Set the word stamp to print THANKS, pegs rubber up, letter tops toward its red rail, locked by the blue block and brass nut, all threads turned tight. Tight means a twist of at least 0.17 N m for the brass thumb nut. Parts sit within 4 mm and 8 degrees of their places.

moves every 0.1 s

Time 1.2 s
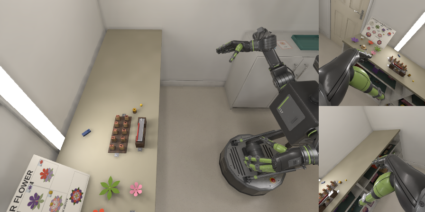C552 R589657464422551464462507592096t515488623i521606624m504606625r487607622l472604602e664664520 L584659323442551563572498569096t515512623i521394624m504394625r487393622l472396602e660695273

R500499500 L500499500
R500498500 L500498500
R501493500e500494500 L501493501e500494500
R501487500e500487500 L501487501e501487500
R501481500e500482500 L501481500e501482500
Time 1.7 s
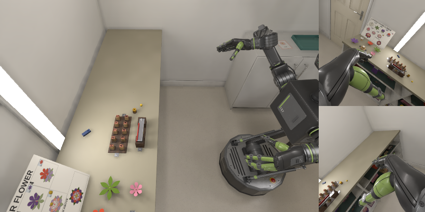C552 R589653464422551464462507592096t515488623i521606624m504606625r487607622l472604602e664661520 L584655323442551563573498569096t515512623i521394624m504394625r487393622l472396602e659692274

R500477501e500480499 L500477500e498480501
R500475501e500479499 L500475500e497479502
R501478500e500480500 L500478500e499480501
R501480500e500480500 L501480500e500481500
R500480500e500480500 L501480500e501480500
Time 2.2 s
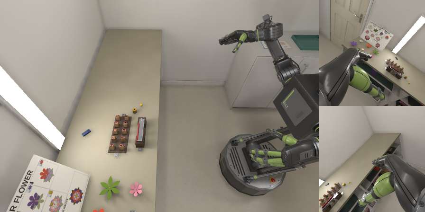C552 R589641464422551464462507592096t515488623i521606624m504606625r487607622l472604602e664650519 L584643323442551563573498569096t515512623i521394624m504394625r487393622l472396602e659681274

R500479500e500480500 L501479501e500480500
R501480500e500481500 L501479500e500480500
R501482500e500482501 L501481500e501482500
R501481501e500481501 L501481500e501481500
R501478501e500479500 L500478501e500479500
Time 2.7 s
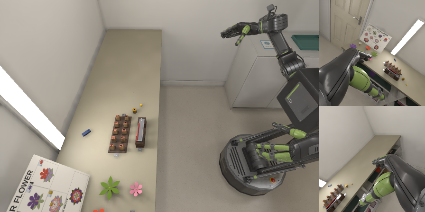C552 R588630464422551464462507592096t515488623i521606624m504606625r487607622l472604602e664639519 L584632323442551563573498569096t515512623i521394624m504394625r487393622l472396602e659670274

R501479500e500479500 L500478500e500479500
R501479500e500479500 L501479500e500480500
R501478500e500479500 L502478500e500479500
R501478500e500479500 L501478500e500479500
R501479500e500479500 L501479500e501479500
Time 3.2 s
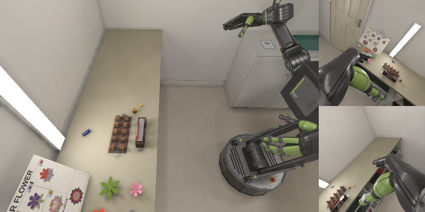C552 R588618464422551464462507592096t515488623i521606624m504606625r487607622l472604602e664628519 L583621323442551563572498569096t515512623i521394624m504394625r487393622l472396602e659658274

R501483501e500481501 L501483501e503482498
R501489501e501487502 L501489501e504487498
R501495500
R502498500 L502498500
L502498500
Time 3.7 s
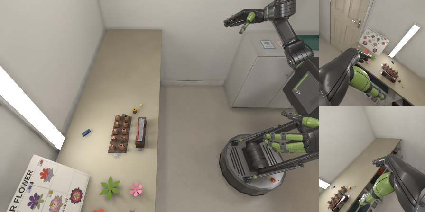C552 R588615464422551464462507592096t515488623i521606624m504606625r487607622l472604602e664622520 L584617323442551563572498569096t515512623i521394624m504394625r487393622l472396602e660653273

hold
hold
hold
B503500501
B510501502
B517502504
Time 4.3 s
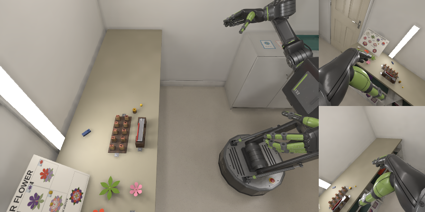C552 R587614463422551464462507592096t515488623i521606624m504606625r487607622l472604602e662622519 L583617322441551563572498569096t515512623i521394624m504394625r487393622l472396602e658653273

B524503505
B530504507
B536504508
B541505510
B546506511
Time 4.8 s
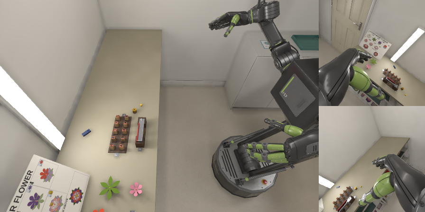C552 R568615457423551462459507591096t515488623i521606624m504606625r487607622l472604602e642622515 L567617316440551561570498571096t515512623i521394624m504394625r487393622l472396602e645653269

B550506512
B554506512
B557507513
B559507514
B560507514
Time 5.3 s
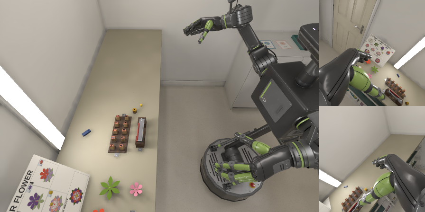C552 R532615443425551458454507589096t515488623i521606624m504606625r487607622l472604602e607622506 L539617302437551558566498575096t515512623i521394624m504394625r487393622l472396602e621653260

B561508514
B561508514
B559507514
B557507514
B554507513
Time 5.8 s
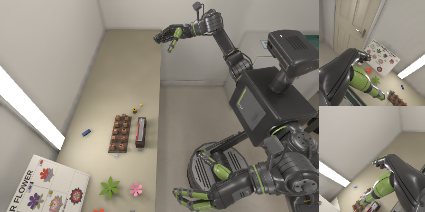C552 R497615427428551454450507586096t515488623i521606624m504606625r487607622l472604602e568622495 L512617287434551554562498578096t515512623i521394624m504394625r487393622l472396602e597653250

B551506512
B548506511
B543505510
B537504509
B531504507
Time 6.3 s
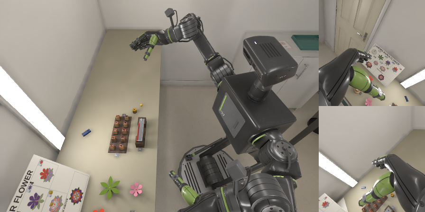C552 R472615415430551451446507584096t515488623i521606624m504606625r487607622l472604602e540622485 L493617275432551552559497581096t515512623i521394624m504394625r487393622l472396602e578652241

B525503506
B519502504
B512501503
hold
hold
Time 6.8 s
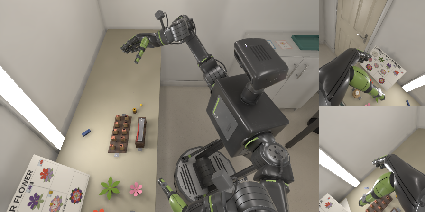C552 R465615411430551450445507584096t515488623i521606624m504606625r487607622l472604602e530622481 L487617271431551551558498581096t515512623i521394624m504394625r487393622l472396602e572652237

hold
hold
hold
L498500500
hold
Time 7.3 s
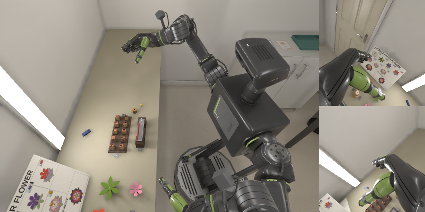C552 R466615411430551450445507584096t515488623i521606624m504606625r487607622l472604602e530622481 L487617272431551551558498581096t515512623i521394624m504394625r487393622l472396602e572652238

hold
hold
R502499501
Ri499500500m500495500r500499500
Ri497500500m500471496r500482501l500495503
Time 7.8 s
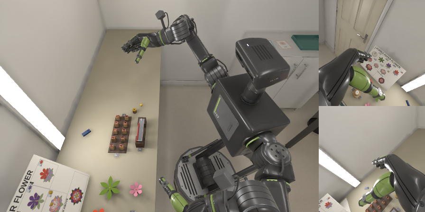C552 R466615411430551450445507583096t515488623i521606624m504603625r487606622l472604602e530622481 L488617272431551551558498581096t515512623i521394624m504394625r487393622l472396602e571652238

Ri495500500m501446477r501452490l503467506
Ri495500500m502446460r502437461l507440489
Rm502467455r502454449l507441461 L501499501
Rm501488470r502480458l502468454
Rm500499488r501497482l501493468
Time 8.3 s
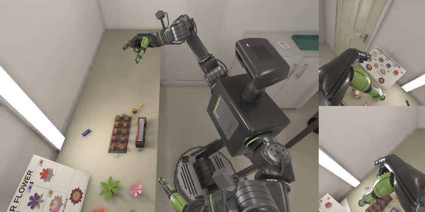C552 R466615411430551450445507584072t515488623i515605624m506544577r490540572l478538567e530622481 L487617272431551551558498581096t515512623i521394624m504394625r487393622l472396602e571652238

Rm500499496l501501490
Rr500500495l501501495
hold
R500502500501499500500l500500498
R497507499502497498500
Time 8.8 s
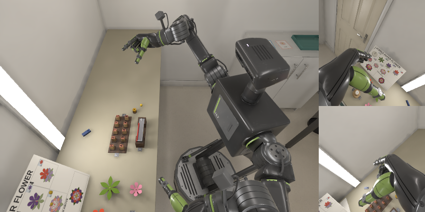C552 R465616411431552450444506583072t515488623i515605624m506543575r490540566l479539560e530622481 L487617272431551551558498581096t515512623i521394624m504394625r487393622l472396602e571652238

R494515498504495497500
R492523497505493496500e494513503
R490530496507491495500e492518504
R489536496508489494500e493521505
R490542495509487494500e495523506
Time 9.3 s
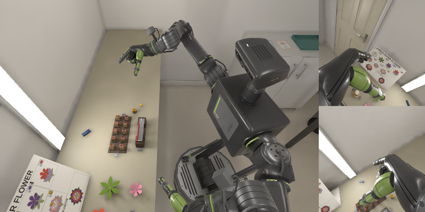C552 R460632409445564447432503573071t515488623i515605624m506543575r490540566l479539560e527630482 L487617272431551551558498581096t515512623i521394624m504394625r487393622l472396602e571653238

R492547496510486494500e496525507
R495552498510485494500e499527508
R498554499511484494500e501529509
R501555500511483494500e504528509
R505555502511483495500e509524510
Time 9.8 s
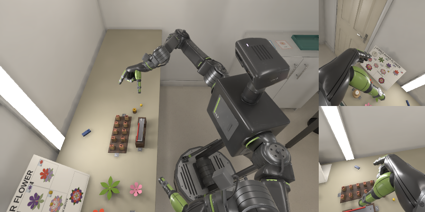C552 R459663408470580448413499549071t515488623i515605624m506543575r490540566l479539560e527645487 L487617272431551551558498581096t515512623i521394624m504394625r487393622l472396602e571652238

R508553504510483495500e512523511
R511551505510484496500e513520510
R514548506509484497500e514517509
R516543506509485497500
R516538507508487498500
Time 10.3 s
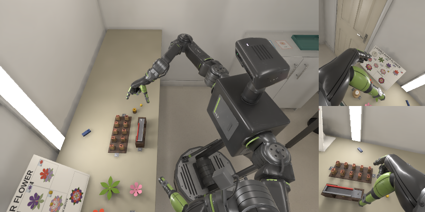C552 R466690411490590458402499521071t515488623i515605624m506543575r490540566l479539560e534655492 L487617272431551551558498581096t515512623i521394624m504394625r487393622l472396602e571652238

R515532506507488499500
R514526506506490498500
R513520505505492499500
R510514504503494499500
R507509503502496499500
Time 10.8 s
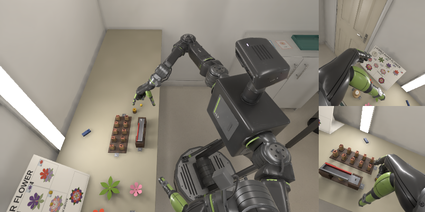C552 R472702414498594465400500505071t515488623i515605624m506543575r490540566l479539560e540657494 L487617272431551551558498581096t515512623i521394624m504394625r487393622l472396602e571652238

R504504502
hold
hold
hold
hold
R501498500
hold
R501498500
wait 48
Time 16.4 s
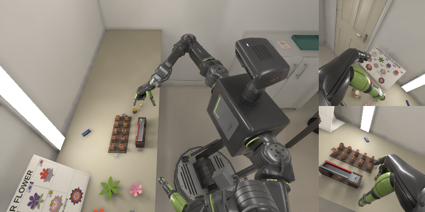C552 R473703414499594466400500505071t515488623i515605624m506543575r490540566l479539560e541657495 L487617272431551551558498581096t515512623i521394624m504394625r487393622l472396602e571652238

R496501495t500511502i500483502
R490503490
R485505485t500512501i500485501
R481506482500499501500t500510500i500490500
R479507479t500509500i500489500
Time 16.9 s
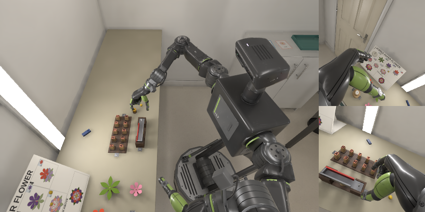C552 R465706407499594466400500504046t515503625i515585626m506543575r490540566l479539560e531657490 L487617272431551551558498581096t515512623i521394624m504394625r487393622l472396602e571652238

R477507477t500510500i500489500
R476508476t500510500i500490500
R476508477t500509500i500495500
R476507477t500509500i500497500
R476507477t500500499i500495499
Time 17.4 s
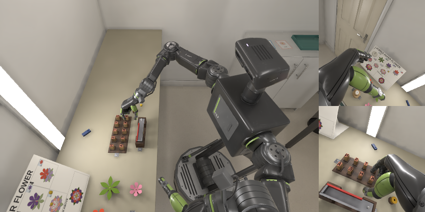C552 R451711394499594466400500504027t515517625i515574626m506543574r490540566l479539560e515659479 L487617272431551551558498581096t515512623i521394624m504394625r487393622l472396602e571652238

R476508477499500501500t500510498i501486497m500500498r500501498l500501498e476501475
R475508477t500503499i500496499m500501500r500501500l501500500
R475507477t501515498i501489498m500500498r500501498l500500498
R476509477t500499501i499508502m500500501r500500501l500500501
R477509478i499507501m500500501
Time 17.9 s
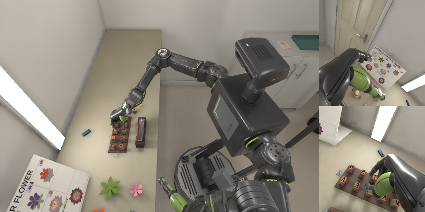C552 R437716381499594465400500504015t516525624i516567625m506543573r490540565l479539559e503661465 L487617272431551551558498581096t515512623i521394624m504394625r487393622l472396602e572652238

R478511480
R481515486
R486517492
R491515497
R496512499
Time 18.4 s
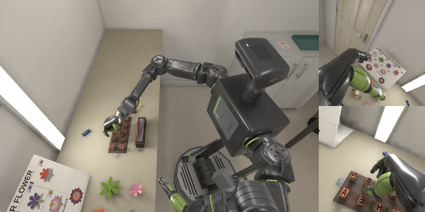C552 R428724375499594465400500504023t515520625i515573625m506543574r490540566l478539560e497666455 L487617272431551551558498581096t515512623i521394624m504394625r487393622l472396602e572652238

R498506501
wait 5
R501499501
hold
R501499501
hold
hold
R500505502499500500500t500507500i500496500
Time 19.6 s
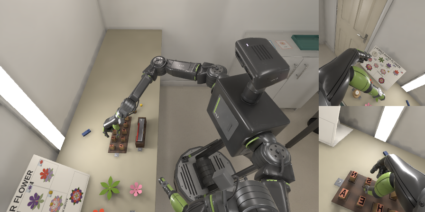C552 R428726375498594465400499504023t515520625i515573625m506543574r490540566l478539560e497667455 L487617272431551551558498581096t515512623i521394624m504394625r487393622l472396602e572652238

R500512502498500499500
R500513502498501499500i500496500 L501499501
R500510501t500505500i500496500
R501506500t500505500i500496500
Ri500496500
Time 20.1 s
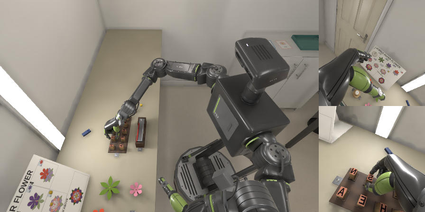C552 R428732375499593463400501505010t515530625i515567625m506543574r490540566l478539560e497670454 L487617272431551551558498581096t515512623i521394624m504394625r487393622l472396602e572652238

Rt500504500i500496500
Rt500505500i500496500
Rt500505500i500495500
Rt500502499i500498499
Rt500506498i501494498m500500498r500500499l501500499
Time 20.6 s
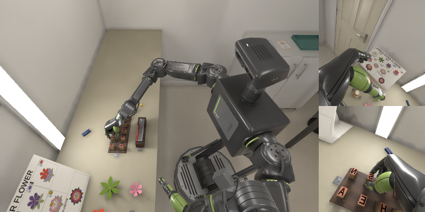C552 R428731375499593463400501505007t515532625i515564625m506543574r490540566l478539560e497670454 L487617272431551551558498581096t515512623i521394624m504394625r487393622l472396602e572652238

R500497501t500509497i501492497m500500497r500500497l501500497
R500489501
R501479501t501509497m500500497r500500497
R504466500m500500497r500500497l501500498
R510459500m500500497l501500498
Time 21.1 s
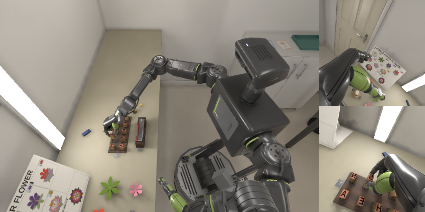C552 R428723375499593463400500505005t515533624i515564625m506544570r490540562l479539556e497666456 L487617272431551551558498581096t515512623i521394624m504394625r487393622l472396602e572652238

R525465499t501508498i501492498m500500497r500500497l500500498
R541476497500499500500m500500497r500500497l500500498
R550486496e508493515
R553495495m500500497r500501497l500501498e507497512
R553498495500499500500e506499510
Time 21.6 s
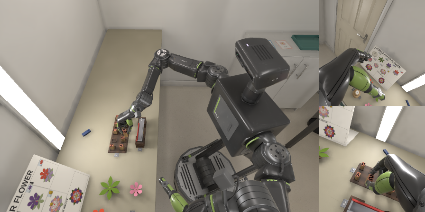C552 R452711373498593463400500504005t515533624i515564625m506544566r490541558l479540553e501661463 L488617272431551551558498581096t515512623i521394624m504394625r487393622l472396602e572652238

R549500496m500500497l500501498
R537506498
R525509498499499499500m500501498r499501499l500501499
R513507499
hold
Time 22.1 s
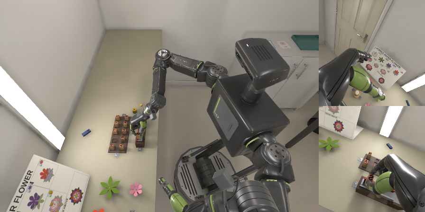C552 R466714371499593462400500503006t515533624i515564625m506545563r490542556l478541551e503663466 L487617272431551551558498581096t515512623i521394624m504394625r487393622l472396602e571652238

Rr500502499
hold
R501500501
R502504500502501500500
R502508498504501501500
R502509497504501502500
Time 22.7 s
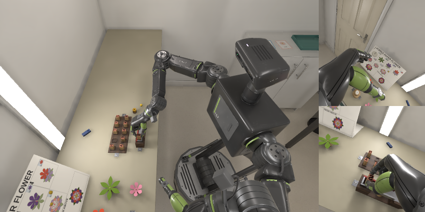C552 R467717371498594466400499504006t515533624i515564625m506545563r490543556l478541551e502664464 L488617272431551551558498581096t515512623i521394624m504394625r487393622l472396602e571652238

R502508498503501502500
R502506497502501501500
R502503497
hold
R501500500
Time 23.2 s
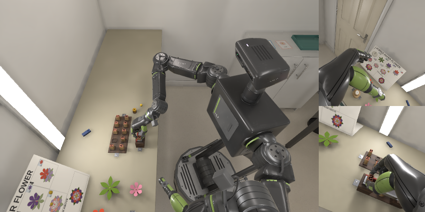C552 R467719370496595468400498505006t515534624i515564625m506545563r490543556l478541551e500665461 L488617272431551551558498581096t515512623i521394624m504394625r487393622l472396602e571652238

hold
hold
R501500501499500500500t500506499i501494499
R501500501498500500500t500502500i500498500
R501500501498500500500t500499500i500501500
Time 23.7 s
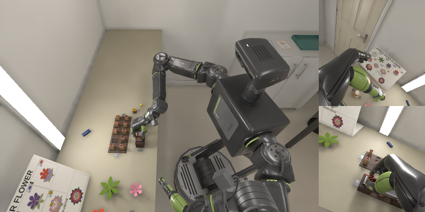C552 R467719369496594467400498505007t515533625i515565625m506545563r490543556l478541551e500665461 L487617272431551551558498581096t515512623i521394624m504394625r487393622l472396602e571652238

Rt500497500i500503500
R500496501t500495500i500505500
R500493501t500487500i500510500m500499505r500498504l500499502
R501488501t500489500i500506500m500499506l501498505
R500485502m500501507r500498507l500499504
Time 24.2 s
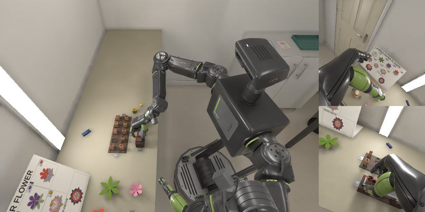C552 R467716370496594466400498505022t515521625i515574625m506544567r490541559l478540554e501664462 L487617272431551551558498581096t515512623i521394624m504394625r487393622l472396602e571652238

R494486509t500498500m500500506r500500504
R486491519m500500505r500500502l500500502
R478498530501500499500m500499504r500500502
R473505538502500499500
R471508542502499499500r500500502l500500502e518495523
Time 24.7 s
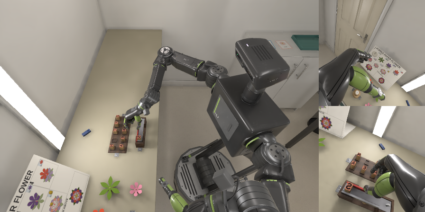C552 R456715384498595468400499505023t515520625i515574625m506544574r490541564l478540557e507662470 L487617272431551551558498581096t515512623i521394624m504394625r487393622l472396602e571652238

R470509541r500500502
R470511537501500499500
R475517530l501500501
R482519519501500500500r500499501
R489518508
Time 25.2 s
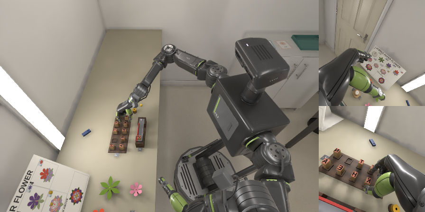C552 R443723400500595469400501504023t515520625i515574625m506543574r490540566l479540559e512662476 L487617272431551551558498581096t515512623i521394624m504394625r487393622l472396602e572652238

R495510502l500499501
R500504501
hold
hold
R501505500t500506500i500495500
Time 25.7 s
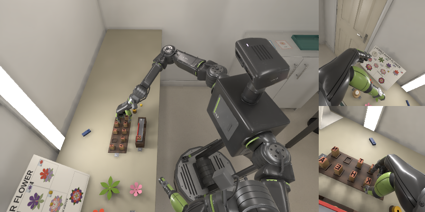C552 R442726400499595469400500504023t515521625i515574625m506543574r490540566l478539560e512663476 L488617272431551551558498581096t515512623i521394624m504394625r487393622l472396602e572652238

R501511501499500501500
R501512501t500506500i500495500
R501510501t500505500i500495500
R501505500t500505500i500495500
R501501500t500505500i500495500
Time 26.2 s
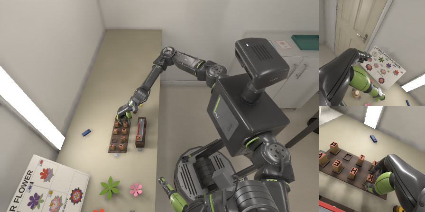C552 R442731400498595469400500504010t515529625i515566625m506543574r490540566l478539560e512666475 L487617272431551551558498581096t515512623i521394624m504394625r487393622l472396602e572652238

R501499500t500505500i500495500
Rt499505500i500495500
Rt500502499i500498499
Rt501506498i501494498m500500499r500500499l500501499
Rt501509497i501491497m500500497r500500497l501500497
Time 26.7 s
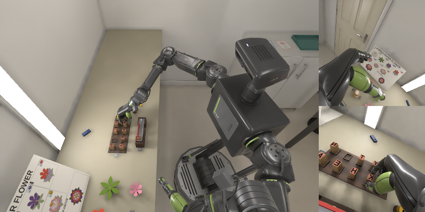C552 R442731400498595469400500504007t515532625i515563625m507544574r490540566l478539559e512666475 L487617272431551551558498581096t515512623i521394624m504394625r487393622l472396602e572652238

R501497500i501492498
R501490500i501492498m500500497r500500497l501501497
R501481500m500500497r500500497l501501497
R502469499m500500497r500500497
R505461496m500500497r500500497l500500498
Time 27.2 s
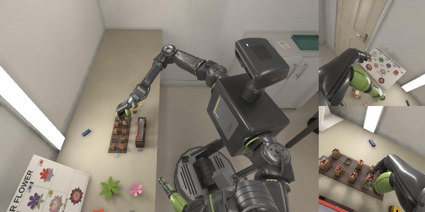C552 R443721399498595469400499504006t515532624i515563625m507544569r490540561l479540555e512663476 L487617272431551551558498581096t515512623i521394624m504394625r487393622l472396602e572652238

R514464486e497486498
R524473474m500500497r500501497l500500498e492489492
R530484466
R533493464
R533498465m500500497r499501498l500501498
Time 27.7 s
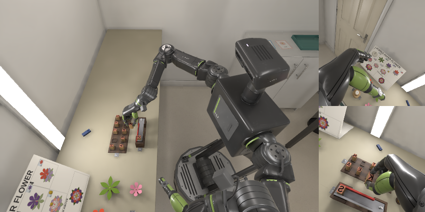C552 R457712383498595469400499504006t515532624i515563625m507544565r490541558l479540553e508659472 L487617272431551551558498581096t515512623i521394624m504394625r487393622l472396602e571652238

R531500469
R525504478
R519508488m500501499r500502499l500501499
R510506496
R504502500
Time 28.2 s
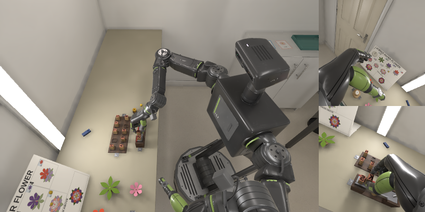C552 R466714375498595469400500504007t515532624i515563625m507545563r490543556l478542551e503661466 L487617272431551551558498581096t515512623i521394624m504394625r487393622l472396602e571652238

hold
hold
R501505501499500501500
R501510500499501502500
R502512500499501503500
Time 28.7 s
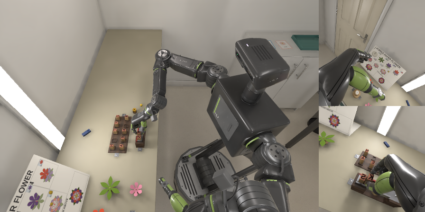C552 R466717375496595468400498505007t515532624i515563625m507545563r490543556l478542550e503663466 L487617272431551551558498581096t515512623i521394624m504394625r487393622l472396602e571652238

R502510500499501503500
R502507499500501502500
R501503497
hold
R501500500
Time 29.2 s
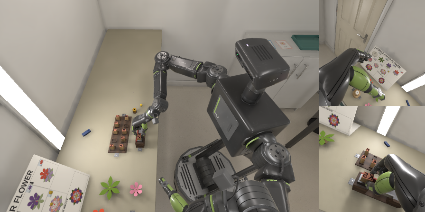C552 R467720374494595468400495506006t515532624i515563625m507545563r490543556l478542550e503666464 L488617272431551551558498581096t515512623i521394624m504394625r487393622l472396602e571652238

hold
hold
R501500500498500500500t501504499i501496499
R501500501497500500500t500499500i500499500
Rt500498500i500502500
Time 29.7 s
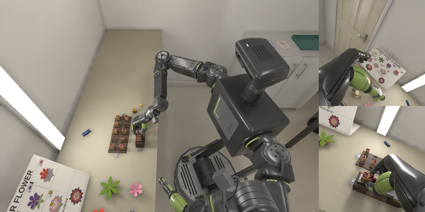C552 R467720374494594466400496506008t515531624i515563625m507545563r490543556l478542550e503666465 L487617272431551551558498581096t515512623i521394624m504394625r487393622l472396602e571652238

R501499500t500496500i500504500
R500496500t500489500i500511500m500500502r500499502l500499501
R500493500m500497504r500497503l501498505e499493501
R501488501t500493500i500506500m500498508r500498506l500499504
R500485500m499498508r500499504l501498504
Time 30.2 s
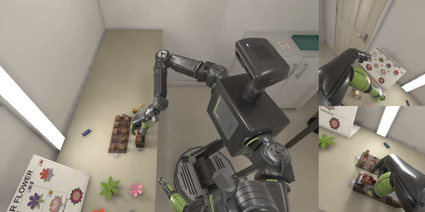C552 R467717374494594466400495506022t515521624i515574625m507542568r490540560l478540554e503664466 L487617272431551551558498581096t515512623i521394624m504394625r487393622l472396602e572652238

R490485498m499500506r500500503l500499504
R479487494499500499500m499501504r500500502l501499504
R465495490498499499500r500500502l500500504
R454504487498499498500r500500502l501500502
R449508485498499498500r500500502l500500501
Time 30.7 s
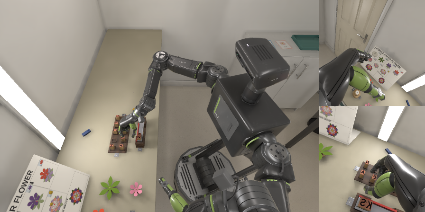C552 R449715368497593463400498505023t515520624i515574625m506543574r490540564l479539559e500662460 L487617272431551551558498581096t515512623i521394624m504394625r487393622l472396602e572652238

R450508485498499499500r500500502
R453512487499499499500r500500502
R459516490499500499500
R472520495
R484520498
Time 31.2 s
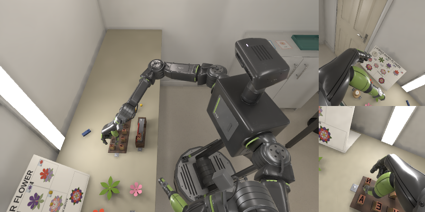C552 R428723363500592462400501504023t515520624i515574625m506543574r490540566l478539559e494666447 L487617271431551551558498581096t515512623i521394624m504394625r487393622l472396602e572652238

R494513500
hold
hold
hold
R501506502t500505500i500495500
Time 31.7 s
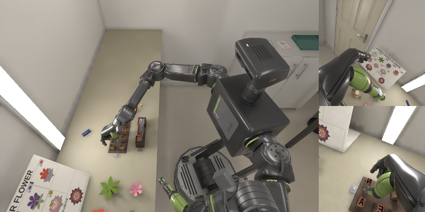C552 R427726363499592461400500504023t515520624i515574625m506543574r490540566l478539559e493668445 L488617272431551551558498581096t515512623i521394624m504394625r487393622l472396602e572652238

R502512503499500500500
R502512502t500505500i500495500
R501509502t500505500i499495500
R501506501t500504500i499495500
Rt500504500i500494500
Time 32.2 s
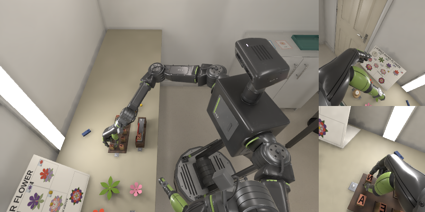C552 R427731363499592461400500504012t515528624i515567626m506543574r490540566l478539559e494671446 L487617272431551551558498581096t515512623i521394624m504394625r487393622l472396602e572652238

Rt500504500i501494500
Rt500504500i501494500
Rt500504500i501494500
Rt500503499i500496499
Rt501507497i501493497m500500498r500500498l501501498
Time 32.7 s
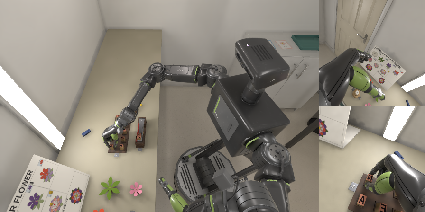C552 R427731363499592461400500504008t515530625i516562626m506543574r490540566l478539559e494671445 L487617272431551551558498581096t515512623i521394624m504394625r487393622l472396602e572652238

R501497501t501509497i501491497m501500497r500500497
R501490501t501511497i501491497l501501497
R500480501m500500497r500500497e498487501
R501467501m500500497r500500497l500500498
R504459503t500509498m500500497l500500498
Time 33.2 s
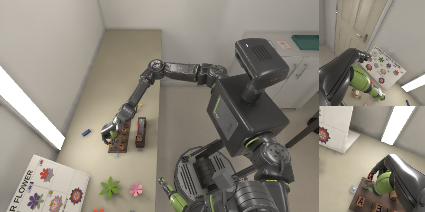C552 R427721363499592461400500504006t515531624i516561625m506544569r490540561l479540556e493666447 L487617272431551551558498581096t515512623i521394624m504394625r487393622l472396602e572652238

R516459508m500500497r500500497l500500498
R529466514
R539478520t501510498m500500497r500501497l500501498
R545490522
R548495523m500500497r500501498l500501498
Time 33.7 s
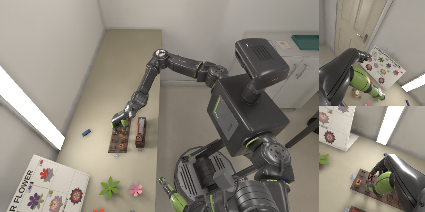C552 R443708371498592461400500504006t515531625i516561625m507544566r490541558l479541553e499659460 L488617272431551551558498581096t515512623i521394624m504394625r487393622l472396602e572652238

R547497522500499500500
R545502520m500501498r499501498l500501498
R540508516
R529515509
R517518503e504506505
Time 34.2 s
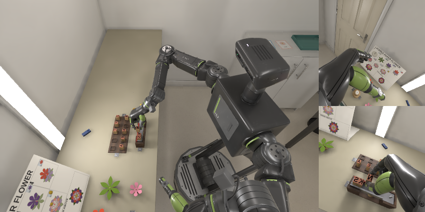C552 R466712380498592461400499504007t515531625i516561625m507545563r490542556l478542551e509661473 L488617272431551551558498581096t515512623i521394624m504394625r487393622l472396602e571653238

R507511500e500502500
R502503500e500500501
Re500499501
hold
hold
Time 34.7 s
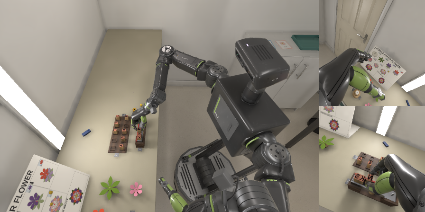C552 R466714379498592461400500503007t515531625i516561625m507545563r490542556l478542551e509661473 L487617272431551551558498581096t515512623i521394624m504394625r487393622l472396602e572652238

R502505500500501499500
R502510499500502499500
R501511499500502499500
R501509499500502499500
R502507498
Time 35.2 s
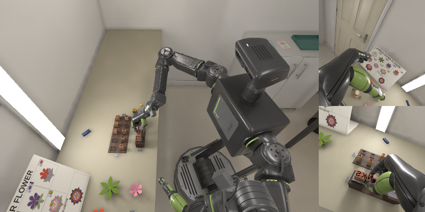C552 R467720379499592461400502506007t515531625i515561626m507545563r490542556l478542551e508664472 L487617272431551551558498581096t515512623i521394624m504394625r487393622l472396602e572652238

R501503497
R501500498
R501499499
hold
hold
R501499501499500500500t502507498i501493498r500501500
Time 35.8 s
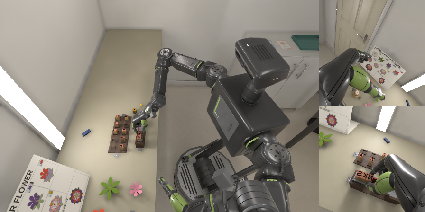C552 R467720378499592461400502507007t515531625i515561626m507545563r490542556l478542551e507664471 L487617272431551551558498581096t515512623i521394624m504394625r487393622l472396602e572652238

R501500501497500500500t500502499i500498499
Rt500499500i500501500r500499500
R501498500t500497500i500503500r500499500
R501496500t500495500i500505500
R501493500t501488500i500512500m500500502r500499504l500498504
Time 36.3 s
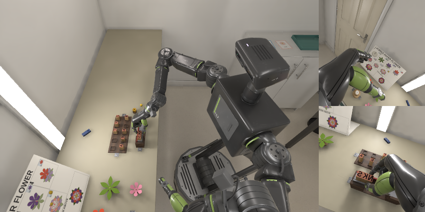C552 R467719378499591459400502506013t515527625i515566625m507545563r490542556l478542551e508665471 L487617272431551551558498581096t515512623i521394624m504394625r487393622l472396602e572652238

R501489501t500491500i499509500m500499507l500499503
R500485501t500495500m500499509r500499507l501498506
R494485497i500501500
R487488491501500500500m500500505r500499503l500500503
R477497484502499501500r500500502l500500502
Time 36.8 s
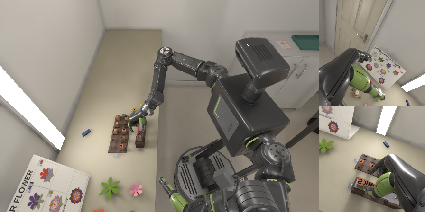C552 R463713375499591460400502506023t515520625i515573626m507544573r490540563l478540557e506662470 L488617272431551551558498581096t515512623i521394624m504394625r487393622l472396602e572652238

R469504479503499501500r500500502l500500502
R466509476503499500500
R466509477502499501500r500500502e482502467
R470514482502499501500e486502472
R475518487
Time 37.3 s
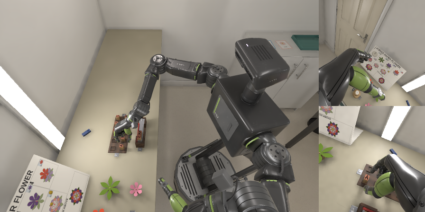C552 R445720363500593464400501504023t515520625i515573626m507544574r490540566l478540559e496663454 L487617271431551551558498581096t515512623i521394624m504394625r487393622l472396602e572652238

R484519493
R491516498500500501500
R497509501
hold
R501499502
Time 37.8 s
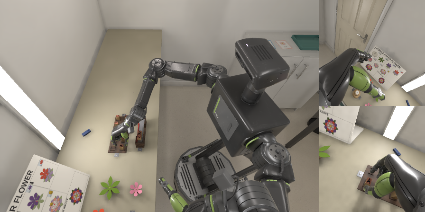C552 R441726362499593464400501504023t515520625i515573626m507544574r490540566l478540559e495666450 L487617272431551551558498581096t515512623i521394624m504394625r487393622l472396602e572652238

hold
hold
hold
R500505500500500501500t500506500i500494500
R500512500501500501500
R501513501i500494500
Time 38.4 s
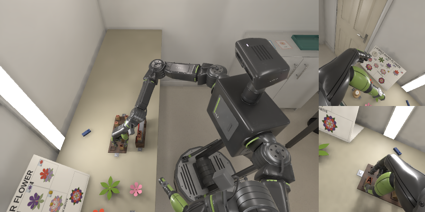C552 R441729362498594465400500504016t515525625i515569626m507544574r490540566l478540559e495668449 L487617272431551551558498581096t515512623i521394624m504394625r487393622l472396602e572652238

R501511501t500505500i500494500
Rt500505500i500494500
R501501501t500505500i500494500
Rt500505500i500494500
Rt500500499
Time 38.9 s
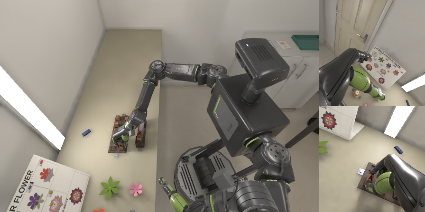C552 R441731362498594465400500504008t515530625i515562626m507544574r490540566l478540559e495669449 L487617272431551551558498581096t515512623i521394624m504394625r487393622l472396602e572652238

Rt500505498i501495498r500500499
Rt501509497i502491497m500500497r500500497l501500498
Rt501511498
R501497501t501510498m500500497r500500497l501500497
R501489501m500500497r500500497
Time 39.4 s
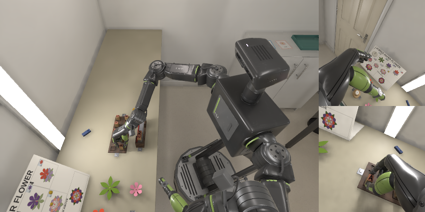C552 R441731362498594465400500504007t515531624i516561626m507544571r490540563l479540557e495669449 L487617272431551551558498581096t515512623i521394624m504394625r487393622l472396602e572652238

R500479501m500500497l500500498
R501466501m500500497r500500497l500500498
R504457504m500500497l500500498
R514458513m500500497r500501497l500501498
R525467524
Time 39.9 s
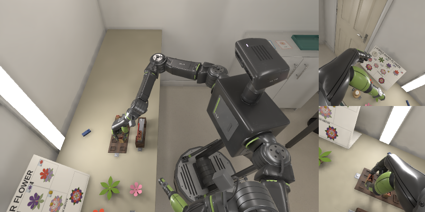C552 R445712366498594465400499504007t515531624i516561626m507544566r490540559l479540553e496661454 L487617271431551551558498581096t515512623i521394624m504394625r487393622l472396602e572652238

R534479532m500500497r500501498l500501498
R538490536
R538499534m500501498r500501498l500501498
R535506528
R527514516
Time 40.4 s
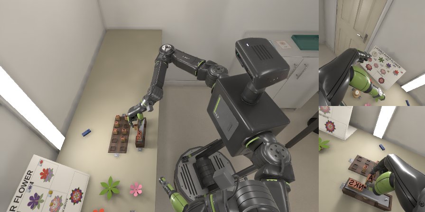C552 R464710382498594465400499504007t515531624i516561626m507545563r490541556l478542551e508659472 L488617272431551551558498581096t515512623i521394624m504394625r487393622l472396602e572652238

R517518505t502508498m500500499r499502499e505504506
R508512500
hold
R501500501
hold
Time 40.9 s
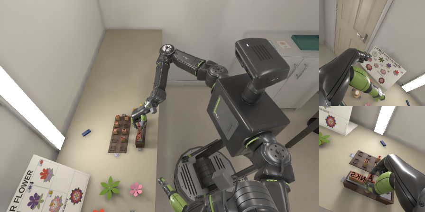C552 R466715383498594465400500504007t516531624i516561626m507545563r490543556l478542551e509660474 L487617272431551551558498581096t515512623i521394624m504394625r487393622l472396602e572652238

R501499501
hold
R501502500500501501500
R502506500
R503510500501501501500
R502510499501502502500
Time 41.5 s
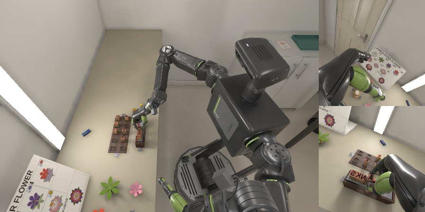C552 R467717383497594466400498505007t516531624i516561626m507545563r490543556l478542551e509662473 L487617272431551551558498581096t515512623i521394624m504394625r487393622l472396602e572652238

R502508498
R502504497501501501500
R501502498
hold
hold
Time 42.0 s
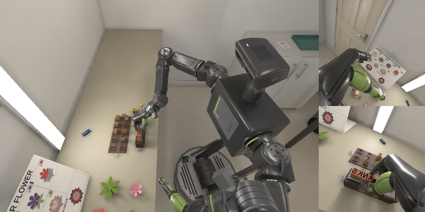C552 R467720381495594467400497507007t516531624i516561626m507545563r490543556l478542551e507664471 L487617272431551551558498581096t515512623i521394624m504394625r487393622l472396602e572652238

hold
R501499500498500500500
R501499500497500500500t500503499i500496499
Rt500499500i500501500
R501498500t500497500i500503500
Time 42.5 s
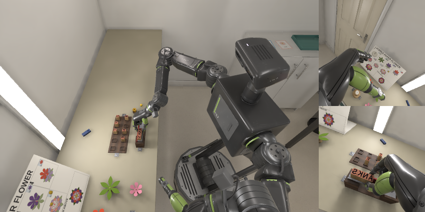C552 R467720381495593465400497507008t515530624i516562626m507545562r490543556l478542551e508664472 L487617272431551551558498581096t515512623i521394624m504394625r487393622l472396602e572652238

R501496500t501496500i500505500
R501493501t501489500i500512500m500500502r500499502l500499501
R501489501t500492500i499510500m500499506r500498506l500500503
R499485502r500499505l500499504
R491486503m499500506r500499503l501498506
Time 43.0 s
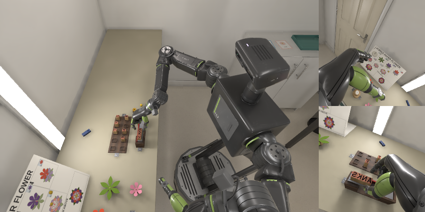C552 R466715382495593465400497507023t515520624i515574626m507544568r490541561l478541554e508662473 L487617272431551551558498581096t515512623i521394624m504394625r487393622l472396602e572652238

R480489505500499499500m499500506r501498504
R467499508501498499500i500499500m499500505
R459509510502498498500m500500502r500499503l500500502
R459516510502499498500m500500502r500500502l500500502
R464520509
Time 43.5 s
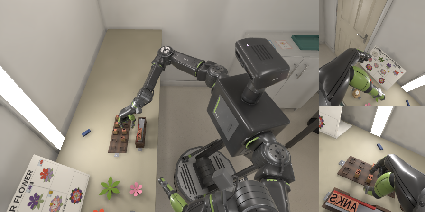C552 R447719386499594467400500505023t515520624i515573626m506543573r490539565l478539559e507661471 L487617272431551551558498581096t515512623i521394624m504394625r487393622l472396602e572652238

R476521506501500500500r500501501
R487519503e495504493
R495511501
R500503501
hold
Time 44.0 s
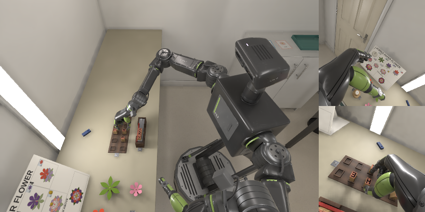C552 R442725387499595468400500504023t515520624i515573626m506543574r490540566l478539560e505663468 L487617272431551551558498581096t515512623i521394624m504394625r487393622l472396602e572652238

hold
R501505501499499500500t500505500i500493500
R501512501
R501513502i500493499
R501510501t499504500i500493499
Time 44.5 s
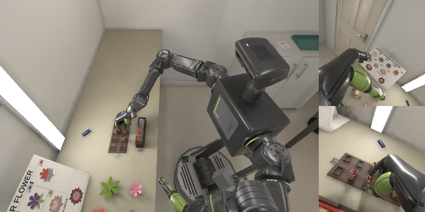C552 R442730387499594467400500504015t515525624i515566625m506543574r490540566l478539560e505665468 L487617272431551551558498581096t515512623i521394624m504394625r487393622l472396602e572652238

R501506501t499504500i500494500
R501501500t500504500
R501499500t500505500i500496500
Rt500505500i500494500
Rt500501500i500498500
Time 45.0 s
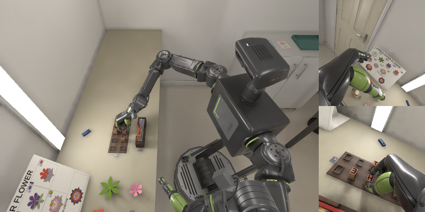C552 R442731387499594467400500504008t515529625i515561626m506543574r490540566l478539560e505666468 L487617272431551551558498581096t515512623i521394624m504394625r487393622l472396602e572652238

Rt501504499i501494498m500500499l501500499
Rt501509497i502490496m500500497r500500497l501500497
R501498500
R501491500t501511497m500500497r500500497
R501482500m500500497r500500497l501500497
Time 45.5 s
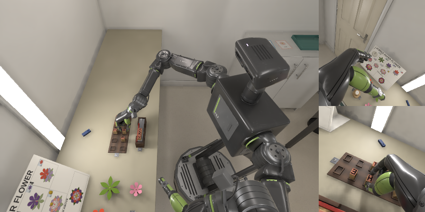C552 R442729387499594467400500504007t515529624i516559625m506544571r490540563l479539557e505666468 L487617272431551551558498581096t515512623i521394624m504394625r487393622l472396602e572652238

R501472501t501510498i501491498m500500497
R503464501m500500497r500500497
R510460501m500500497r500500497l500500498
R521461500
R534472500m500500497r500501497l500500498
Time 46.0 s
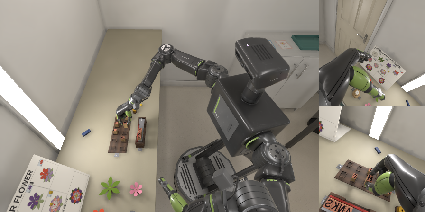C552 R448710387498594467400500504007t515529624i516560626m506544567r491540558l479539553e508659472 L487617272431551551558498581096t515512623i521394624m504394625r487393622l472396602e572652238

R542485500
R542498500e509497511
R536507500m500501497r499501499l500501499
R526514500
R515516500
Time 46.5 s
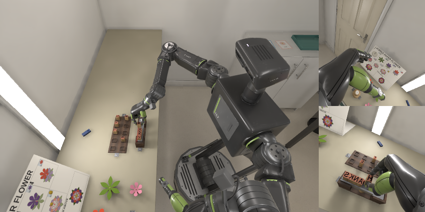C552 R466713387498594467400500504008t515529624i516560626m506545563r490541557l479540552e512658477 L488617272431551551558498581096t515512623i521394624m504394625r487393622l472396602e572652238

R506510500r500502499l500501499
hold
hold
hold
R502504500500501500500
R502509500500502501500
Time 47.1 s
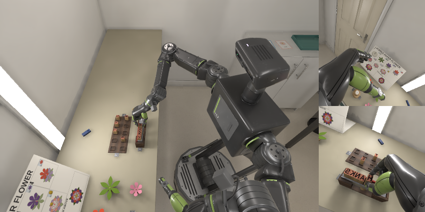C552 R467716387498594467400500505008t515529624i516560626m506545563r490543556l478541551e512660477 L487617272431551551558498581096t515512623i521394624m504394625r487393622l472396602e571652238

R501510500500502501500
R501509500
R501506498500501501500
R501503497
R501501498
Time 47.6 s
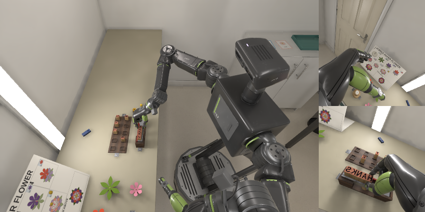C552 R467720386496594467400498507008t515529624i516560626m506545563r490543556l478541551e511662475 L487617272431551551558498581096t515512623i521394624m504394625r487393622l472396602e572652238

hold
hold
R501499500499500500500t501507498i501492497
R501499500497500500500t500502499i500497499
Rt500499500i500501500
R501498501t501497500i500503500
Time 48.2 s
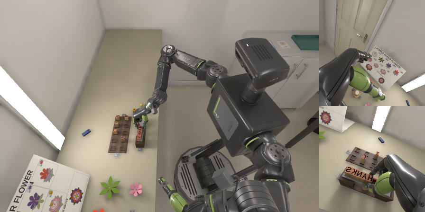C552 R467720386496594465400499507009t514528624i515560626m506545563r490543556l478541551e511663476 L487617272431551551558498581096t515512623i521394624m504394625r487393622l472396602e572652238

R501496500t500495500i499505500
R501493500t501487500i500515499m500499505r500498504l500500503
R501489500t500492500i500512499m500499504r500499504l500499503
R499485501t500497500i500508500m500499508r500498507l501498506
R490485502i500501500m500500506l500499504
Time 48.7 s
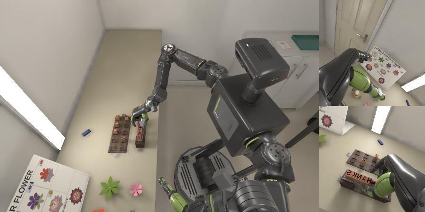C552 R466715386496594465400499507025t515519624i515574625m506544569r490541561l479540555e512661476 L487617272431551551558498581096t515512623i521394624m504394625r487393622l472396602e572652238

R479488502m500500506r500500504l500500503
R465496502500499499500m500500504r500500502l500500502
R455504502r500500502l501499502e490496490
R450508503500499500500l501499502
R450509503500499500500r500500502
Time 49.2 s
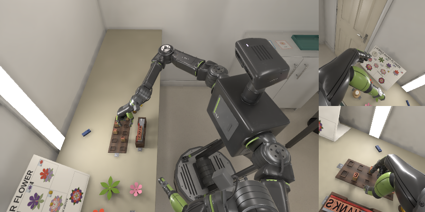C552 R444715387498594465400500505023t515520624i515574625m506544574r490541565l479539559e507659472 L487617272431551551558498581096t515512623i521394624m504394625r487393622l472396602e571653238

R454513503
R461517502500499500500
R473520502
R486519502
R495511501
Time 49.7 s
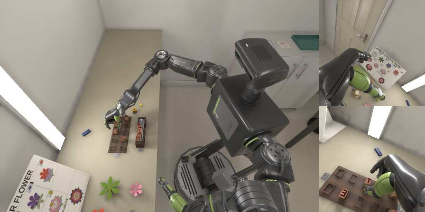C552 R428725388500594465400501504023t515520624i515574625m506544574r490541566l479539559e502663463 L487617272431551551558498581096t515512623i521394624m504394625r487393622l472396602e572652238

R500504501
hold
R501499500
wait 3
R501499500
hold
hold
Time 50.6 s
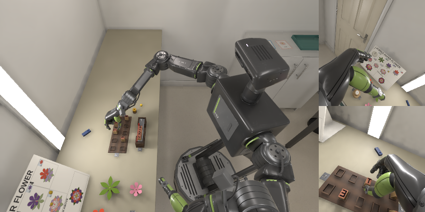C552 R428725388499594465400500504023t515520624i515574625m506544574r490541566l479539559e501664463 L487617272431551551558498581096t515512623i521394624m504394625r487393622l472396602e572652238

hold
R501505501t500505500i500495500
R501512501499500501500
R501513501t500505500i500495500
R500511501t500504500i500495500
Rt500504500i500495500
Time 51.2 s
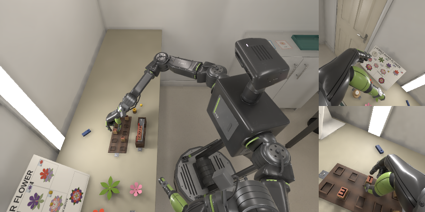C552 R428730388498593464400500504016t515525624i515569625m506544574r490541566l479539559e501666463 L487617272431551551558498581096t515512623i521394624m504394625r487393622l472396602e572652238

Rt500504500i500495500
R502499501t500504500i500495500
Rt500504500i500495500
Rt500504500i500494500
Rt500502499i500497499
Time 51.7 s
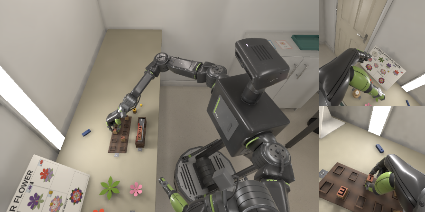C552 R428731388498593464400500504008t515530625i515562626m506544574r490541566l479539559e501667463 L487617272431551551558498581096t515512623i521394624m504394625r487393622l472396602e572652238

Rt500506498i501494498m500500498r500500498l500501499
R500498500t501509497i502492497m500500497r500500497l501500497
R500490500
R501481500t501509498i501492498m500500497r500500497l501500497
R502469501m500500497r500500497l500500497
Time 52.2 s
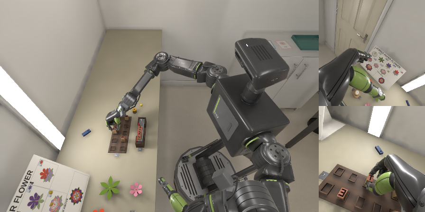C552 R428728388498593464400500504007t515531624i516561625m506544571r490541563l479539556e502665463 L487617272431551551558498581096t515512623i521394624m504394625r487393622l472396602e572652238

R504461501m500500497
R514460502i501491497m500500497r500500497l500500498
R526464503m500500497l500501498e510483516
R538476504m500500497r500500497e514488519
R547488505e517495521
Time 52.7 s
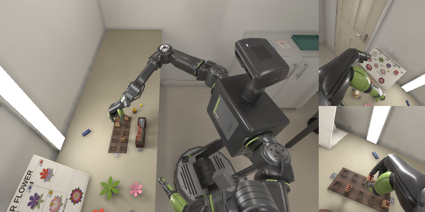C552 R438709389498593464400499504007t515530624i515561625m507544566r491541559l479540553e506657471 L487617272431551551558498581096t515512623i521394624m504394625r487393622l472396602e572652238

R550495505m500500497r499501498l500501498e518499521
R549497505e517500519
R546502504e515501516
R541508503m500501499r500501499l500501499
R529515501
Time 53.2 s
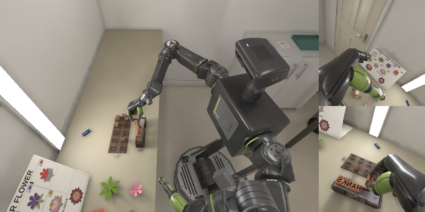C552 R463710391498593464400499504007t515530624i515561625m507544563r490542557l478541551e516657480 L488617272431551551558498581096t515512623i521394624m504394625r487393622l472396602e572652238

R516516500
R506510500
R502503501
hold
hold
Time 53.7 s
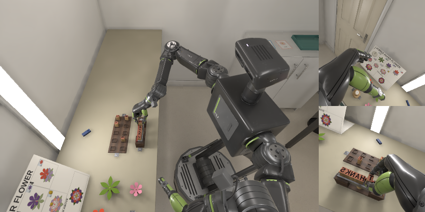C552 R467714391498593464400500504007t515530624i515561625m507545563r490542556l478542551e517659481 L487617272431551551558498581096t515512623i521394624m504394625r487393622l472396602e571652238

R502499499500502499500
R503500499500503499500
R502504499501502500500
R501509499
R501510500
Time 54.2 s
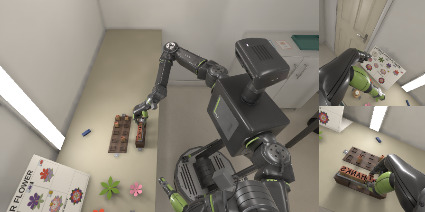C552 R468717390498594465400500507007t515531624i515561625m507545563r490542556l478542551e515660479 L487617272431551551558498581096t515512623i521394624m504394625r487393622l472396602e571652238

R501509500
R501506498
R502503497
R502500498
hold
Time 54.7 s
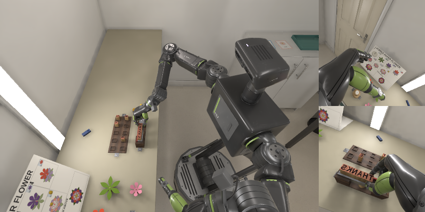C552 R468720390498594465400500507007t515531624i515561625m507545563r490542556l478542551e514662478 L487617272431551551558498581096t515512623i521394624m504394625r487393622l472396602e571652238

hold
R501499500498500500500t501504499i501495499
R501499500497500500500t501500500i500499500
Rt500498500i500502500
R501498500499500500500t500496500i499504500
R501496500t500489500i500511500m500500502r500499502l500499501
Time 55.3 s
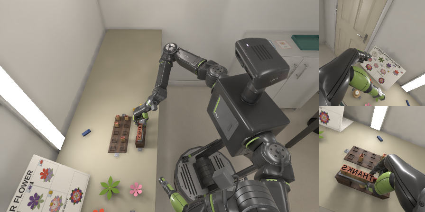C552 R468720389498593463400501507010t515529624i515563626m507545563r490542556l478542551e515662479 L487617272431551551558498581096t515512623i521394624m504394625r487393622l472396602e571652238

R501493501i500511500m500501504r500497503l501498505
R500489501t500494500i500507500m500500505r500499506l500499504
R499485501m500500506r500499504l501498504
R493485501499502501500m499499505r500500503l500499504
R484488501498505501500m499499505r500500502l501499504
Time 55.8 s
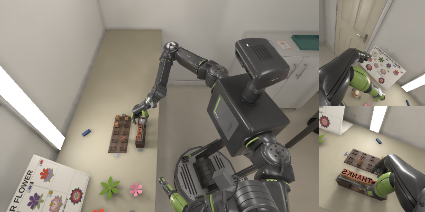C552 R466714389497592462400500508024t515520624i515574626m507545570r490540562l479539556e515660480 L487617272431551551558498581096t515512623i521394624m504394625r487393622l472396602e571652238

R470495501497508501500m500499504r500500502
R459501501496510502500m500499503r500500502e487500487
R454505501495512503500r500500502l500500501
R453504502495513503500r500500502
R453504502495513503500
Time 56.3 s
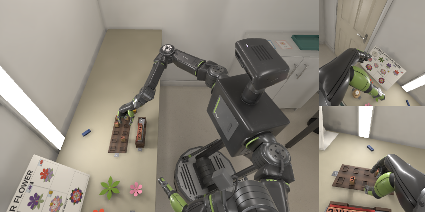C552 R444714390486589457404499528023t515520624i515574626m506543574r490540565l479539559e509661473 L487617272431551551558498581096t515512623i521394624m504394625r487393622l472396602e571653238

R453504502495513503500
R453504501495513503500
R453505501495513503500
R453505501495513503500
R452505502496513503500
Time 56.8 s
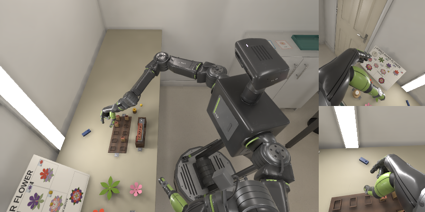C552 R417717391472584453413498550023t515520624i515574626m506543574r490540566l479539559e500666461 L487617272431551551558498581096t515512623i521394624m504394625r487393622l472396602e571653238

R452504501496513503500
R454504501495513503500e485506463
R458505501494513503500
R462507501495513504500
R469515501497510503500
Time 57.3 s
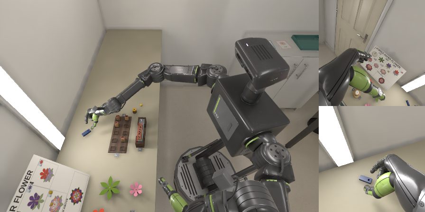C552 R392720391457578454427500569023t515520624i515574626m506543574r490540566l479539559e492670441 L487617272431551551558498581096t515512623i521394624m504394625r487393622l472396602e572652238

R475523501
R486524501500502501500
R496521501
R501512501
hold
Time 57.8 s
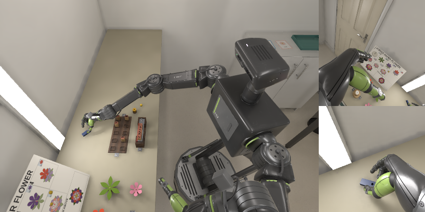C552 R385732391454577456431500572023t515520624i515574626m506543574r490540566l479539559e491676429 L487617272431551551558498581096t515512623i521394624m504394625r487393622l472396602e572652238

hold
hold
R502506500t500505500i500493500
R502512500
R502514500i500493500
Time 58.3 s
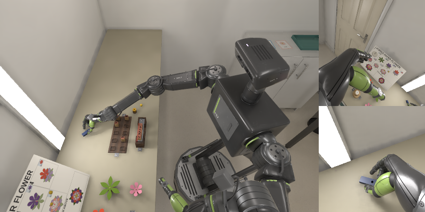C552 R385735391454577456431500572016t515524624i515568626m506543574r490540566l479539559e491678427 L487617272431551551558498581096t515512623i521394624m504394625r487393622l472396602e572652238

R502511501t500504500i500493500
R502506501t500504500i500493500
Rt500504500i500493500
Rt500504500i501493500
Rt500505500
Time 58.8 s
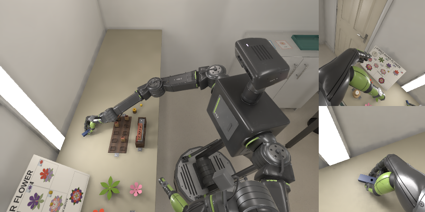C552 R385738391454577456431500572009t515528625i515560627m506543574r490540566l479539559e492680425 L488617272431551551558498581096t515512623i521394624m504394625r487393622l472396602e572652238

Rt500504499i501494498
Rt501508497i502491496m500500497r500501498l500501498
Rt501509497i501490496r500500497l501500497
R502497501t501511497i501490497m500500497l501501497
R503490501m500500497r500500497l501501497
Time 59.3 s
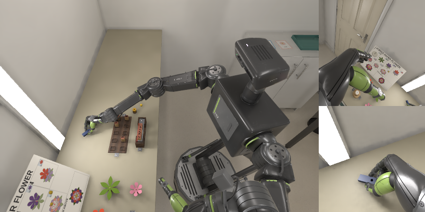C552 R385737391454577456431500572008t515528624i516559626m506543571r490540563l479540557e492680426 L487617272431551551558498581096t515512623i521394624m504394625r487393622l472396602e572652238

R506481502499499500500m500500497r500500497
R515473503499494500500
R525469506500489500500t501510498m500500497r500500497l500500498
R536471508500487500500
R544477508500486499500
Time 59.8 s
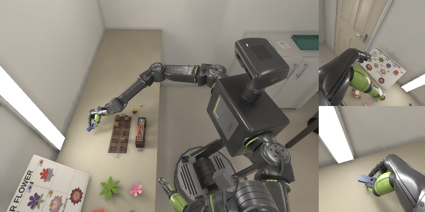C552 R398723393461577449421500561008t515529624i516559626m506544567r490540559l479540553e495672447 L488617272431551551558498581096t515512623i521394624m504394625r487393622l472396602e572652238

R549483508500486499500m500500497r500501498l500501498
R551489507499486499500
R552491507499486500500
R552492508499486500500m500501498r499501499l500501499
R552493509500487499500
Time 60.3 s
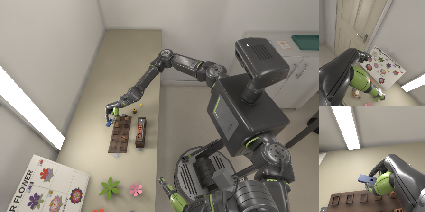C552 R425717397474576441408500540008t515529624i516559626m506544564r490541557l478542552e508667472 L487617272431551551558498581096t515512623i521394624m504394625r487393622l472396602e572652238

R552494511500487499500
R552496513500486499500m500500499r500501499
R551498514500487499500
R550498515499487500500
R549499515499487500500
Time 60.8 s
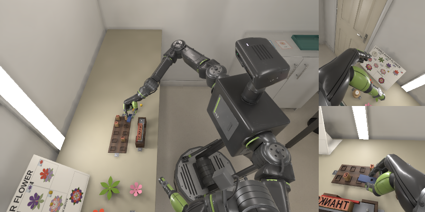C552 R453716404489576436402500517008t515529624i516559626m506545563r490542556l478542551e527663488 L487617272431551551558498581096t515512623i521394624m504394625r487393622l472396602e572652238

R547500511500488499500
R541501505500489499500
R526504495500493500500
R510506486500497500500
R502505488
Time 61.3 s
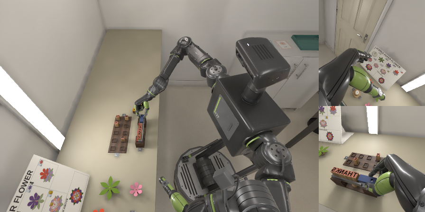C552 R468718402497577436400500504008t515529624i516559626m506545563r490542556l478542551e537661493 L488617272431551551558498581096t515512623i521394624m504394625r487393622l472396602e572652238

R500501495
hold
hold
hold
hold
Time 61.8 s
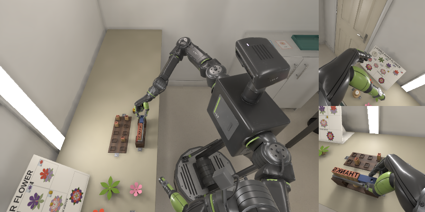C552 R468718402497577436400500504008t515529624i516559626m506545563r490542556l478542551e536661493 L488617272431551551558498581096t515512623i521394624m504394625r487393622l472396602e572652238

R500502500499501500500
R499504500499501501500
R500504500499501501500
R500504500
R501503500
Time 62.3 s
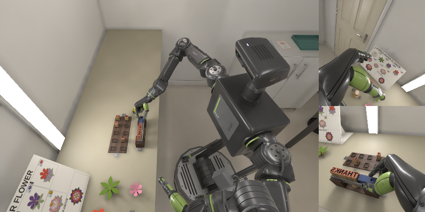C552 R467720401496576435400499506008t515529624i516559626m506545563r490542556l478542551e535662492 L487617272431551551558498581096t515512623i521394624m504394625r487393622l472396602e572652238

R501503500
hold
hold
hold
R501502500
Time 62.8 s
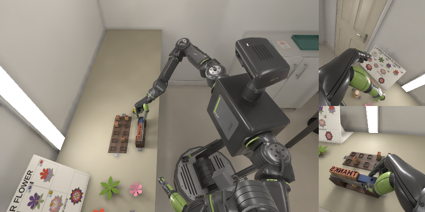C552 R467721401496576435400499506008t515529624i516559626m506545563r490542556l478542551e535662492 L487617272431551551558498581096t515512623i521394624m504394625r487393622l472396602e572652238

R501506500
R501507501
R501505501
R501502500
hold
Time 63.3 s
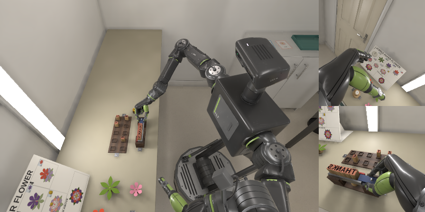C552 R467724401496576435400499506008t515529624i516559626m506545563r490542556l478542551e534663492 L487617272431551551558498581096t515512623i521394624m504394625r487393622l472396602e572652238

hold
R501499501499500501500t501508498i501493498r500501500
R502500501498500501500t500503499i500498499r500501500
R502499501498500500500t500499500i500501500r500499500
R501498500t500496500i500503500r500499500
R500496500t500494500i500504500
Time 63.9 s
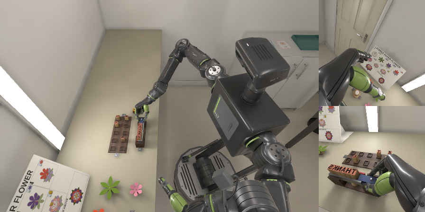C552 R467724401495574433400499506011t515527624i516561626m506545563r490542556l478542551e535663492 L487617272431551551558498581096t515512623i521394624m504394625r487393622l472396602e572652238

R501493500t500488500i499515499m500498503r500499504l501498502
R501489500t500493500i499512499m500499507l500499503
R501484501t500498500m500500506r500499507l501498505
R500479503501500500500i500502500m500500506r500499505l500499503
R500478504503500500500m500500505r500500504
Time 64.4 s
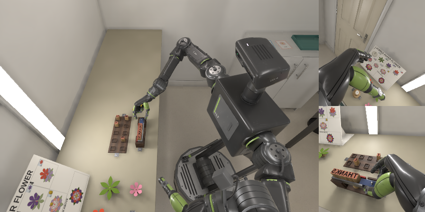C552 R467718402495575433400499506024t515520624i515574625m506544570r490540563l479540556e537661493 L487617272431551551558498581096t515512623i521394624m504394625r487393622l472396602e572652238

R499483504509498500500r500500502l500500502
R499489503514495501500r500500502
R499492504516494501500m500500501
R498492506517495500500m500500501l500500502e490494495 Le500500501
R498492506517496500500e488494495
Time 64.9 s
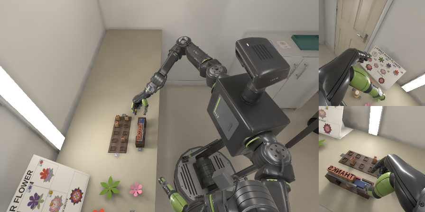C552 R466712405499587451400498499023t515520624i515574625m506543573r490540565l479540558e534659492 L487617272431551551558498581096t515512623i521394624m504394625r487393622l472396602e571652238

R499492506516495500500e488495495
R499493507516495500500e488497495
R498492506515495501500l501499501e488497494
R499495504510497500500e491498495
Re496498498
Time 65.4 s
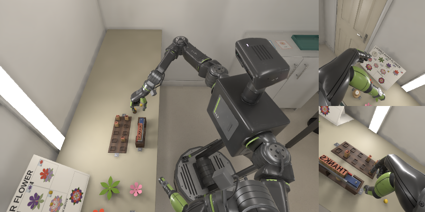C552 R465709409502598479401500490023t515520624i515574625m506543574r490540566l479539560e528657489 L487617272431551551558498581096t515512623i521394624m504394625r487393622l472396602e571653238

R501499500
hold
hold
Rt500497501i501504501m499500504
Rt500487502i502514502m499505523
Rt500476501i505524501m498527544
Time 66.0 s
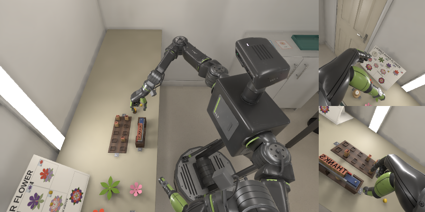C552 R465709409503598479401501490035t515513626i516583627m506544588r490540566l479539560e528657489 L487617272431551551558498581096t515512623i521394624m504394625r487393622l472396602e571653238

Rt500474499i506523499m499552546
Rt500479496i506517497m500552528
Rt500489497i504509497m503540508
Rm502519500
hold
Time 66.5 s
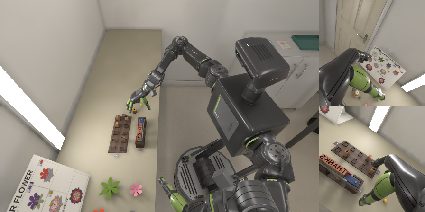C552 R465709409503598479401501490096t515488623i523602626m506605626r490540566l479539560e528657489 L487617272431551551558498581096t515512623i521394624m504394625r487393622l472396602e571653238

Ri501504499
hold
Rt500502501i501501500m500499500
R499501504501498501500t500517502i500489501m500488500
R495504509503494502500i500488501
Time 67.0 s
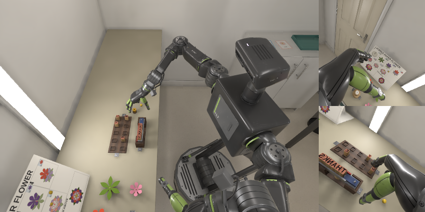C552 R464710410502598480401500487087t515496625i523597626m506600626r490540566l479539560e528657489 L487617272431551551558498581096t515512623i521394624m504394625r487393622l472396602e571653238

R492506512504491502500i500490500m500489500
R492507514504490501500t500508499i500492499m500489500
R492507514504490501500t500509499i500491499m500488499
R492507514504490502500t500511500i500490500m500488500
R492507514504490502500t500510500i500489500m500488500
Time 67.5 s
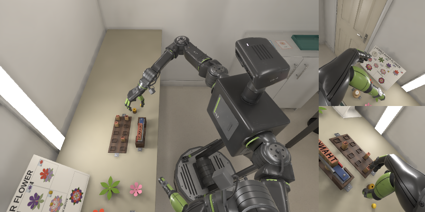C552 R459714418502599489405499469054t515513624i523582625m506582625r490540566l479539560e531658490 L487617272431551551558498581096t515512623i521394624m504394625r487393622l472396602e571653238

R492506514504490502500t500504500i500498500m500499500l500500499
R492506514504490502500t500502500i500496500m500495500
R492507513505489502500t500499500i500499500m500499500
R493509512505489502500t500504499i500496499m500495499r500500499
R494511511505490502500t500499500i500499500m500499500r500500501
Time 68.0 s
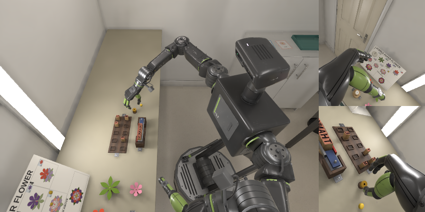C552 R455719425501600497413499450043t515518624i523576625m506576625r490540565l479539559e531658491 L487617272431551551558498581096t515512623i521394624m504394625r487393622l472396602e571653238

R495513509503493502500t500504500i500498500m500498500r499500500
R496515506t500499500i500501500m500501500r500500501l500500501
R498516505500499500500t500505500i500498500m500498500r500500499l500501500
R500515502t500499500i500499500m500500501r500501500l500500501
R501510501m500500501
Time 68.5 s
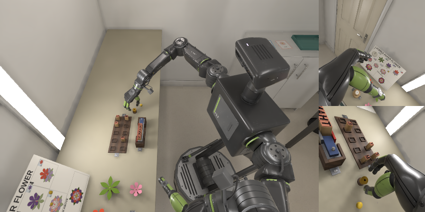C552 R453728428500600499416499446040t515520624i523575625m506575626r490540566l479539560e530660490 L487617272431551551558498581096t515512623i521394624m504394625r487393622l472396602e571653238

R501504500t500498500m500501500r500500501
hold
hold
R501499500t500501500i500499500m500498500
R502505499t500505500i500495500m500495500
R503511499500499500500m500495500
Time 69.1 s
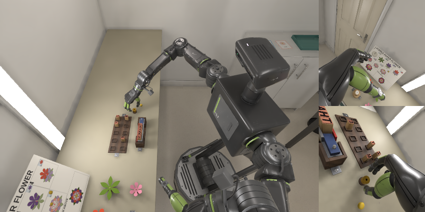C552 R453730428500600499416499446037t515521624i523572625m506573625r490540566l479539560e530660490 L487617272431551551558498581096t515512623i521394624m504394625r487393622l472396602e571653238

R502513500i500496500m500495500
R501511500t500504500i500496500m500495500
R502506500t500504500i500496500m500495500
Rt500504500i500496500m500495500
Rt500504500i500495500m500495500
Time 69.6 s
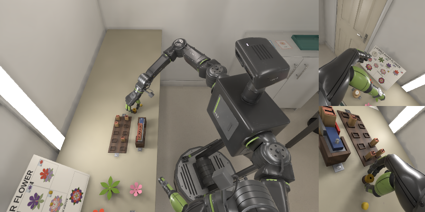C552 R454734428500600499416499445024t515526624i523566625m506565625r490540566l479539560e529661489 L487617272431551551558498581096t515512623i521394624m504394625r487393622l472396602e571653238

Rt500504500i500496500m500495500
Rt500504500i500495500m500495500
Rt500501500i500499500m500499500
Rt500505498i500498499m500498498r500500499l500500499
R501498500t501509498i499497499m500496498r500500497l501500497
R501491500
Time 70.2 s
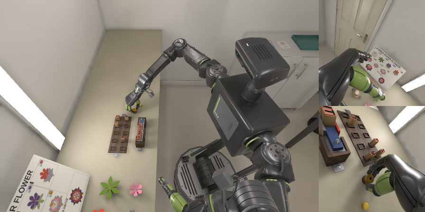C552 R454734428500600499416500445019t515529624i524564625m506562625r490540565l479539559e529661489 L487617272431551551558498581096t515512623i521394624m504394625r487393622l472396602e571653238

R500481500i499496499r500500497
R501470499i500495498m500495498r500500497l501500497
R503463496t500507498r500500497
R508461486r500500497
R515467476t500508498m500496499r500500497l500500498
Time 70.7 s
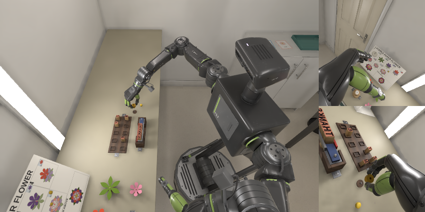C552 R455719425500600499416499445018t516529624i524563625m507562625r490540561l480539555e531659491 L487617272431551551558498581096t515512623i521394624m504394625r487393622l472396602e571653238

R521480466e490494496
R523491460i499497500r500501497l500500498e484496492
R522497461e483498490
R521500466
R515502476i499496499r499501499l500501499
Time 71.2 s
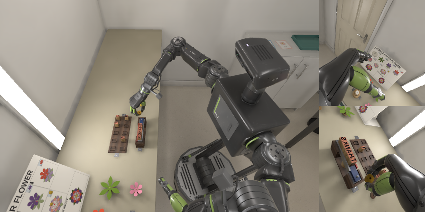C552 R466714406500600500416500445018t516529624i524563626m507562626r491541557l479539553e524657487 L487617272431551551558498581096t515512623i521394624m504394625r487393622l472396602e571653238

R509506486
R505504495
R502501499r500501499l500501499
hold
hold
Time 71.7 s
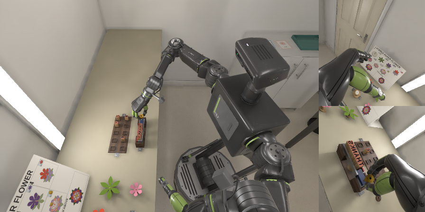C552 R468716402500600499416500445018t516529624i523563625m507562626r490542556l478541551e522658485 L487617272431551551558498581096t515512623i521394624m504394625r487393622l472396602e571653238

R500501501499500499500
R500504501498501499500
R501505501
R501504501499500500500
hold
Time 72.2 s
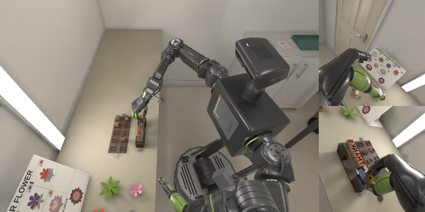C552 R468718402501600497416499446018t516529624i523563625m507562626r490542556l478541551e522658485 L487617272431551551558498581096t515512623i521394624m504394625r487393622l472396602e571653238

hold
R501499500
hold
hold
R501500500
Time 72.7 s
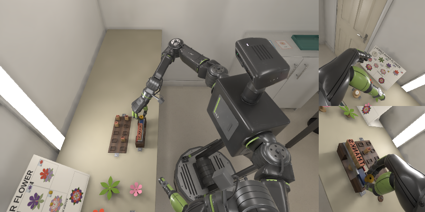C552 R468718402501600497416499446018t516529624i523563625m507562626r490542556l478541551e522658485 L487617272431551551558498581096t515512623i521394624m504394625r487393622l472396602e571653238

R501502500
R501502500
R501502501
R501501501
R501501501500503500500
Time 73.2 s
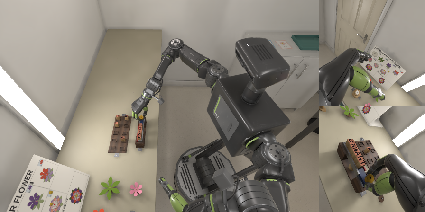C552 R468719402501600497416499446018t516529624i523563625m507562626r490542556l478541551e522659485 L488617272431551551558498581096t515512623i521394624m504394625r487393622l472396602e571653238

R501501501501519500500
R501501501501537500500
R501501501500546500500
R501500501499550500500
R501500501500551501500
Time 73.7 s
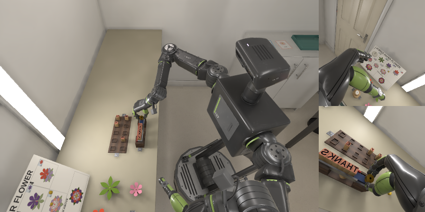C552 R468719402500600496401500516018t515529624i523563625m507562626r490542556l478541551e513661477 L487617272431551551558498581096t515512623i521394624m504394625r487393622l472396602e571653238

R500500501501551501500
R501500500501551500500e467499455
R501501500500551500500e471485456
R501500500501551500500e475475456 Le501499500
R501500500501551499500e481470458
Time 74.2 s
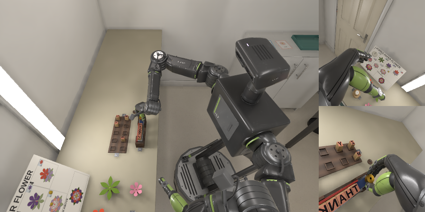C552 R468719402498600499456500590018t514529624i523563625m507562626r490542556l478541551e496658455 L487617272431551551558498581096t515512623i521394624m504394625r487393622l472396602e571653238

R501500501501551500500e486470461
R501500501500551500500e491469465
R501500501500551500500e495473471
R500500501500552500500
R500500501500552500500
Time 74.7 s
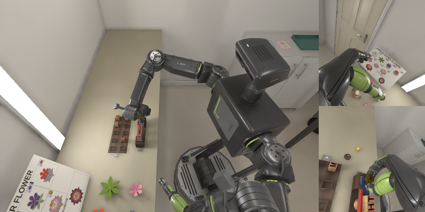C552 R468719402498600502548500588018t514529624i523563625m507562626r490542556l478541551e492645439 L488617271431551551558498581096t515512623i521394624m504394625r487393622l472396602e571653238

R500500502500550500500e499509500
R500500502500550500500
R500501502500551500500
R501501502500551500500t503508498i500497499m499495498r500501499l500501500
R501500502500551501500
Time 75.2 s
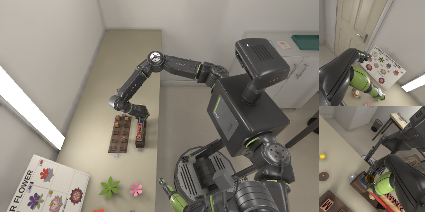C552 R468719401500600503598499521018t514529624i523563625m507562626r490542556l478541551e492650443 L488617271431551551558498581096t515512623i521394624m504394625r487393622l472396602e571653238

R501501502500550501500
R501500502499549500500
R501500502499533500500
R501500502500514500500
R501500501
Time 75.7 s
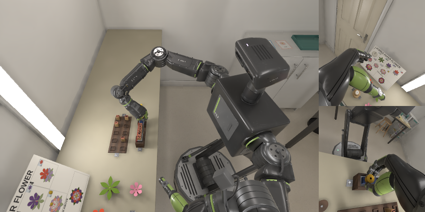C552 R468719402502600502589499455018t515529624i524563625m506562625r490543556l478542551e497652455 L488617272431551551558498581096t515512623i521394624m504394625r487393622l472396602e572653238

hold
Rt502507498m500497498
R501500502499499500500t500503500i500499500m500499500
R501500502499498500500t500499500i500501500m500501500
R501500501500498500500t500497500i500503500m500503500
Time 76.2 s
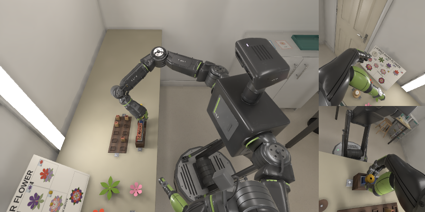C552 R468719402502600502590499457020t515528624i524563625m506563625r490543556l478542551e497652456 L487617272431551551558498581096t515512623i521394624m504394625r487393622l472396602e571653238

R501500501500497500500t500495500i500505500m500505500
R501500501500492500500t500492500i500508500m500510500r500499504l501498502
R501499500500485500500t500495500r500499503l501497503
R501498499499471500500m500505500r500498507l501498505
R501498500499457499500i500502500r500499504
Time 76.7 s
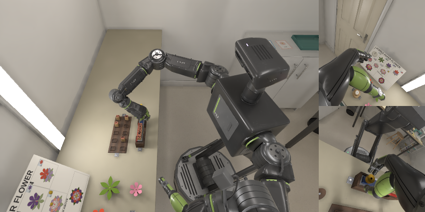C552 R468719402501600501599499490036t515521624i524572625m506573625r490541561l479539555e495652451 L487617272431551551558498581096t515512623i521394624m504394625r487393622l472396602e571653238

R501498500499449499500l500500503
R501498500499447499500r500500502e493491474
R501498500499446499500r500500502l500500502e495482475
R501497501500447500500
R501497501499448500500r500500502l500500502
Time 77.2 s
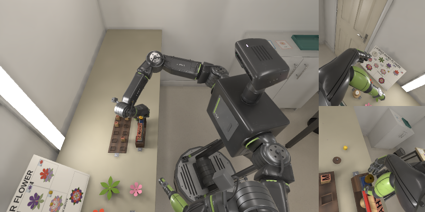C552 R468719402501600501562499578036t515521624i524572625m506573625r490541564l478539558e491646439 L488617271431551551558498581096t515512623i521394624m504394625r487393622l472396602e571653238

R501498501499447499500e502486499
R501499501499447499500r500500502
R501499501499448500500
R501499501499449500500
R502500501499448500500
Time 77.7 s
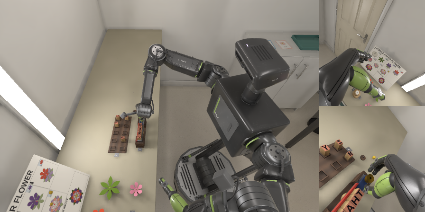C552 R468719402501600500467500595036t515521624i524572625m506573625r490541566l478539559e494640443 L487617271431551551558498581096t515512623i521394624m504394625r487393622l472396602e571653238

R502500501499448500500
R501500501499448500500
R501501501499447501500e520505544
R501501501499447501500e526518553
R501500501499448500500e531523552
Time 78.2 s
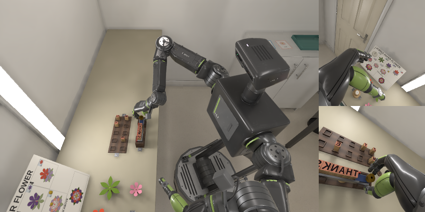C552 R468719402501600500403501524036t515521624i524572625m506573625r490541566l478539559e504641464 L487617272431551551558498581096t515512623i521394624m504394625r487393622l472396602e571653238

R500500502499448500500e536521550
R499499502499451501500
R500500502499455501500
R500500501498464501500
R499499501498482501500
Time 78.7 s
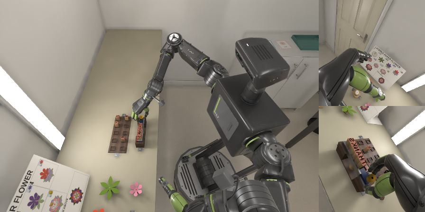C552 R468720402500600499415499447036t515521624i524572625m506573625r490541566l478539559e519648482 L487617272431551551558498581096t515512623i521394624m504394625r487393622l472396602e571653238

R499499501499495500500
R500499500
hold
Rt500505500i500495500m501495500
hold
Rm500495500
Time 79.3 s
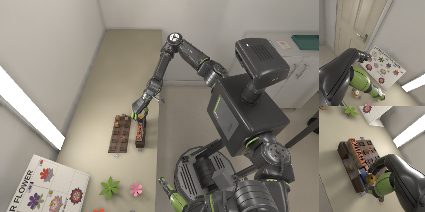C552 R468720402500600499416499446029t515524624i524569625m507569625r490541566l478539559e520648483 L487617272431551551558498581096t515512623i521394624m504394625r487393622l472396602e571653238

Rt500504500i500495500m500495500
Rt500503500i500495500m500495500
Rt500504500i500495500m500495500
Rt500504500i500495500m500497500
Rt500499500i500495500m500500499
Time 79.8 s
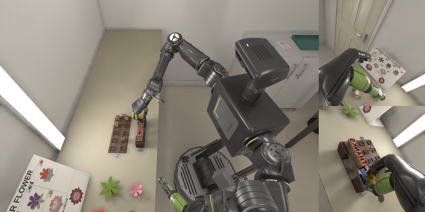C552 R468720402500600499416500446020t515528624i524563625m506564626r490541566l478539559e520648483 L487617272431551551558498581096t515512623i521394624m504394625r487393622l472396602e571653238

Rt500501500i500499500m500498499
Rt500505499i499498499m500496499r500500499
Rt500507498m500495499r500500497l501500497
hold
R501499501500508500500t500507498i499497499r500500497
R501499501501526500500r500500497l500501498e490511493
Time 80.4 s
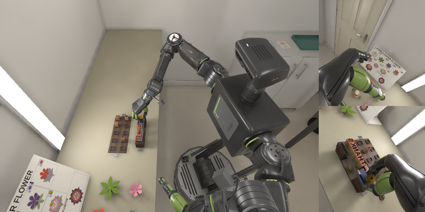C552 R468720402500600499411500454018t515529624i524562625m507564626r490541563l479539556e520648483 L487617272431551551558498581096t515512623i521394624m504394625r487393622l472396602e571653238

R501499501501541500500t501506499l500501498
R501499501500548500500m499494498r500500497l500501498
R501499501500551500500t501507499i499495499l500501498
R501499501500551500500t500508498r499500497l500501498
R501499501500551500500l500501498e469495456
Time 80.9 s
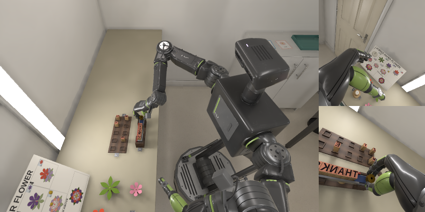C552 R468720402500600498410501543018t516530624i524562626m506563626r490541559l478541553e505651468 L487617272431551551558498581096t515512623i521394624m504394625r487393622l472396602e571653238

R501499501501551499500t500507498r500501498l500501498
R501499501501550499500i500496499e478496458
R501499501501550499500r500502499e483485460
R501499501501550500500t500508498e487480460
R501499501501550500500t500509498e491487467
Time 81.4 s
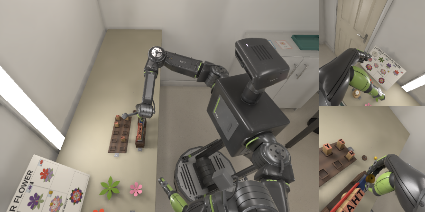C552 R468720402500600500482500598018t515529624i524561626m506563626r490542557l478542551e494645446 L487617272431551551558498581096t515512623i521394624m504394625r487393622l472396602e571653238

R501499501500550500500r500501499e494494476
R500499501500549500500e496498483
R500499500500550500500
R501499500500550500500
R501499501499549500500
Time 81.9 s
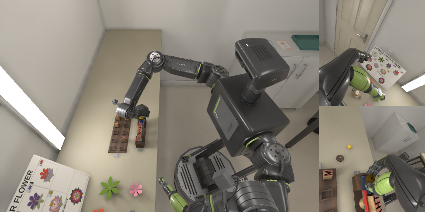C552 R468720401500600500570500572018t515530624i524562626m506563626r490543556l478542551e491646438 L487617272431551551558498581096t515512623i521394624m504394625r487393622l472396602e571653238

R500499501499549500500e501507508
R500499501500550500500t501507498
R501499501500550501500t501508498i499495498
R501500501500549501500t501506499i499497499
R500499501500549500500m500496499r500499501
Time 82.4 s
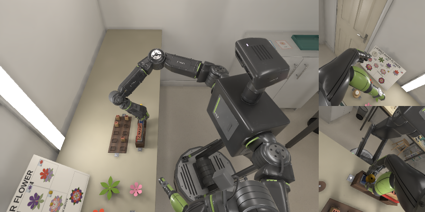C552 R468720402500600500599500485018t515529624i524562625m506563626r490543556l478542551e494650448 L488617272431551551558498581096t515512623i521394624m504394625r487393622l472396602e571653238

R500499501500544500500l501499501
R501500500499525500500i499496499m500495498
Rt501507498
R500499500500501501500
Rl500501500
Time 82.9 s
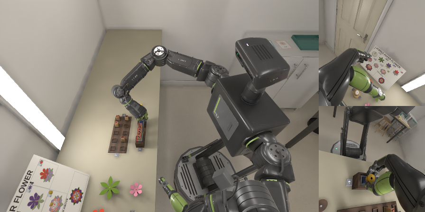C552 R467720402500600500589500455018t516530624i524562626m506563626r490542557l479541552e497650456 L487617272431551551558498581096t515512623i521394624m504394625r487393622l472396602e571653238

Rt500508498i499495498
Rm500495498r499501499l500501499
R500499501500499500500t500505499i499497499m500497499r500500499
R500499501500497500500t500501500i500499500m500499500r501500500l500499500
R501499500500497500500t500498500i500502500m500502500r500499501
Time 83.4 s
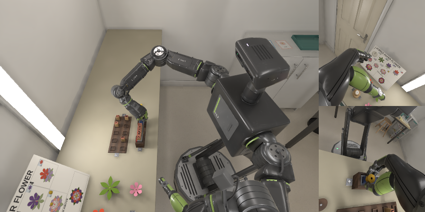C552 R467719402501600500590500457019t516529625i524562626m506564626r491542557l478541552e497650456 L487617272431551551558498581096t515512623i521394624m504394625r487393622l472396602e571653238

R501500500500498500500t500496500i500504500m500504500
R501500501500496500500t500492500i500510500m500508500r500500502l500500502
R501499501500489500500i500511500m500508500r500498503
R501499501500478500500t500496500i500507500r500497504l501499505
R501499500500463500500i499502500r500497504l500499503
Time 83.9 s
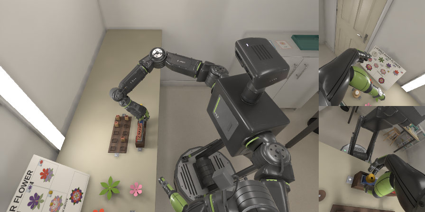C552 R467720402500600500598500481037t516522625i524574625m506573626r490539561l479540555e495651452 L487617272431551551558498581096t515512623i521394624m504394625r487393622l472396602e571653238

R501498500500452500500r500500502l500500503
R501498500500447500500t499500500i500499500m500499500r500500502l500500502
R501498500500447500500i500499500r500500502
R502498501500447500500r500500502
R502497502500447500500l500500501e499487490
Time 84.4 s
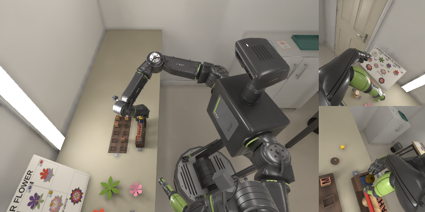C552 R468719402500600499570500572036t515521625i524572625m506572626r490539564l478540558e491649440 L487617271431551551558498581096t515512623i521394624m504394625r487393622l472396602e571652238

R501497501500448500500r500501501l500500501
R501498501500447500500r500501501
R501499501500448500500r500501501l501499501
R501499501500448501500
R501499501499448500500e508488518
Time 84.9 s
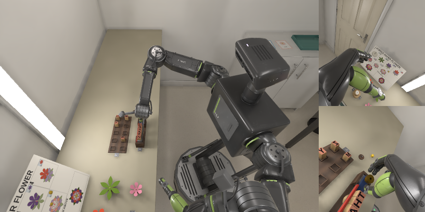C552 R468719402500600499477501597036t515521625i524572625m506572626r490540566l479539559e493642443 L487617271431551551558498581096t515512623i521394624m504394625r487393622l472396602e571653238

R501500502499448500500
R501500502500448501500
R502501501500447501500
R501501501499448500500e523509546
R501500501499448500500e529520552
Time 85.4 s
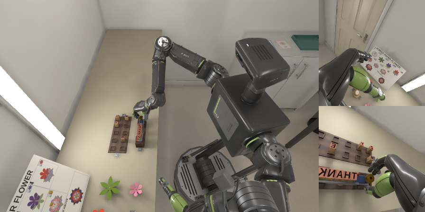C552 R468720402501600499406501534036t515521625i524572625m506572626r490540566l479539559e502640462 L488617272431551551558498581096t515512623i521394624m504394625r487393622l472396602e571653238

R500500502499448501500
R500499502499449501500
R500499501499453501500
R500500501499458500500
R499499501499473500500
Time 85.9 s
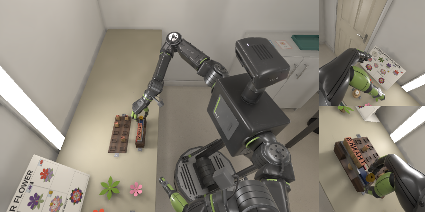C552 R468720402501600500414500450036t515521625i524572625m506572626r490540566l479539559e518646481 L488617272431551551558498581096t515512623i521394624m504394625r487393622l472396602e571653238

R498498501499489501500
hold
hold
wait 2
Rt500505500i500495500m500494500
R501500500
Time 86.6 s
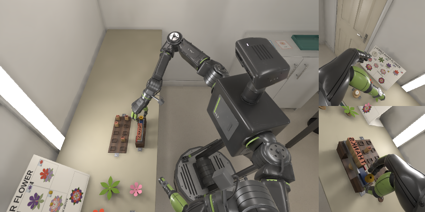C552 R467720403500600499416499446034t515522625i524572626m506571626r490540566l479539559e520646482 L487617272431551551558498581096t515512623i521394624m504394625r487393622l472396602e571653238

Rt500505500i500495500m500494500
R501499500t500505500i500494500m500494500
Rt500505500i500495500m500494500
Rt500505500i500494500m500494500
Rt500501500i500498500m500498499
Rt501505498i500497499m500497498r500500499l500500499
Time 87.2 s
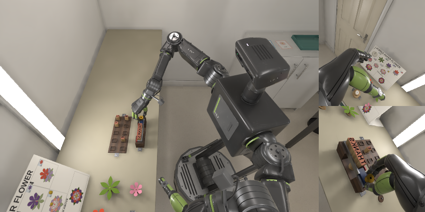C552 R467720402500600499416499446019t515528625i524564626m506562626r490540566l479539559e520646482 L487617272431551551558498581096t515512623i521394624m504394625r487393622l472396602e571653238

Rt501509497i499496498m500496497r500500497l500500497
hold
R501499500500507500500t501509498i499495499m500495499r500500497
R501499500500525499500m500495499r500500497l501501497e492510496
R501499501500540499500
R501499501500549500500t501509498r500500497
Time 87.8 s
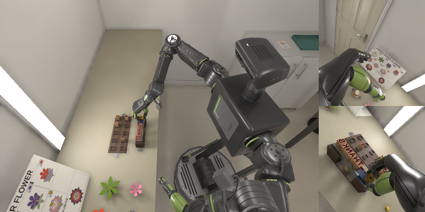C552 R468720403501600499403501477018t515530624i524563626m506561626r491540561l479540555e516649480 L488617272431551551558498581096t515512623i521394624m504394625r487393622l472396602e571653238

R501499500501553500500r499500497l500500498
R500499499501555500500
R500499499501555500500e466497450
R501499499501555500500t503509498r500501498l500501498
R501498500501555499500e478497455
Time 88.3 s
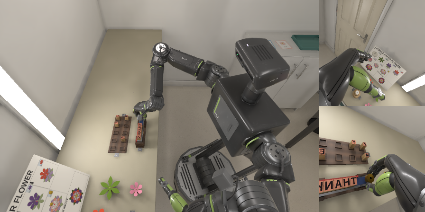C552 R468720402500600498422501563017t513529624i524563626m506560626r490540558l479540553e498649457 L487617272431551551558498581096t515512623i521394624m504394625r487393622l472396602e571653238

R501499500501555499500e483487456
R500499500501555499500e488484461
R500499500500555499500t504509498r500502499l500501499e492487468
R499499500500555500500
R499499501500555500500
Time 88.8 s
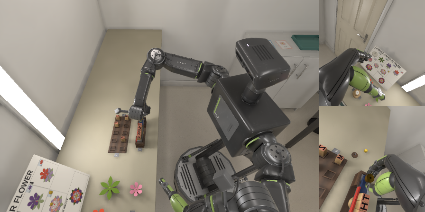C552 R468720401500600500525501597017t514529624i524563626m506560626r490542556l478542551e492644440 L488617271431551551558498581096t515512623i521394624m504394625r487393622l472396602e571652238

R500500501500555499500e498510496
R500500502500555500500
R499499502500556500500
R499500502499556500500
R499500502499556500500
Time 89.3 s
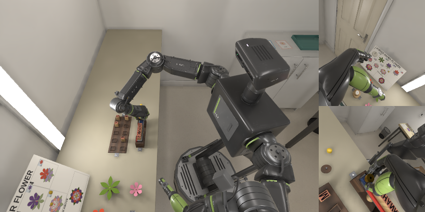C552 R468720401501600500596499528017t514530624i524563626m506560626r490543556l478542550e492650443 L487617271431551551558498581096t515512623i521394624m504394625r487393622l472396602e571653238

R500500502499555501500
R500500502500553501500
R500499502499535500500
R500499502499514500500
R501499501499503500500t505509498i499495498m500497499
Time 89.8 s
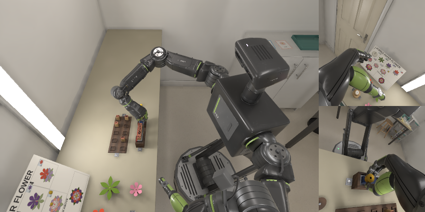C552 R467720401501600500591500458017t514530624i524563626m506560626r490543556l478542550e497652455 L488617272431551551558498581096t515512623i521394624m504394625r487393622l472396602e571653238

hold
hold
R501499502 Li499500500m500505500r500501500
Li497500500m500529496r500518501l500505503
Li495500500m501554477r501547490l503533506
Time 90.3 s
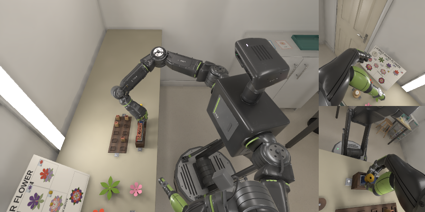C552 R467720401501600500591499458017t515529624i524563625m506560626r490543556l478542550e497652456 L487617272431551551558498581096t515512623i520394624m504402625r487397622l472396603e571653238

Li495500500m502554460r502563461l507560489
Lm502533455r502546449l507559461
Lm501511470r501520456l502532454
Lm500501488l501507468
Lm500501496r501501493l501499490
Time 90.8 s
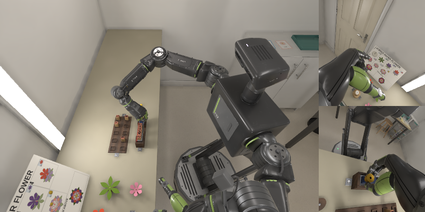C552 R467720401501600500591499458017t515529624i524563625m506560626r490543556l478542550e497652456 L487617272431551551558498581072t515512623i515395624m506456576r489460569l478461564e571653238

Lr501500498l501500498
Lr501500499l501500498
Lr500500499l500499497
Rt502506499i499497499m500498499 L500502505500501500500t500491502i500515502
R501500503500498501500t500501500i500499500m500499500 L498510513500504500500t500488502i500517502l500500499
R500500504500497501500t500498500i500502500m500502500 L495519522500508500500t500489501i500515501
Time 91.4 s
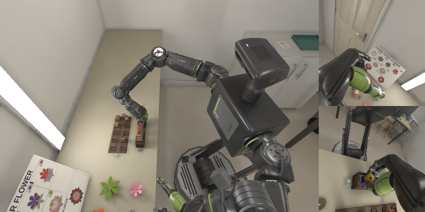C552 R468720401500600500591500459018t515529625i524563625m506560626r490543556l478542550e497652456 L487619274432551553560498580059t515505625i515407626m506457575r490460566l478461560e571654238

Rt500496500i500504500m500504500 L492527530500510501500t500489500i500511500
R500500503500496500500t501492500i500508500m500511500r500499502l500499501 L490531535500512501500t500491500i500511500
R500499503500489500500t500492500i500508500m500513499r500497503l501497503 L489533537500513500500t500490500i500511500
R500499501499478500500t500496500i500505500m500510499r500498506l500499504 L489534537500513500500t500490500i500510500
R501499499499463500500m500503500r500499504l500499503 L490534537500512501500t500491500i500505500e493516504
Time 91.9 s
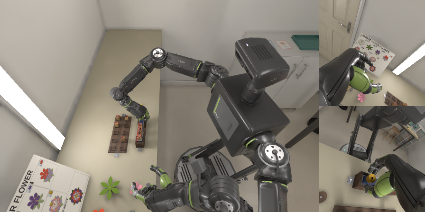C552 R467720402500600500597500477037t515521625i524572625m506574625r490540559l478540553e495652452 L482637293446551567577498564035t515490625i515423626m506457575r490460566l479461560e570663238

R501498499500452501500m500499500r500500503l500500506 L490534537500513501500t500491500i500504500e493515504
R501497500500448501500r500500502 L490534536500513500500t500500499i500504499e489518506
R501497500501448500500r500500502 L490535536500513500500t500491498i501513497m500500498r500500498l500500498
R501497500501448500500m500499500r500500502e497485482 L490534538500513501500t500499500i500501500m500499500r500499500l501500500
R502498501500448500500r500500502e499479486 L490534538500512501500t501488498i501509498m500500499r500500499l500500499
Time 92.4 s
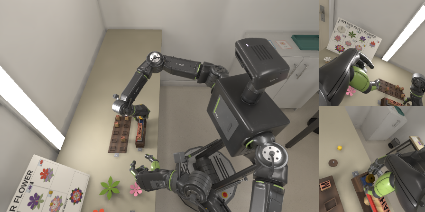C552 R468720402500600499575501566037t515521625i524572625m506573625r490540563l478539559e491648440 L477656314463550578590499544020t515480624i516434624m506457573r490460565l479461559e564673242

R502497501500448500500r500500502 L490534538500512500500t500500501i499493502m500500501r500500501l500500501
R502498501500447500500r500500502 L489535538500513500500i499495501
R501499501500448500500 L489534538500513501500
R501499501500449500500 L489534538500512501500
R501499501500449500500 L489534537500512500500
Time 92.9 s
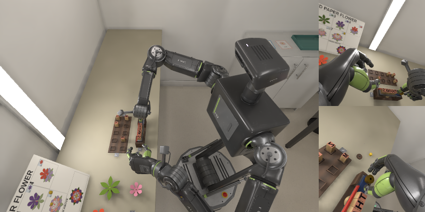C552 R468719402500600499485501599036t515521625i524572625m506572625r490540566l478540559e494640443 L471676335482550585598499521023t515480625i515427626m506457574r490460566l478461560e554685251

R501500501500448501500 L489534537500513500500
R502500501500448501500 L490533536500514501500
R502500500500449500500e517505539 L491533534500512501500
R501500500500448500500e523516549 L493535532500508501500
R501500501499448501500e530521552 L496538531500505500500
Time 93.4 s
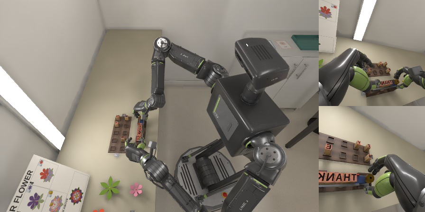C552 R468720403501600499409501541036t515521625i524572625m506572625r490540566l478540559e503641463 L467695354502550587600500498023t515480625i515427626m506457574r490460566l478461560e545694264

R501499501499448501500e535518550 L499539528
R500499501500449501500 L500535523
R500499500500454501500 L501525515
R500499499499459501500 L501518509
R500499499499473500500 L501510504
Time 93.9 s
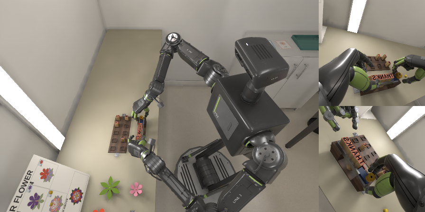C552 R468720403500600500411500454036t515521625i524572625m506572625r490540566l478540559e519647482 L467712366504550587600500496023t515480625i515427626m506457574r490460566l478461560e545703272

R499499500499489500500 L501503501
hold
hold
hold
hold
hold
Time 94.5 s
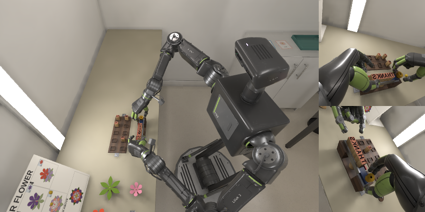C552 R468720403500600499416499445036t515521625i524572625m506572625r490540566l478540559e520647483 L466713366503550587600500496023t515480625i515427626m506457574r490460566l478461560e545703273

L502497499e498496497
hold
hold
hold
Rt500506500i500495500m500495500
hold
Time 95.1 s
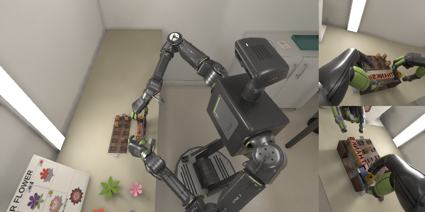C552 R467720403500600499416499446032t515523625i524570625m506570625r490540566l478540559e520647483 L467713366503550587600500496023t515480625i515427626m506457574r490460566l478461560e544702272

Ri500495500m500495500
Rt500505500i500495500m500495500
Rt500505500i500495500m500495500
Rt500505500i500495500m500495500
Rt500505500i500499500m500495500
Rt500502500i500498500m500499500
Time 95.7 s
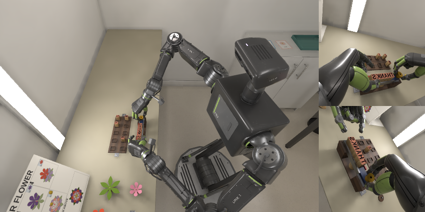C552 R467720403500600499416499446019t515529625i524565626m506563625r490540566l478540559e520647483 L467713366503550587600500496023t515480625i515427626m506457574r490460566l478461560e544702272

Rt500506498i499496499m500498499r500500499
Rt500507497i499495498r500500497l501500498
R502499499500507500500
R502499500500525500500t501508499i499494499m500496499r500500497l501500497e491511493
R501498500500540500500t501507499r500500497
R501498499500548500500t502508499i499493499l500500498
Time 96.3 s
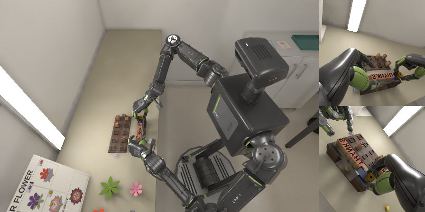C552 R468720403500600499403500476018t514531625i524565626m506562626r491540562l479540556e516650480 L467713366503550587600500496023t515480625i515427626m506457574r490460566l478461560e545702272

R501499499500550500500t502509498m500496498r500500497l500500498
R501499499500551500500t502510497i499493498l500500498
R501499499501550499500t502511497r500501497l500501498e468497456 L501499499
R500498499501551499500l500501498
R500498499501551499500t503511497l500501498e477498457
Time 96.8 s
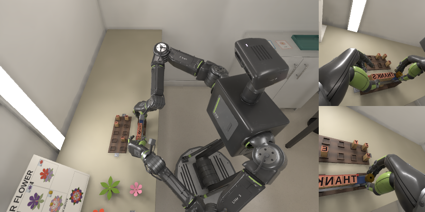C552 R468720402500600498424501565017t514530625i524563626m507561625r491541558l479540553e499650460 L467713366503550587600500496023t515480625i515427626m506457574r490460566l478461560e544703272

R501499499501551499500r499501498l500501498e482488460
R501499500501550500500e487482461
R500498500501551500500e491483466
R500498500500551500500t504511497r500502499e493495474
R500498500499551500500
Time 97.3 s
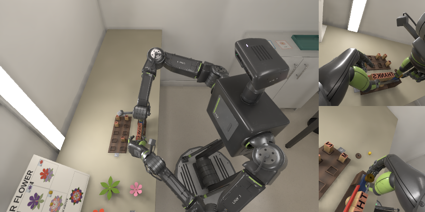C552 R468720402499600500509500600017t514530625i524563626m507562625r490542556l478541551e492644441 L467713365503550587600500496023t515480625i515427626m506457574r490460566l478461560e545703272

R500499500499550499500e497501488
R500499500499551499500
R500498500500552500500e499506500
R500499501499551500500
R500499501499551501500
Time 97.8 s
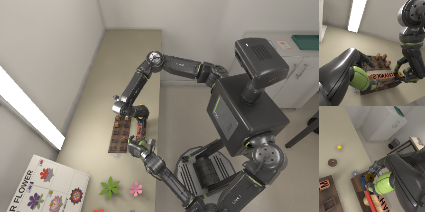C552 R468720401500600500586500551017t515530625i524563626m507562625r490543556l478541551e491647440 L467713366503550587600500496023t515480625i515427626m506457574r490460566l478461560e545702272

R500498501499551501500
R500498501499551500500
R500498501499551500500
R500498501499547501500
R501498500499529501500
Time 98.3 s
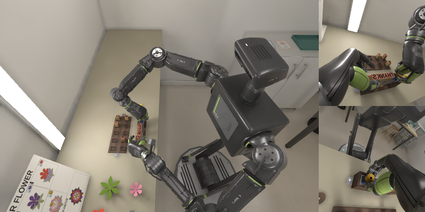C552 R468720401500600501592500462018t514530625i524563626m507562625r490543556l478541551e496650454 L467713366503550587600500496023t515480625i515427626m506457574r490460566l478461560e545702272

R501498500
Rt505511497
hold
Rt503508498i499496499m500497499 L501501501t500493500i500506500
R500498500499499500500t500502500i500498500m500499500 L502509505
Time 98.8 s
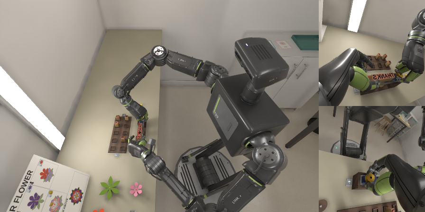C552 R468720401500600500589500454017t516530624i524564626m507562625r490543556l478541551e497650456 L467713366503550587600500496022t515479625i515427626m506457574r490460566l478461560e545703272

R501499500500498500500t499498500i500501500m500501500 L502517508499500501500i500506500
R501499500500498500500t499496500i500503500m500503500 L502518506t500495500i500507500
R501498500500497500500t499495500i500506500m500506500 L502516504t500495500i500506500
R501498500500491500500t499492500i500510499m500511500r500499502l500499504 L501509501i500507500
R501499499500481501500t500494500i499506499m500508500r500498506l500499503 Lt500495500i501507500
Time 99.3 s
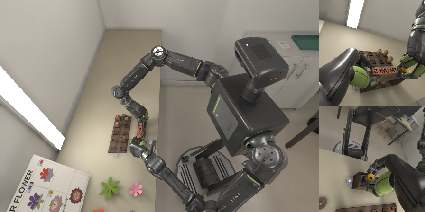C552 R467720402500600500591500459027t515526625i524568626m507567625r490543556l478541551e497651455 L467721369503550586600500496009t515471625i515437626m506457574r490460566l478461560e546706275

R502499498500466500500t500497500m500504500r500498505l501498506 Lt499498499i500503499
R502498499501453500500r500497504l501499504 Lt500490497i501510496m500500499r500500499l501500499
R501498499501448500500r500498503l500500503e490494468 Lt501482494i503517493m500500497r500500497l501500497
R502498499500447500500r500499503l500500502 Lt502477492i504521492
R502497500500447500500l500500502 Lm500500497r500500497
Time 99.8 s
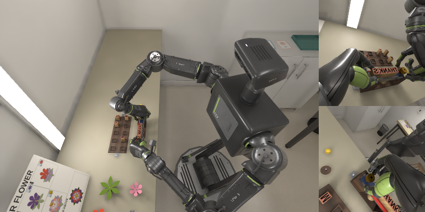C552 R468720401500600499590501543036t515521625i523573625m507572625r490539563l478540558e492649442 L467722369503550586600500496006t516469624i516440625m506457572r490460564l479461557e546707275

R502496500501447500500r500500502 Lm500500497r500500497l501500497
R502497500501447500500r500501502 Li502521492m500500497
R501498500500448500500e502485499 L501499500m500500497r500500497
R501498500500448500500 L501501500m500500497r500500497l500500498
R502498500500447500500 L500503500
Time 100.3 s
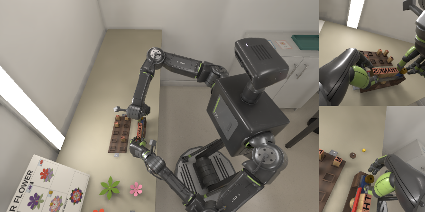C552 R468719402500600499511501599036t515521625i523573625m507572625r490540566l478540559e492642440 L467722369503550586600501496006t515469624i515440626m506456568r491460560l479461554e546706275

R502499500500448500500 L500505500m500500497r500499497l500499498
R501500500500447501500 L500506500
R501501500500447501500 L500506499i504520492m500500497l500499499
R501501500500448500500e516502537
R501500500500447500500e522511547 Lm500499498r499499499l500499499
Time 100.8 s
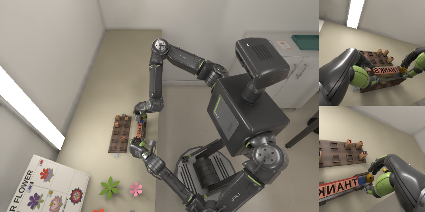C552 R468720402500600499422500563036t515521625i523573625m507572625r490540566l478540559e499639455 L467722369503550587600501496006t518469624i517440626m506456564r491459557l479460552e546707275

R500500500500448500500e527517551
R500500500500447501500e533522552
R500499501499449501500
R500499501499452500500 Lr500498499l500499500
R499499501500456500500
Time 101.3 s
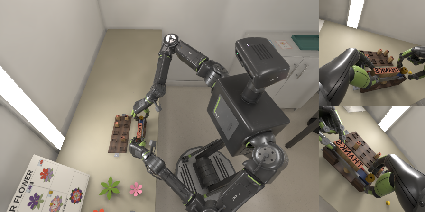C552 R468720402500600500404500471036t515521625i523573625m507572625r490540566l478540559e516647479 L466723369503550587600501496006t518469624i518440626m506455563r490458556l478459551e546706275

R499499500499469501500
R499499500498487501500
R499499500499497500500
hold
hold
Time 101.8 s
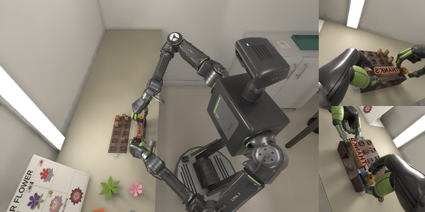C552 R468720402500600499416499445036t515521625i523573625m507572625r490540566l478540559e520648483 L466723369503550587600501496006t518469624i518440626m506455563r490457556l478458551e546706275

Rt500502500m500499500
Rt500506500i500496500m500495500
hold
Rt500506500i500496500m500495500
Rt500505500i500496500m500495500
Rt500505500i500496500m500495500
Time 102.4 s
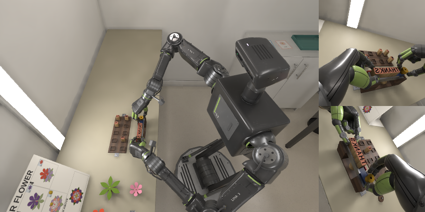C552 R468720402500600499416499445025t515528625i523569625m507567625r490540566l478540559e520648483 L466723369503550587600501496006t518469624i518440626m506455563r490457556l478458551e546706275

Rt500500499i500496500m500495500
Rt500499499i500496500m500495500
Ri500496500m500500499
Ri500495500m500501499
Rt501504500i500499500m500497499
Rt501510498i500497499m499494499r500500498l501500498
Rr500500497
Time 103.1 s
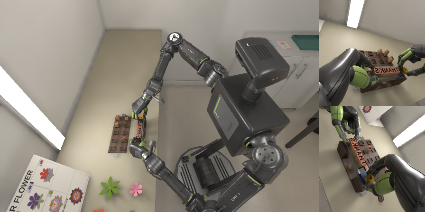C552 R468720402500600499416499445019t515529624i524563626m507562625r490540566l479540559e520648483 L466723369503550587600501496006t518469624i518440626m506455563r490457556l478458551e546706275

R502500500501512500500t501510497i499496498m499494498l501500497e497506499
R502499500500531500500r500500497e489513492
R501499499500544500500t501510497i499495498r500500497l500500498
R501499499500551500500t501511497i499493498m500493497l500500498
R501499499500553500500t501512497r500500497l500500498
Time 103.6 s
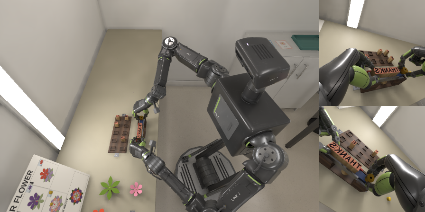C552 R468720402500600499400500502017t515530624i524563625m506561625r490540561l479540555e511651475 L466723369503550587600501496006t518469624i518440626m506455563r490457556l478458551e546706275

R501499499500554500500t501513496m500492497l500501498e465497455
R501499499501554499500m500493497r500501497l500501498
R501499499501553499500l500501498e474499454
R501499499501553499500e479489454
R500499500501554499500r499501498l500501498e485479458
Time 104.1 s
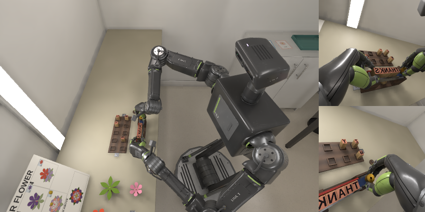C552 R468720402500600499448501585017t515530624i524563625m506561625r491541558l479541552e495649452 L466723369503550587600501496006t518469624i518440626m506455563r490457556l478458551e546706275

R500499500501554500500e489483462
R500499500500554500500e493490472
R500499500500554500500t502514496r500502499e495496479
R500499500500554500500
R499499501500553500500
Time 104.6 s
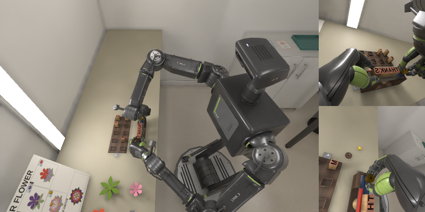C552 R468720402500600500545500589017t514530624i524562625m506561625r490543556l478542551e491645439 L466723369503550587600501496006t518469624i518440626m506455563r490457556l478458551e546707275

R499499501500553500500e500510504
R500499502500551500500
R500500502499545500500
R500500501499538500500t505514497m500492497
R500499501500534501500
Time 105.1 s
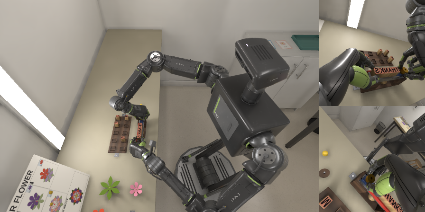C552 R468720402501600500598499522017t511530623i524562625m506562625r490543556l478542551e492650444 L466723369503550587600501496006t518469624i518440626m506455563r490457556l478458551e546707275

R501499501500528501500t508514497
R501500501499515500500
R500500501t510514496m499490496
R500500501500501500500
hold
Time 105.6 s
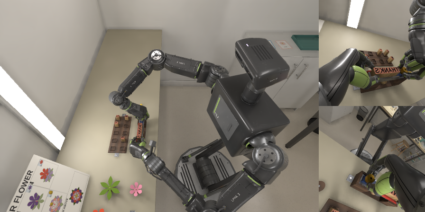C552 R468720401501600500600499496016t511530624i524562625m506561625r490543556l478542551e494651448 L466723369503550587600501496006t518469624i518440626m506455563r490457556l478458551e546707275

hold
R501500502500505501500t511517495i498493498
R501500503500512501500t511520493i498491497m500490495e503497508 Lt498478492
R501500503500519501500t511521493
R501500503500524500500t512521493i498490497m500490495
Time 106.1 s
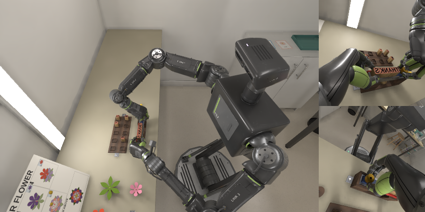C552 R468720401500600500598500479015t511531624i524562625m506560625r490543556l478542551e495650451 L466723369503550587600501496006t518469624i518440626m506455563r490457556l478458551e546707275

R501500503500526500500
R501500503501525500500
R501500503500516501500
R501500503500506501500t515521493m499489495
hold
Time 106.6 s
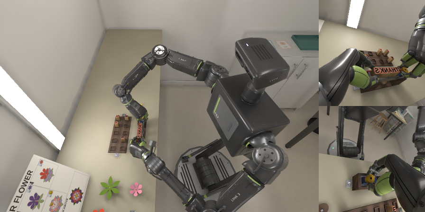C552 R468720401501600500586500448015t509531623i523561625m507561625r490543556l478542551e498650458 L466723369503550587600501496006t518469624i518440626m506455563r490457556l478458551e546707275

Rt517522492
R501500502500500500500t512517495i498493498m499491496
R501500502500495500500t505506499i499498499m500497499
R501500502500489501500t500499500i500501500m500501500
R501500502500486501500t500497500i500503500m501503500
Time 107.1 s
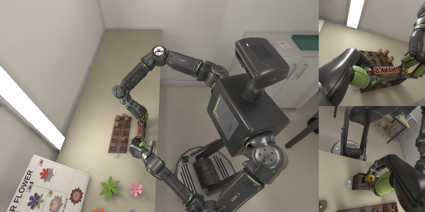C552 R468720402500600500591500458018t508530624i523563625m506562625r490543556l478542551e497650456 L466723369503550587600501496006t518469624i518440626m506455563r490457556l478458551e546707275

R501500502500487500500t501495500i500505500m500505500
R501499501500490500500t504485500i500515500m500516500r500498504l500498504
R501498500500493500500t505486500i500512500m500517499l500499503
R501496500t505491501m500511500r500498507l501498506 L501502500
R501494499t503498500m500502500 L502501500
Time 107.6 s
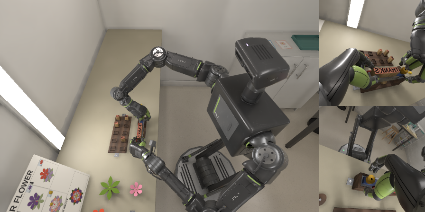C552 R468720402501600500595499470048t513515624i523576625m506579625r490541560l478540554e496650453 L466723369503550587600501496006t518469624i518440626m506455563r490457556l478458551e546706275

R501490499r500500504l500500503 L502499500
R501487500t501501500r500500502l500500502 L502499500
R501490500r500500502l500500502
Rr500500502
hold
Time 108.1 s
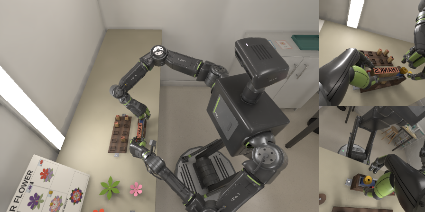C552 R468716402501600500595499470046t515516624i523577625m506578625r490541566l478539559e496649454 L467722369503550586600500496006t517469624i518440626m506455563r490457556l478458551e546707275

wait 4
R502499499
hold
R501499499
hold
Lt500484495i501516494
R502494500 L502499500499500500500t500494499i500505499
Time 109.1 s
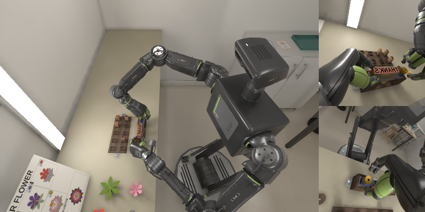C552 R468716402501600500595499470046t515516624i523577625m506578625r490541566l478539559e496649454 L467722369503550586600500496006t517469624i518440626m506455563r490457556l478458551e546707275

R502489500 L502498500497500500500t500501500i500499500
R503484501500500501500 Lt500503500i500497500
R505481503 L502497500t500505500i501496500
R508479506e505488507 L502495500t499512499i499488499m500501505r500502504l501502502
R510478508 L501492499t498509500i498489500m500502507r500501504l500501502
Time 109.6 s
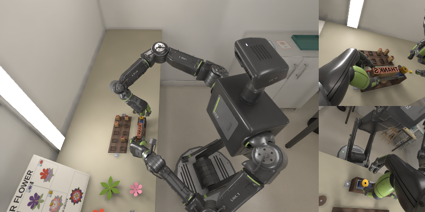C552 R470708404500600500595500470046t515516624i523577625m506578625r490541566l478539559e498644457 L467722369503553585600500496015t517474624i518434626m506456564r490457556l478458551e545706275

R511479508 L501489499t498506500i497493500m500501509r500502507l501502506
R511480508 L502485499t499501500i498498500m500500506r500500504l500501503
R510483507 L502478493m500499504l501502503
R508486506 L504471486m500500502r500500502l500501503
R507488504 L508466478m500500502
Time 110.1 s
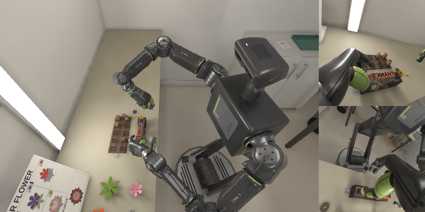C552 R475698408500600500595500470046t515516624i523577625m506578625r490541566l478539559e503641463 L467712366503553585600500497024t515480624i515426626m506456573r490459563l479461557e545702272

R506490503 L512465475r500500502
L511471478r500500502l500500501
R502498500 L509479484
L505488492r500501501
hold
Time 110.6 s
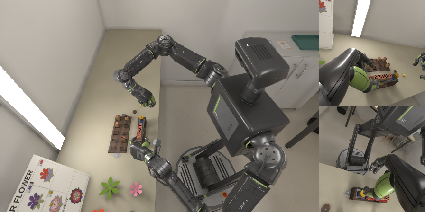C552 R476696409500600500595500470046t515516624i523577625m506578625r490541566l478539559e504640464 L472699356503553585600500496024t515480624i515426626m506457574r490459566l478461559e547696263

hold
hold
hold
hold
hold
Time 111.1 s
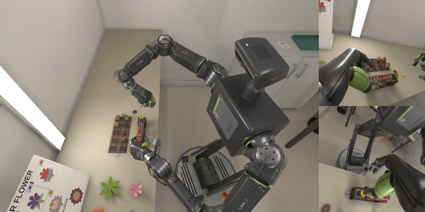C552 R476696409500600500595500470046t515516624i523577625m506578625r490541566l478539559e504640464 L472699356503553585600500496024t515480624i515426626m506457574r490460566l478461559e547696263

hold
hold
hold
hold
hold
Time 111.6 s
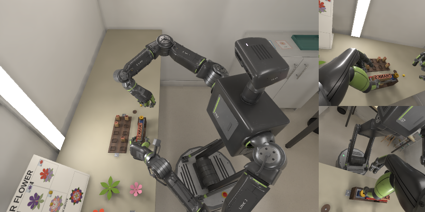C552 R476696409500600500595500470046t515516624i523577625m506578625r490541566l478539559e504640464 L472699356503553585600500496024t515480624i515426626m506457574r490460566l478461559e547696263

done
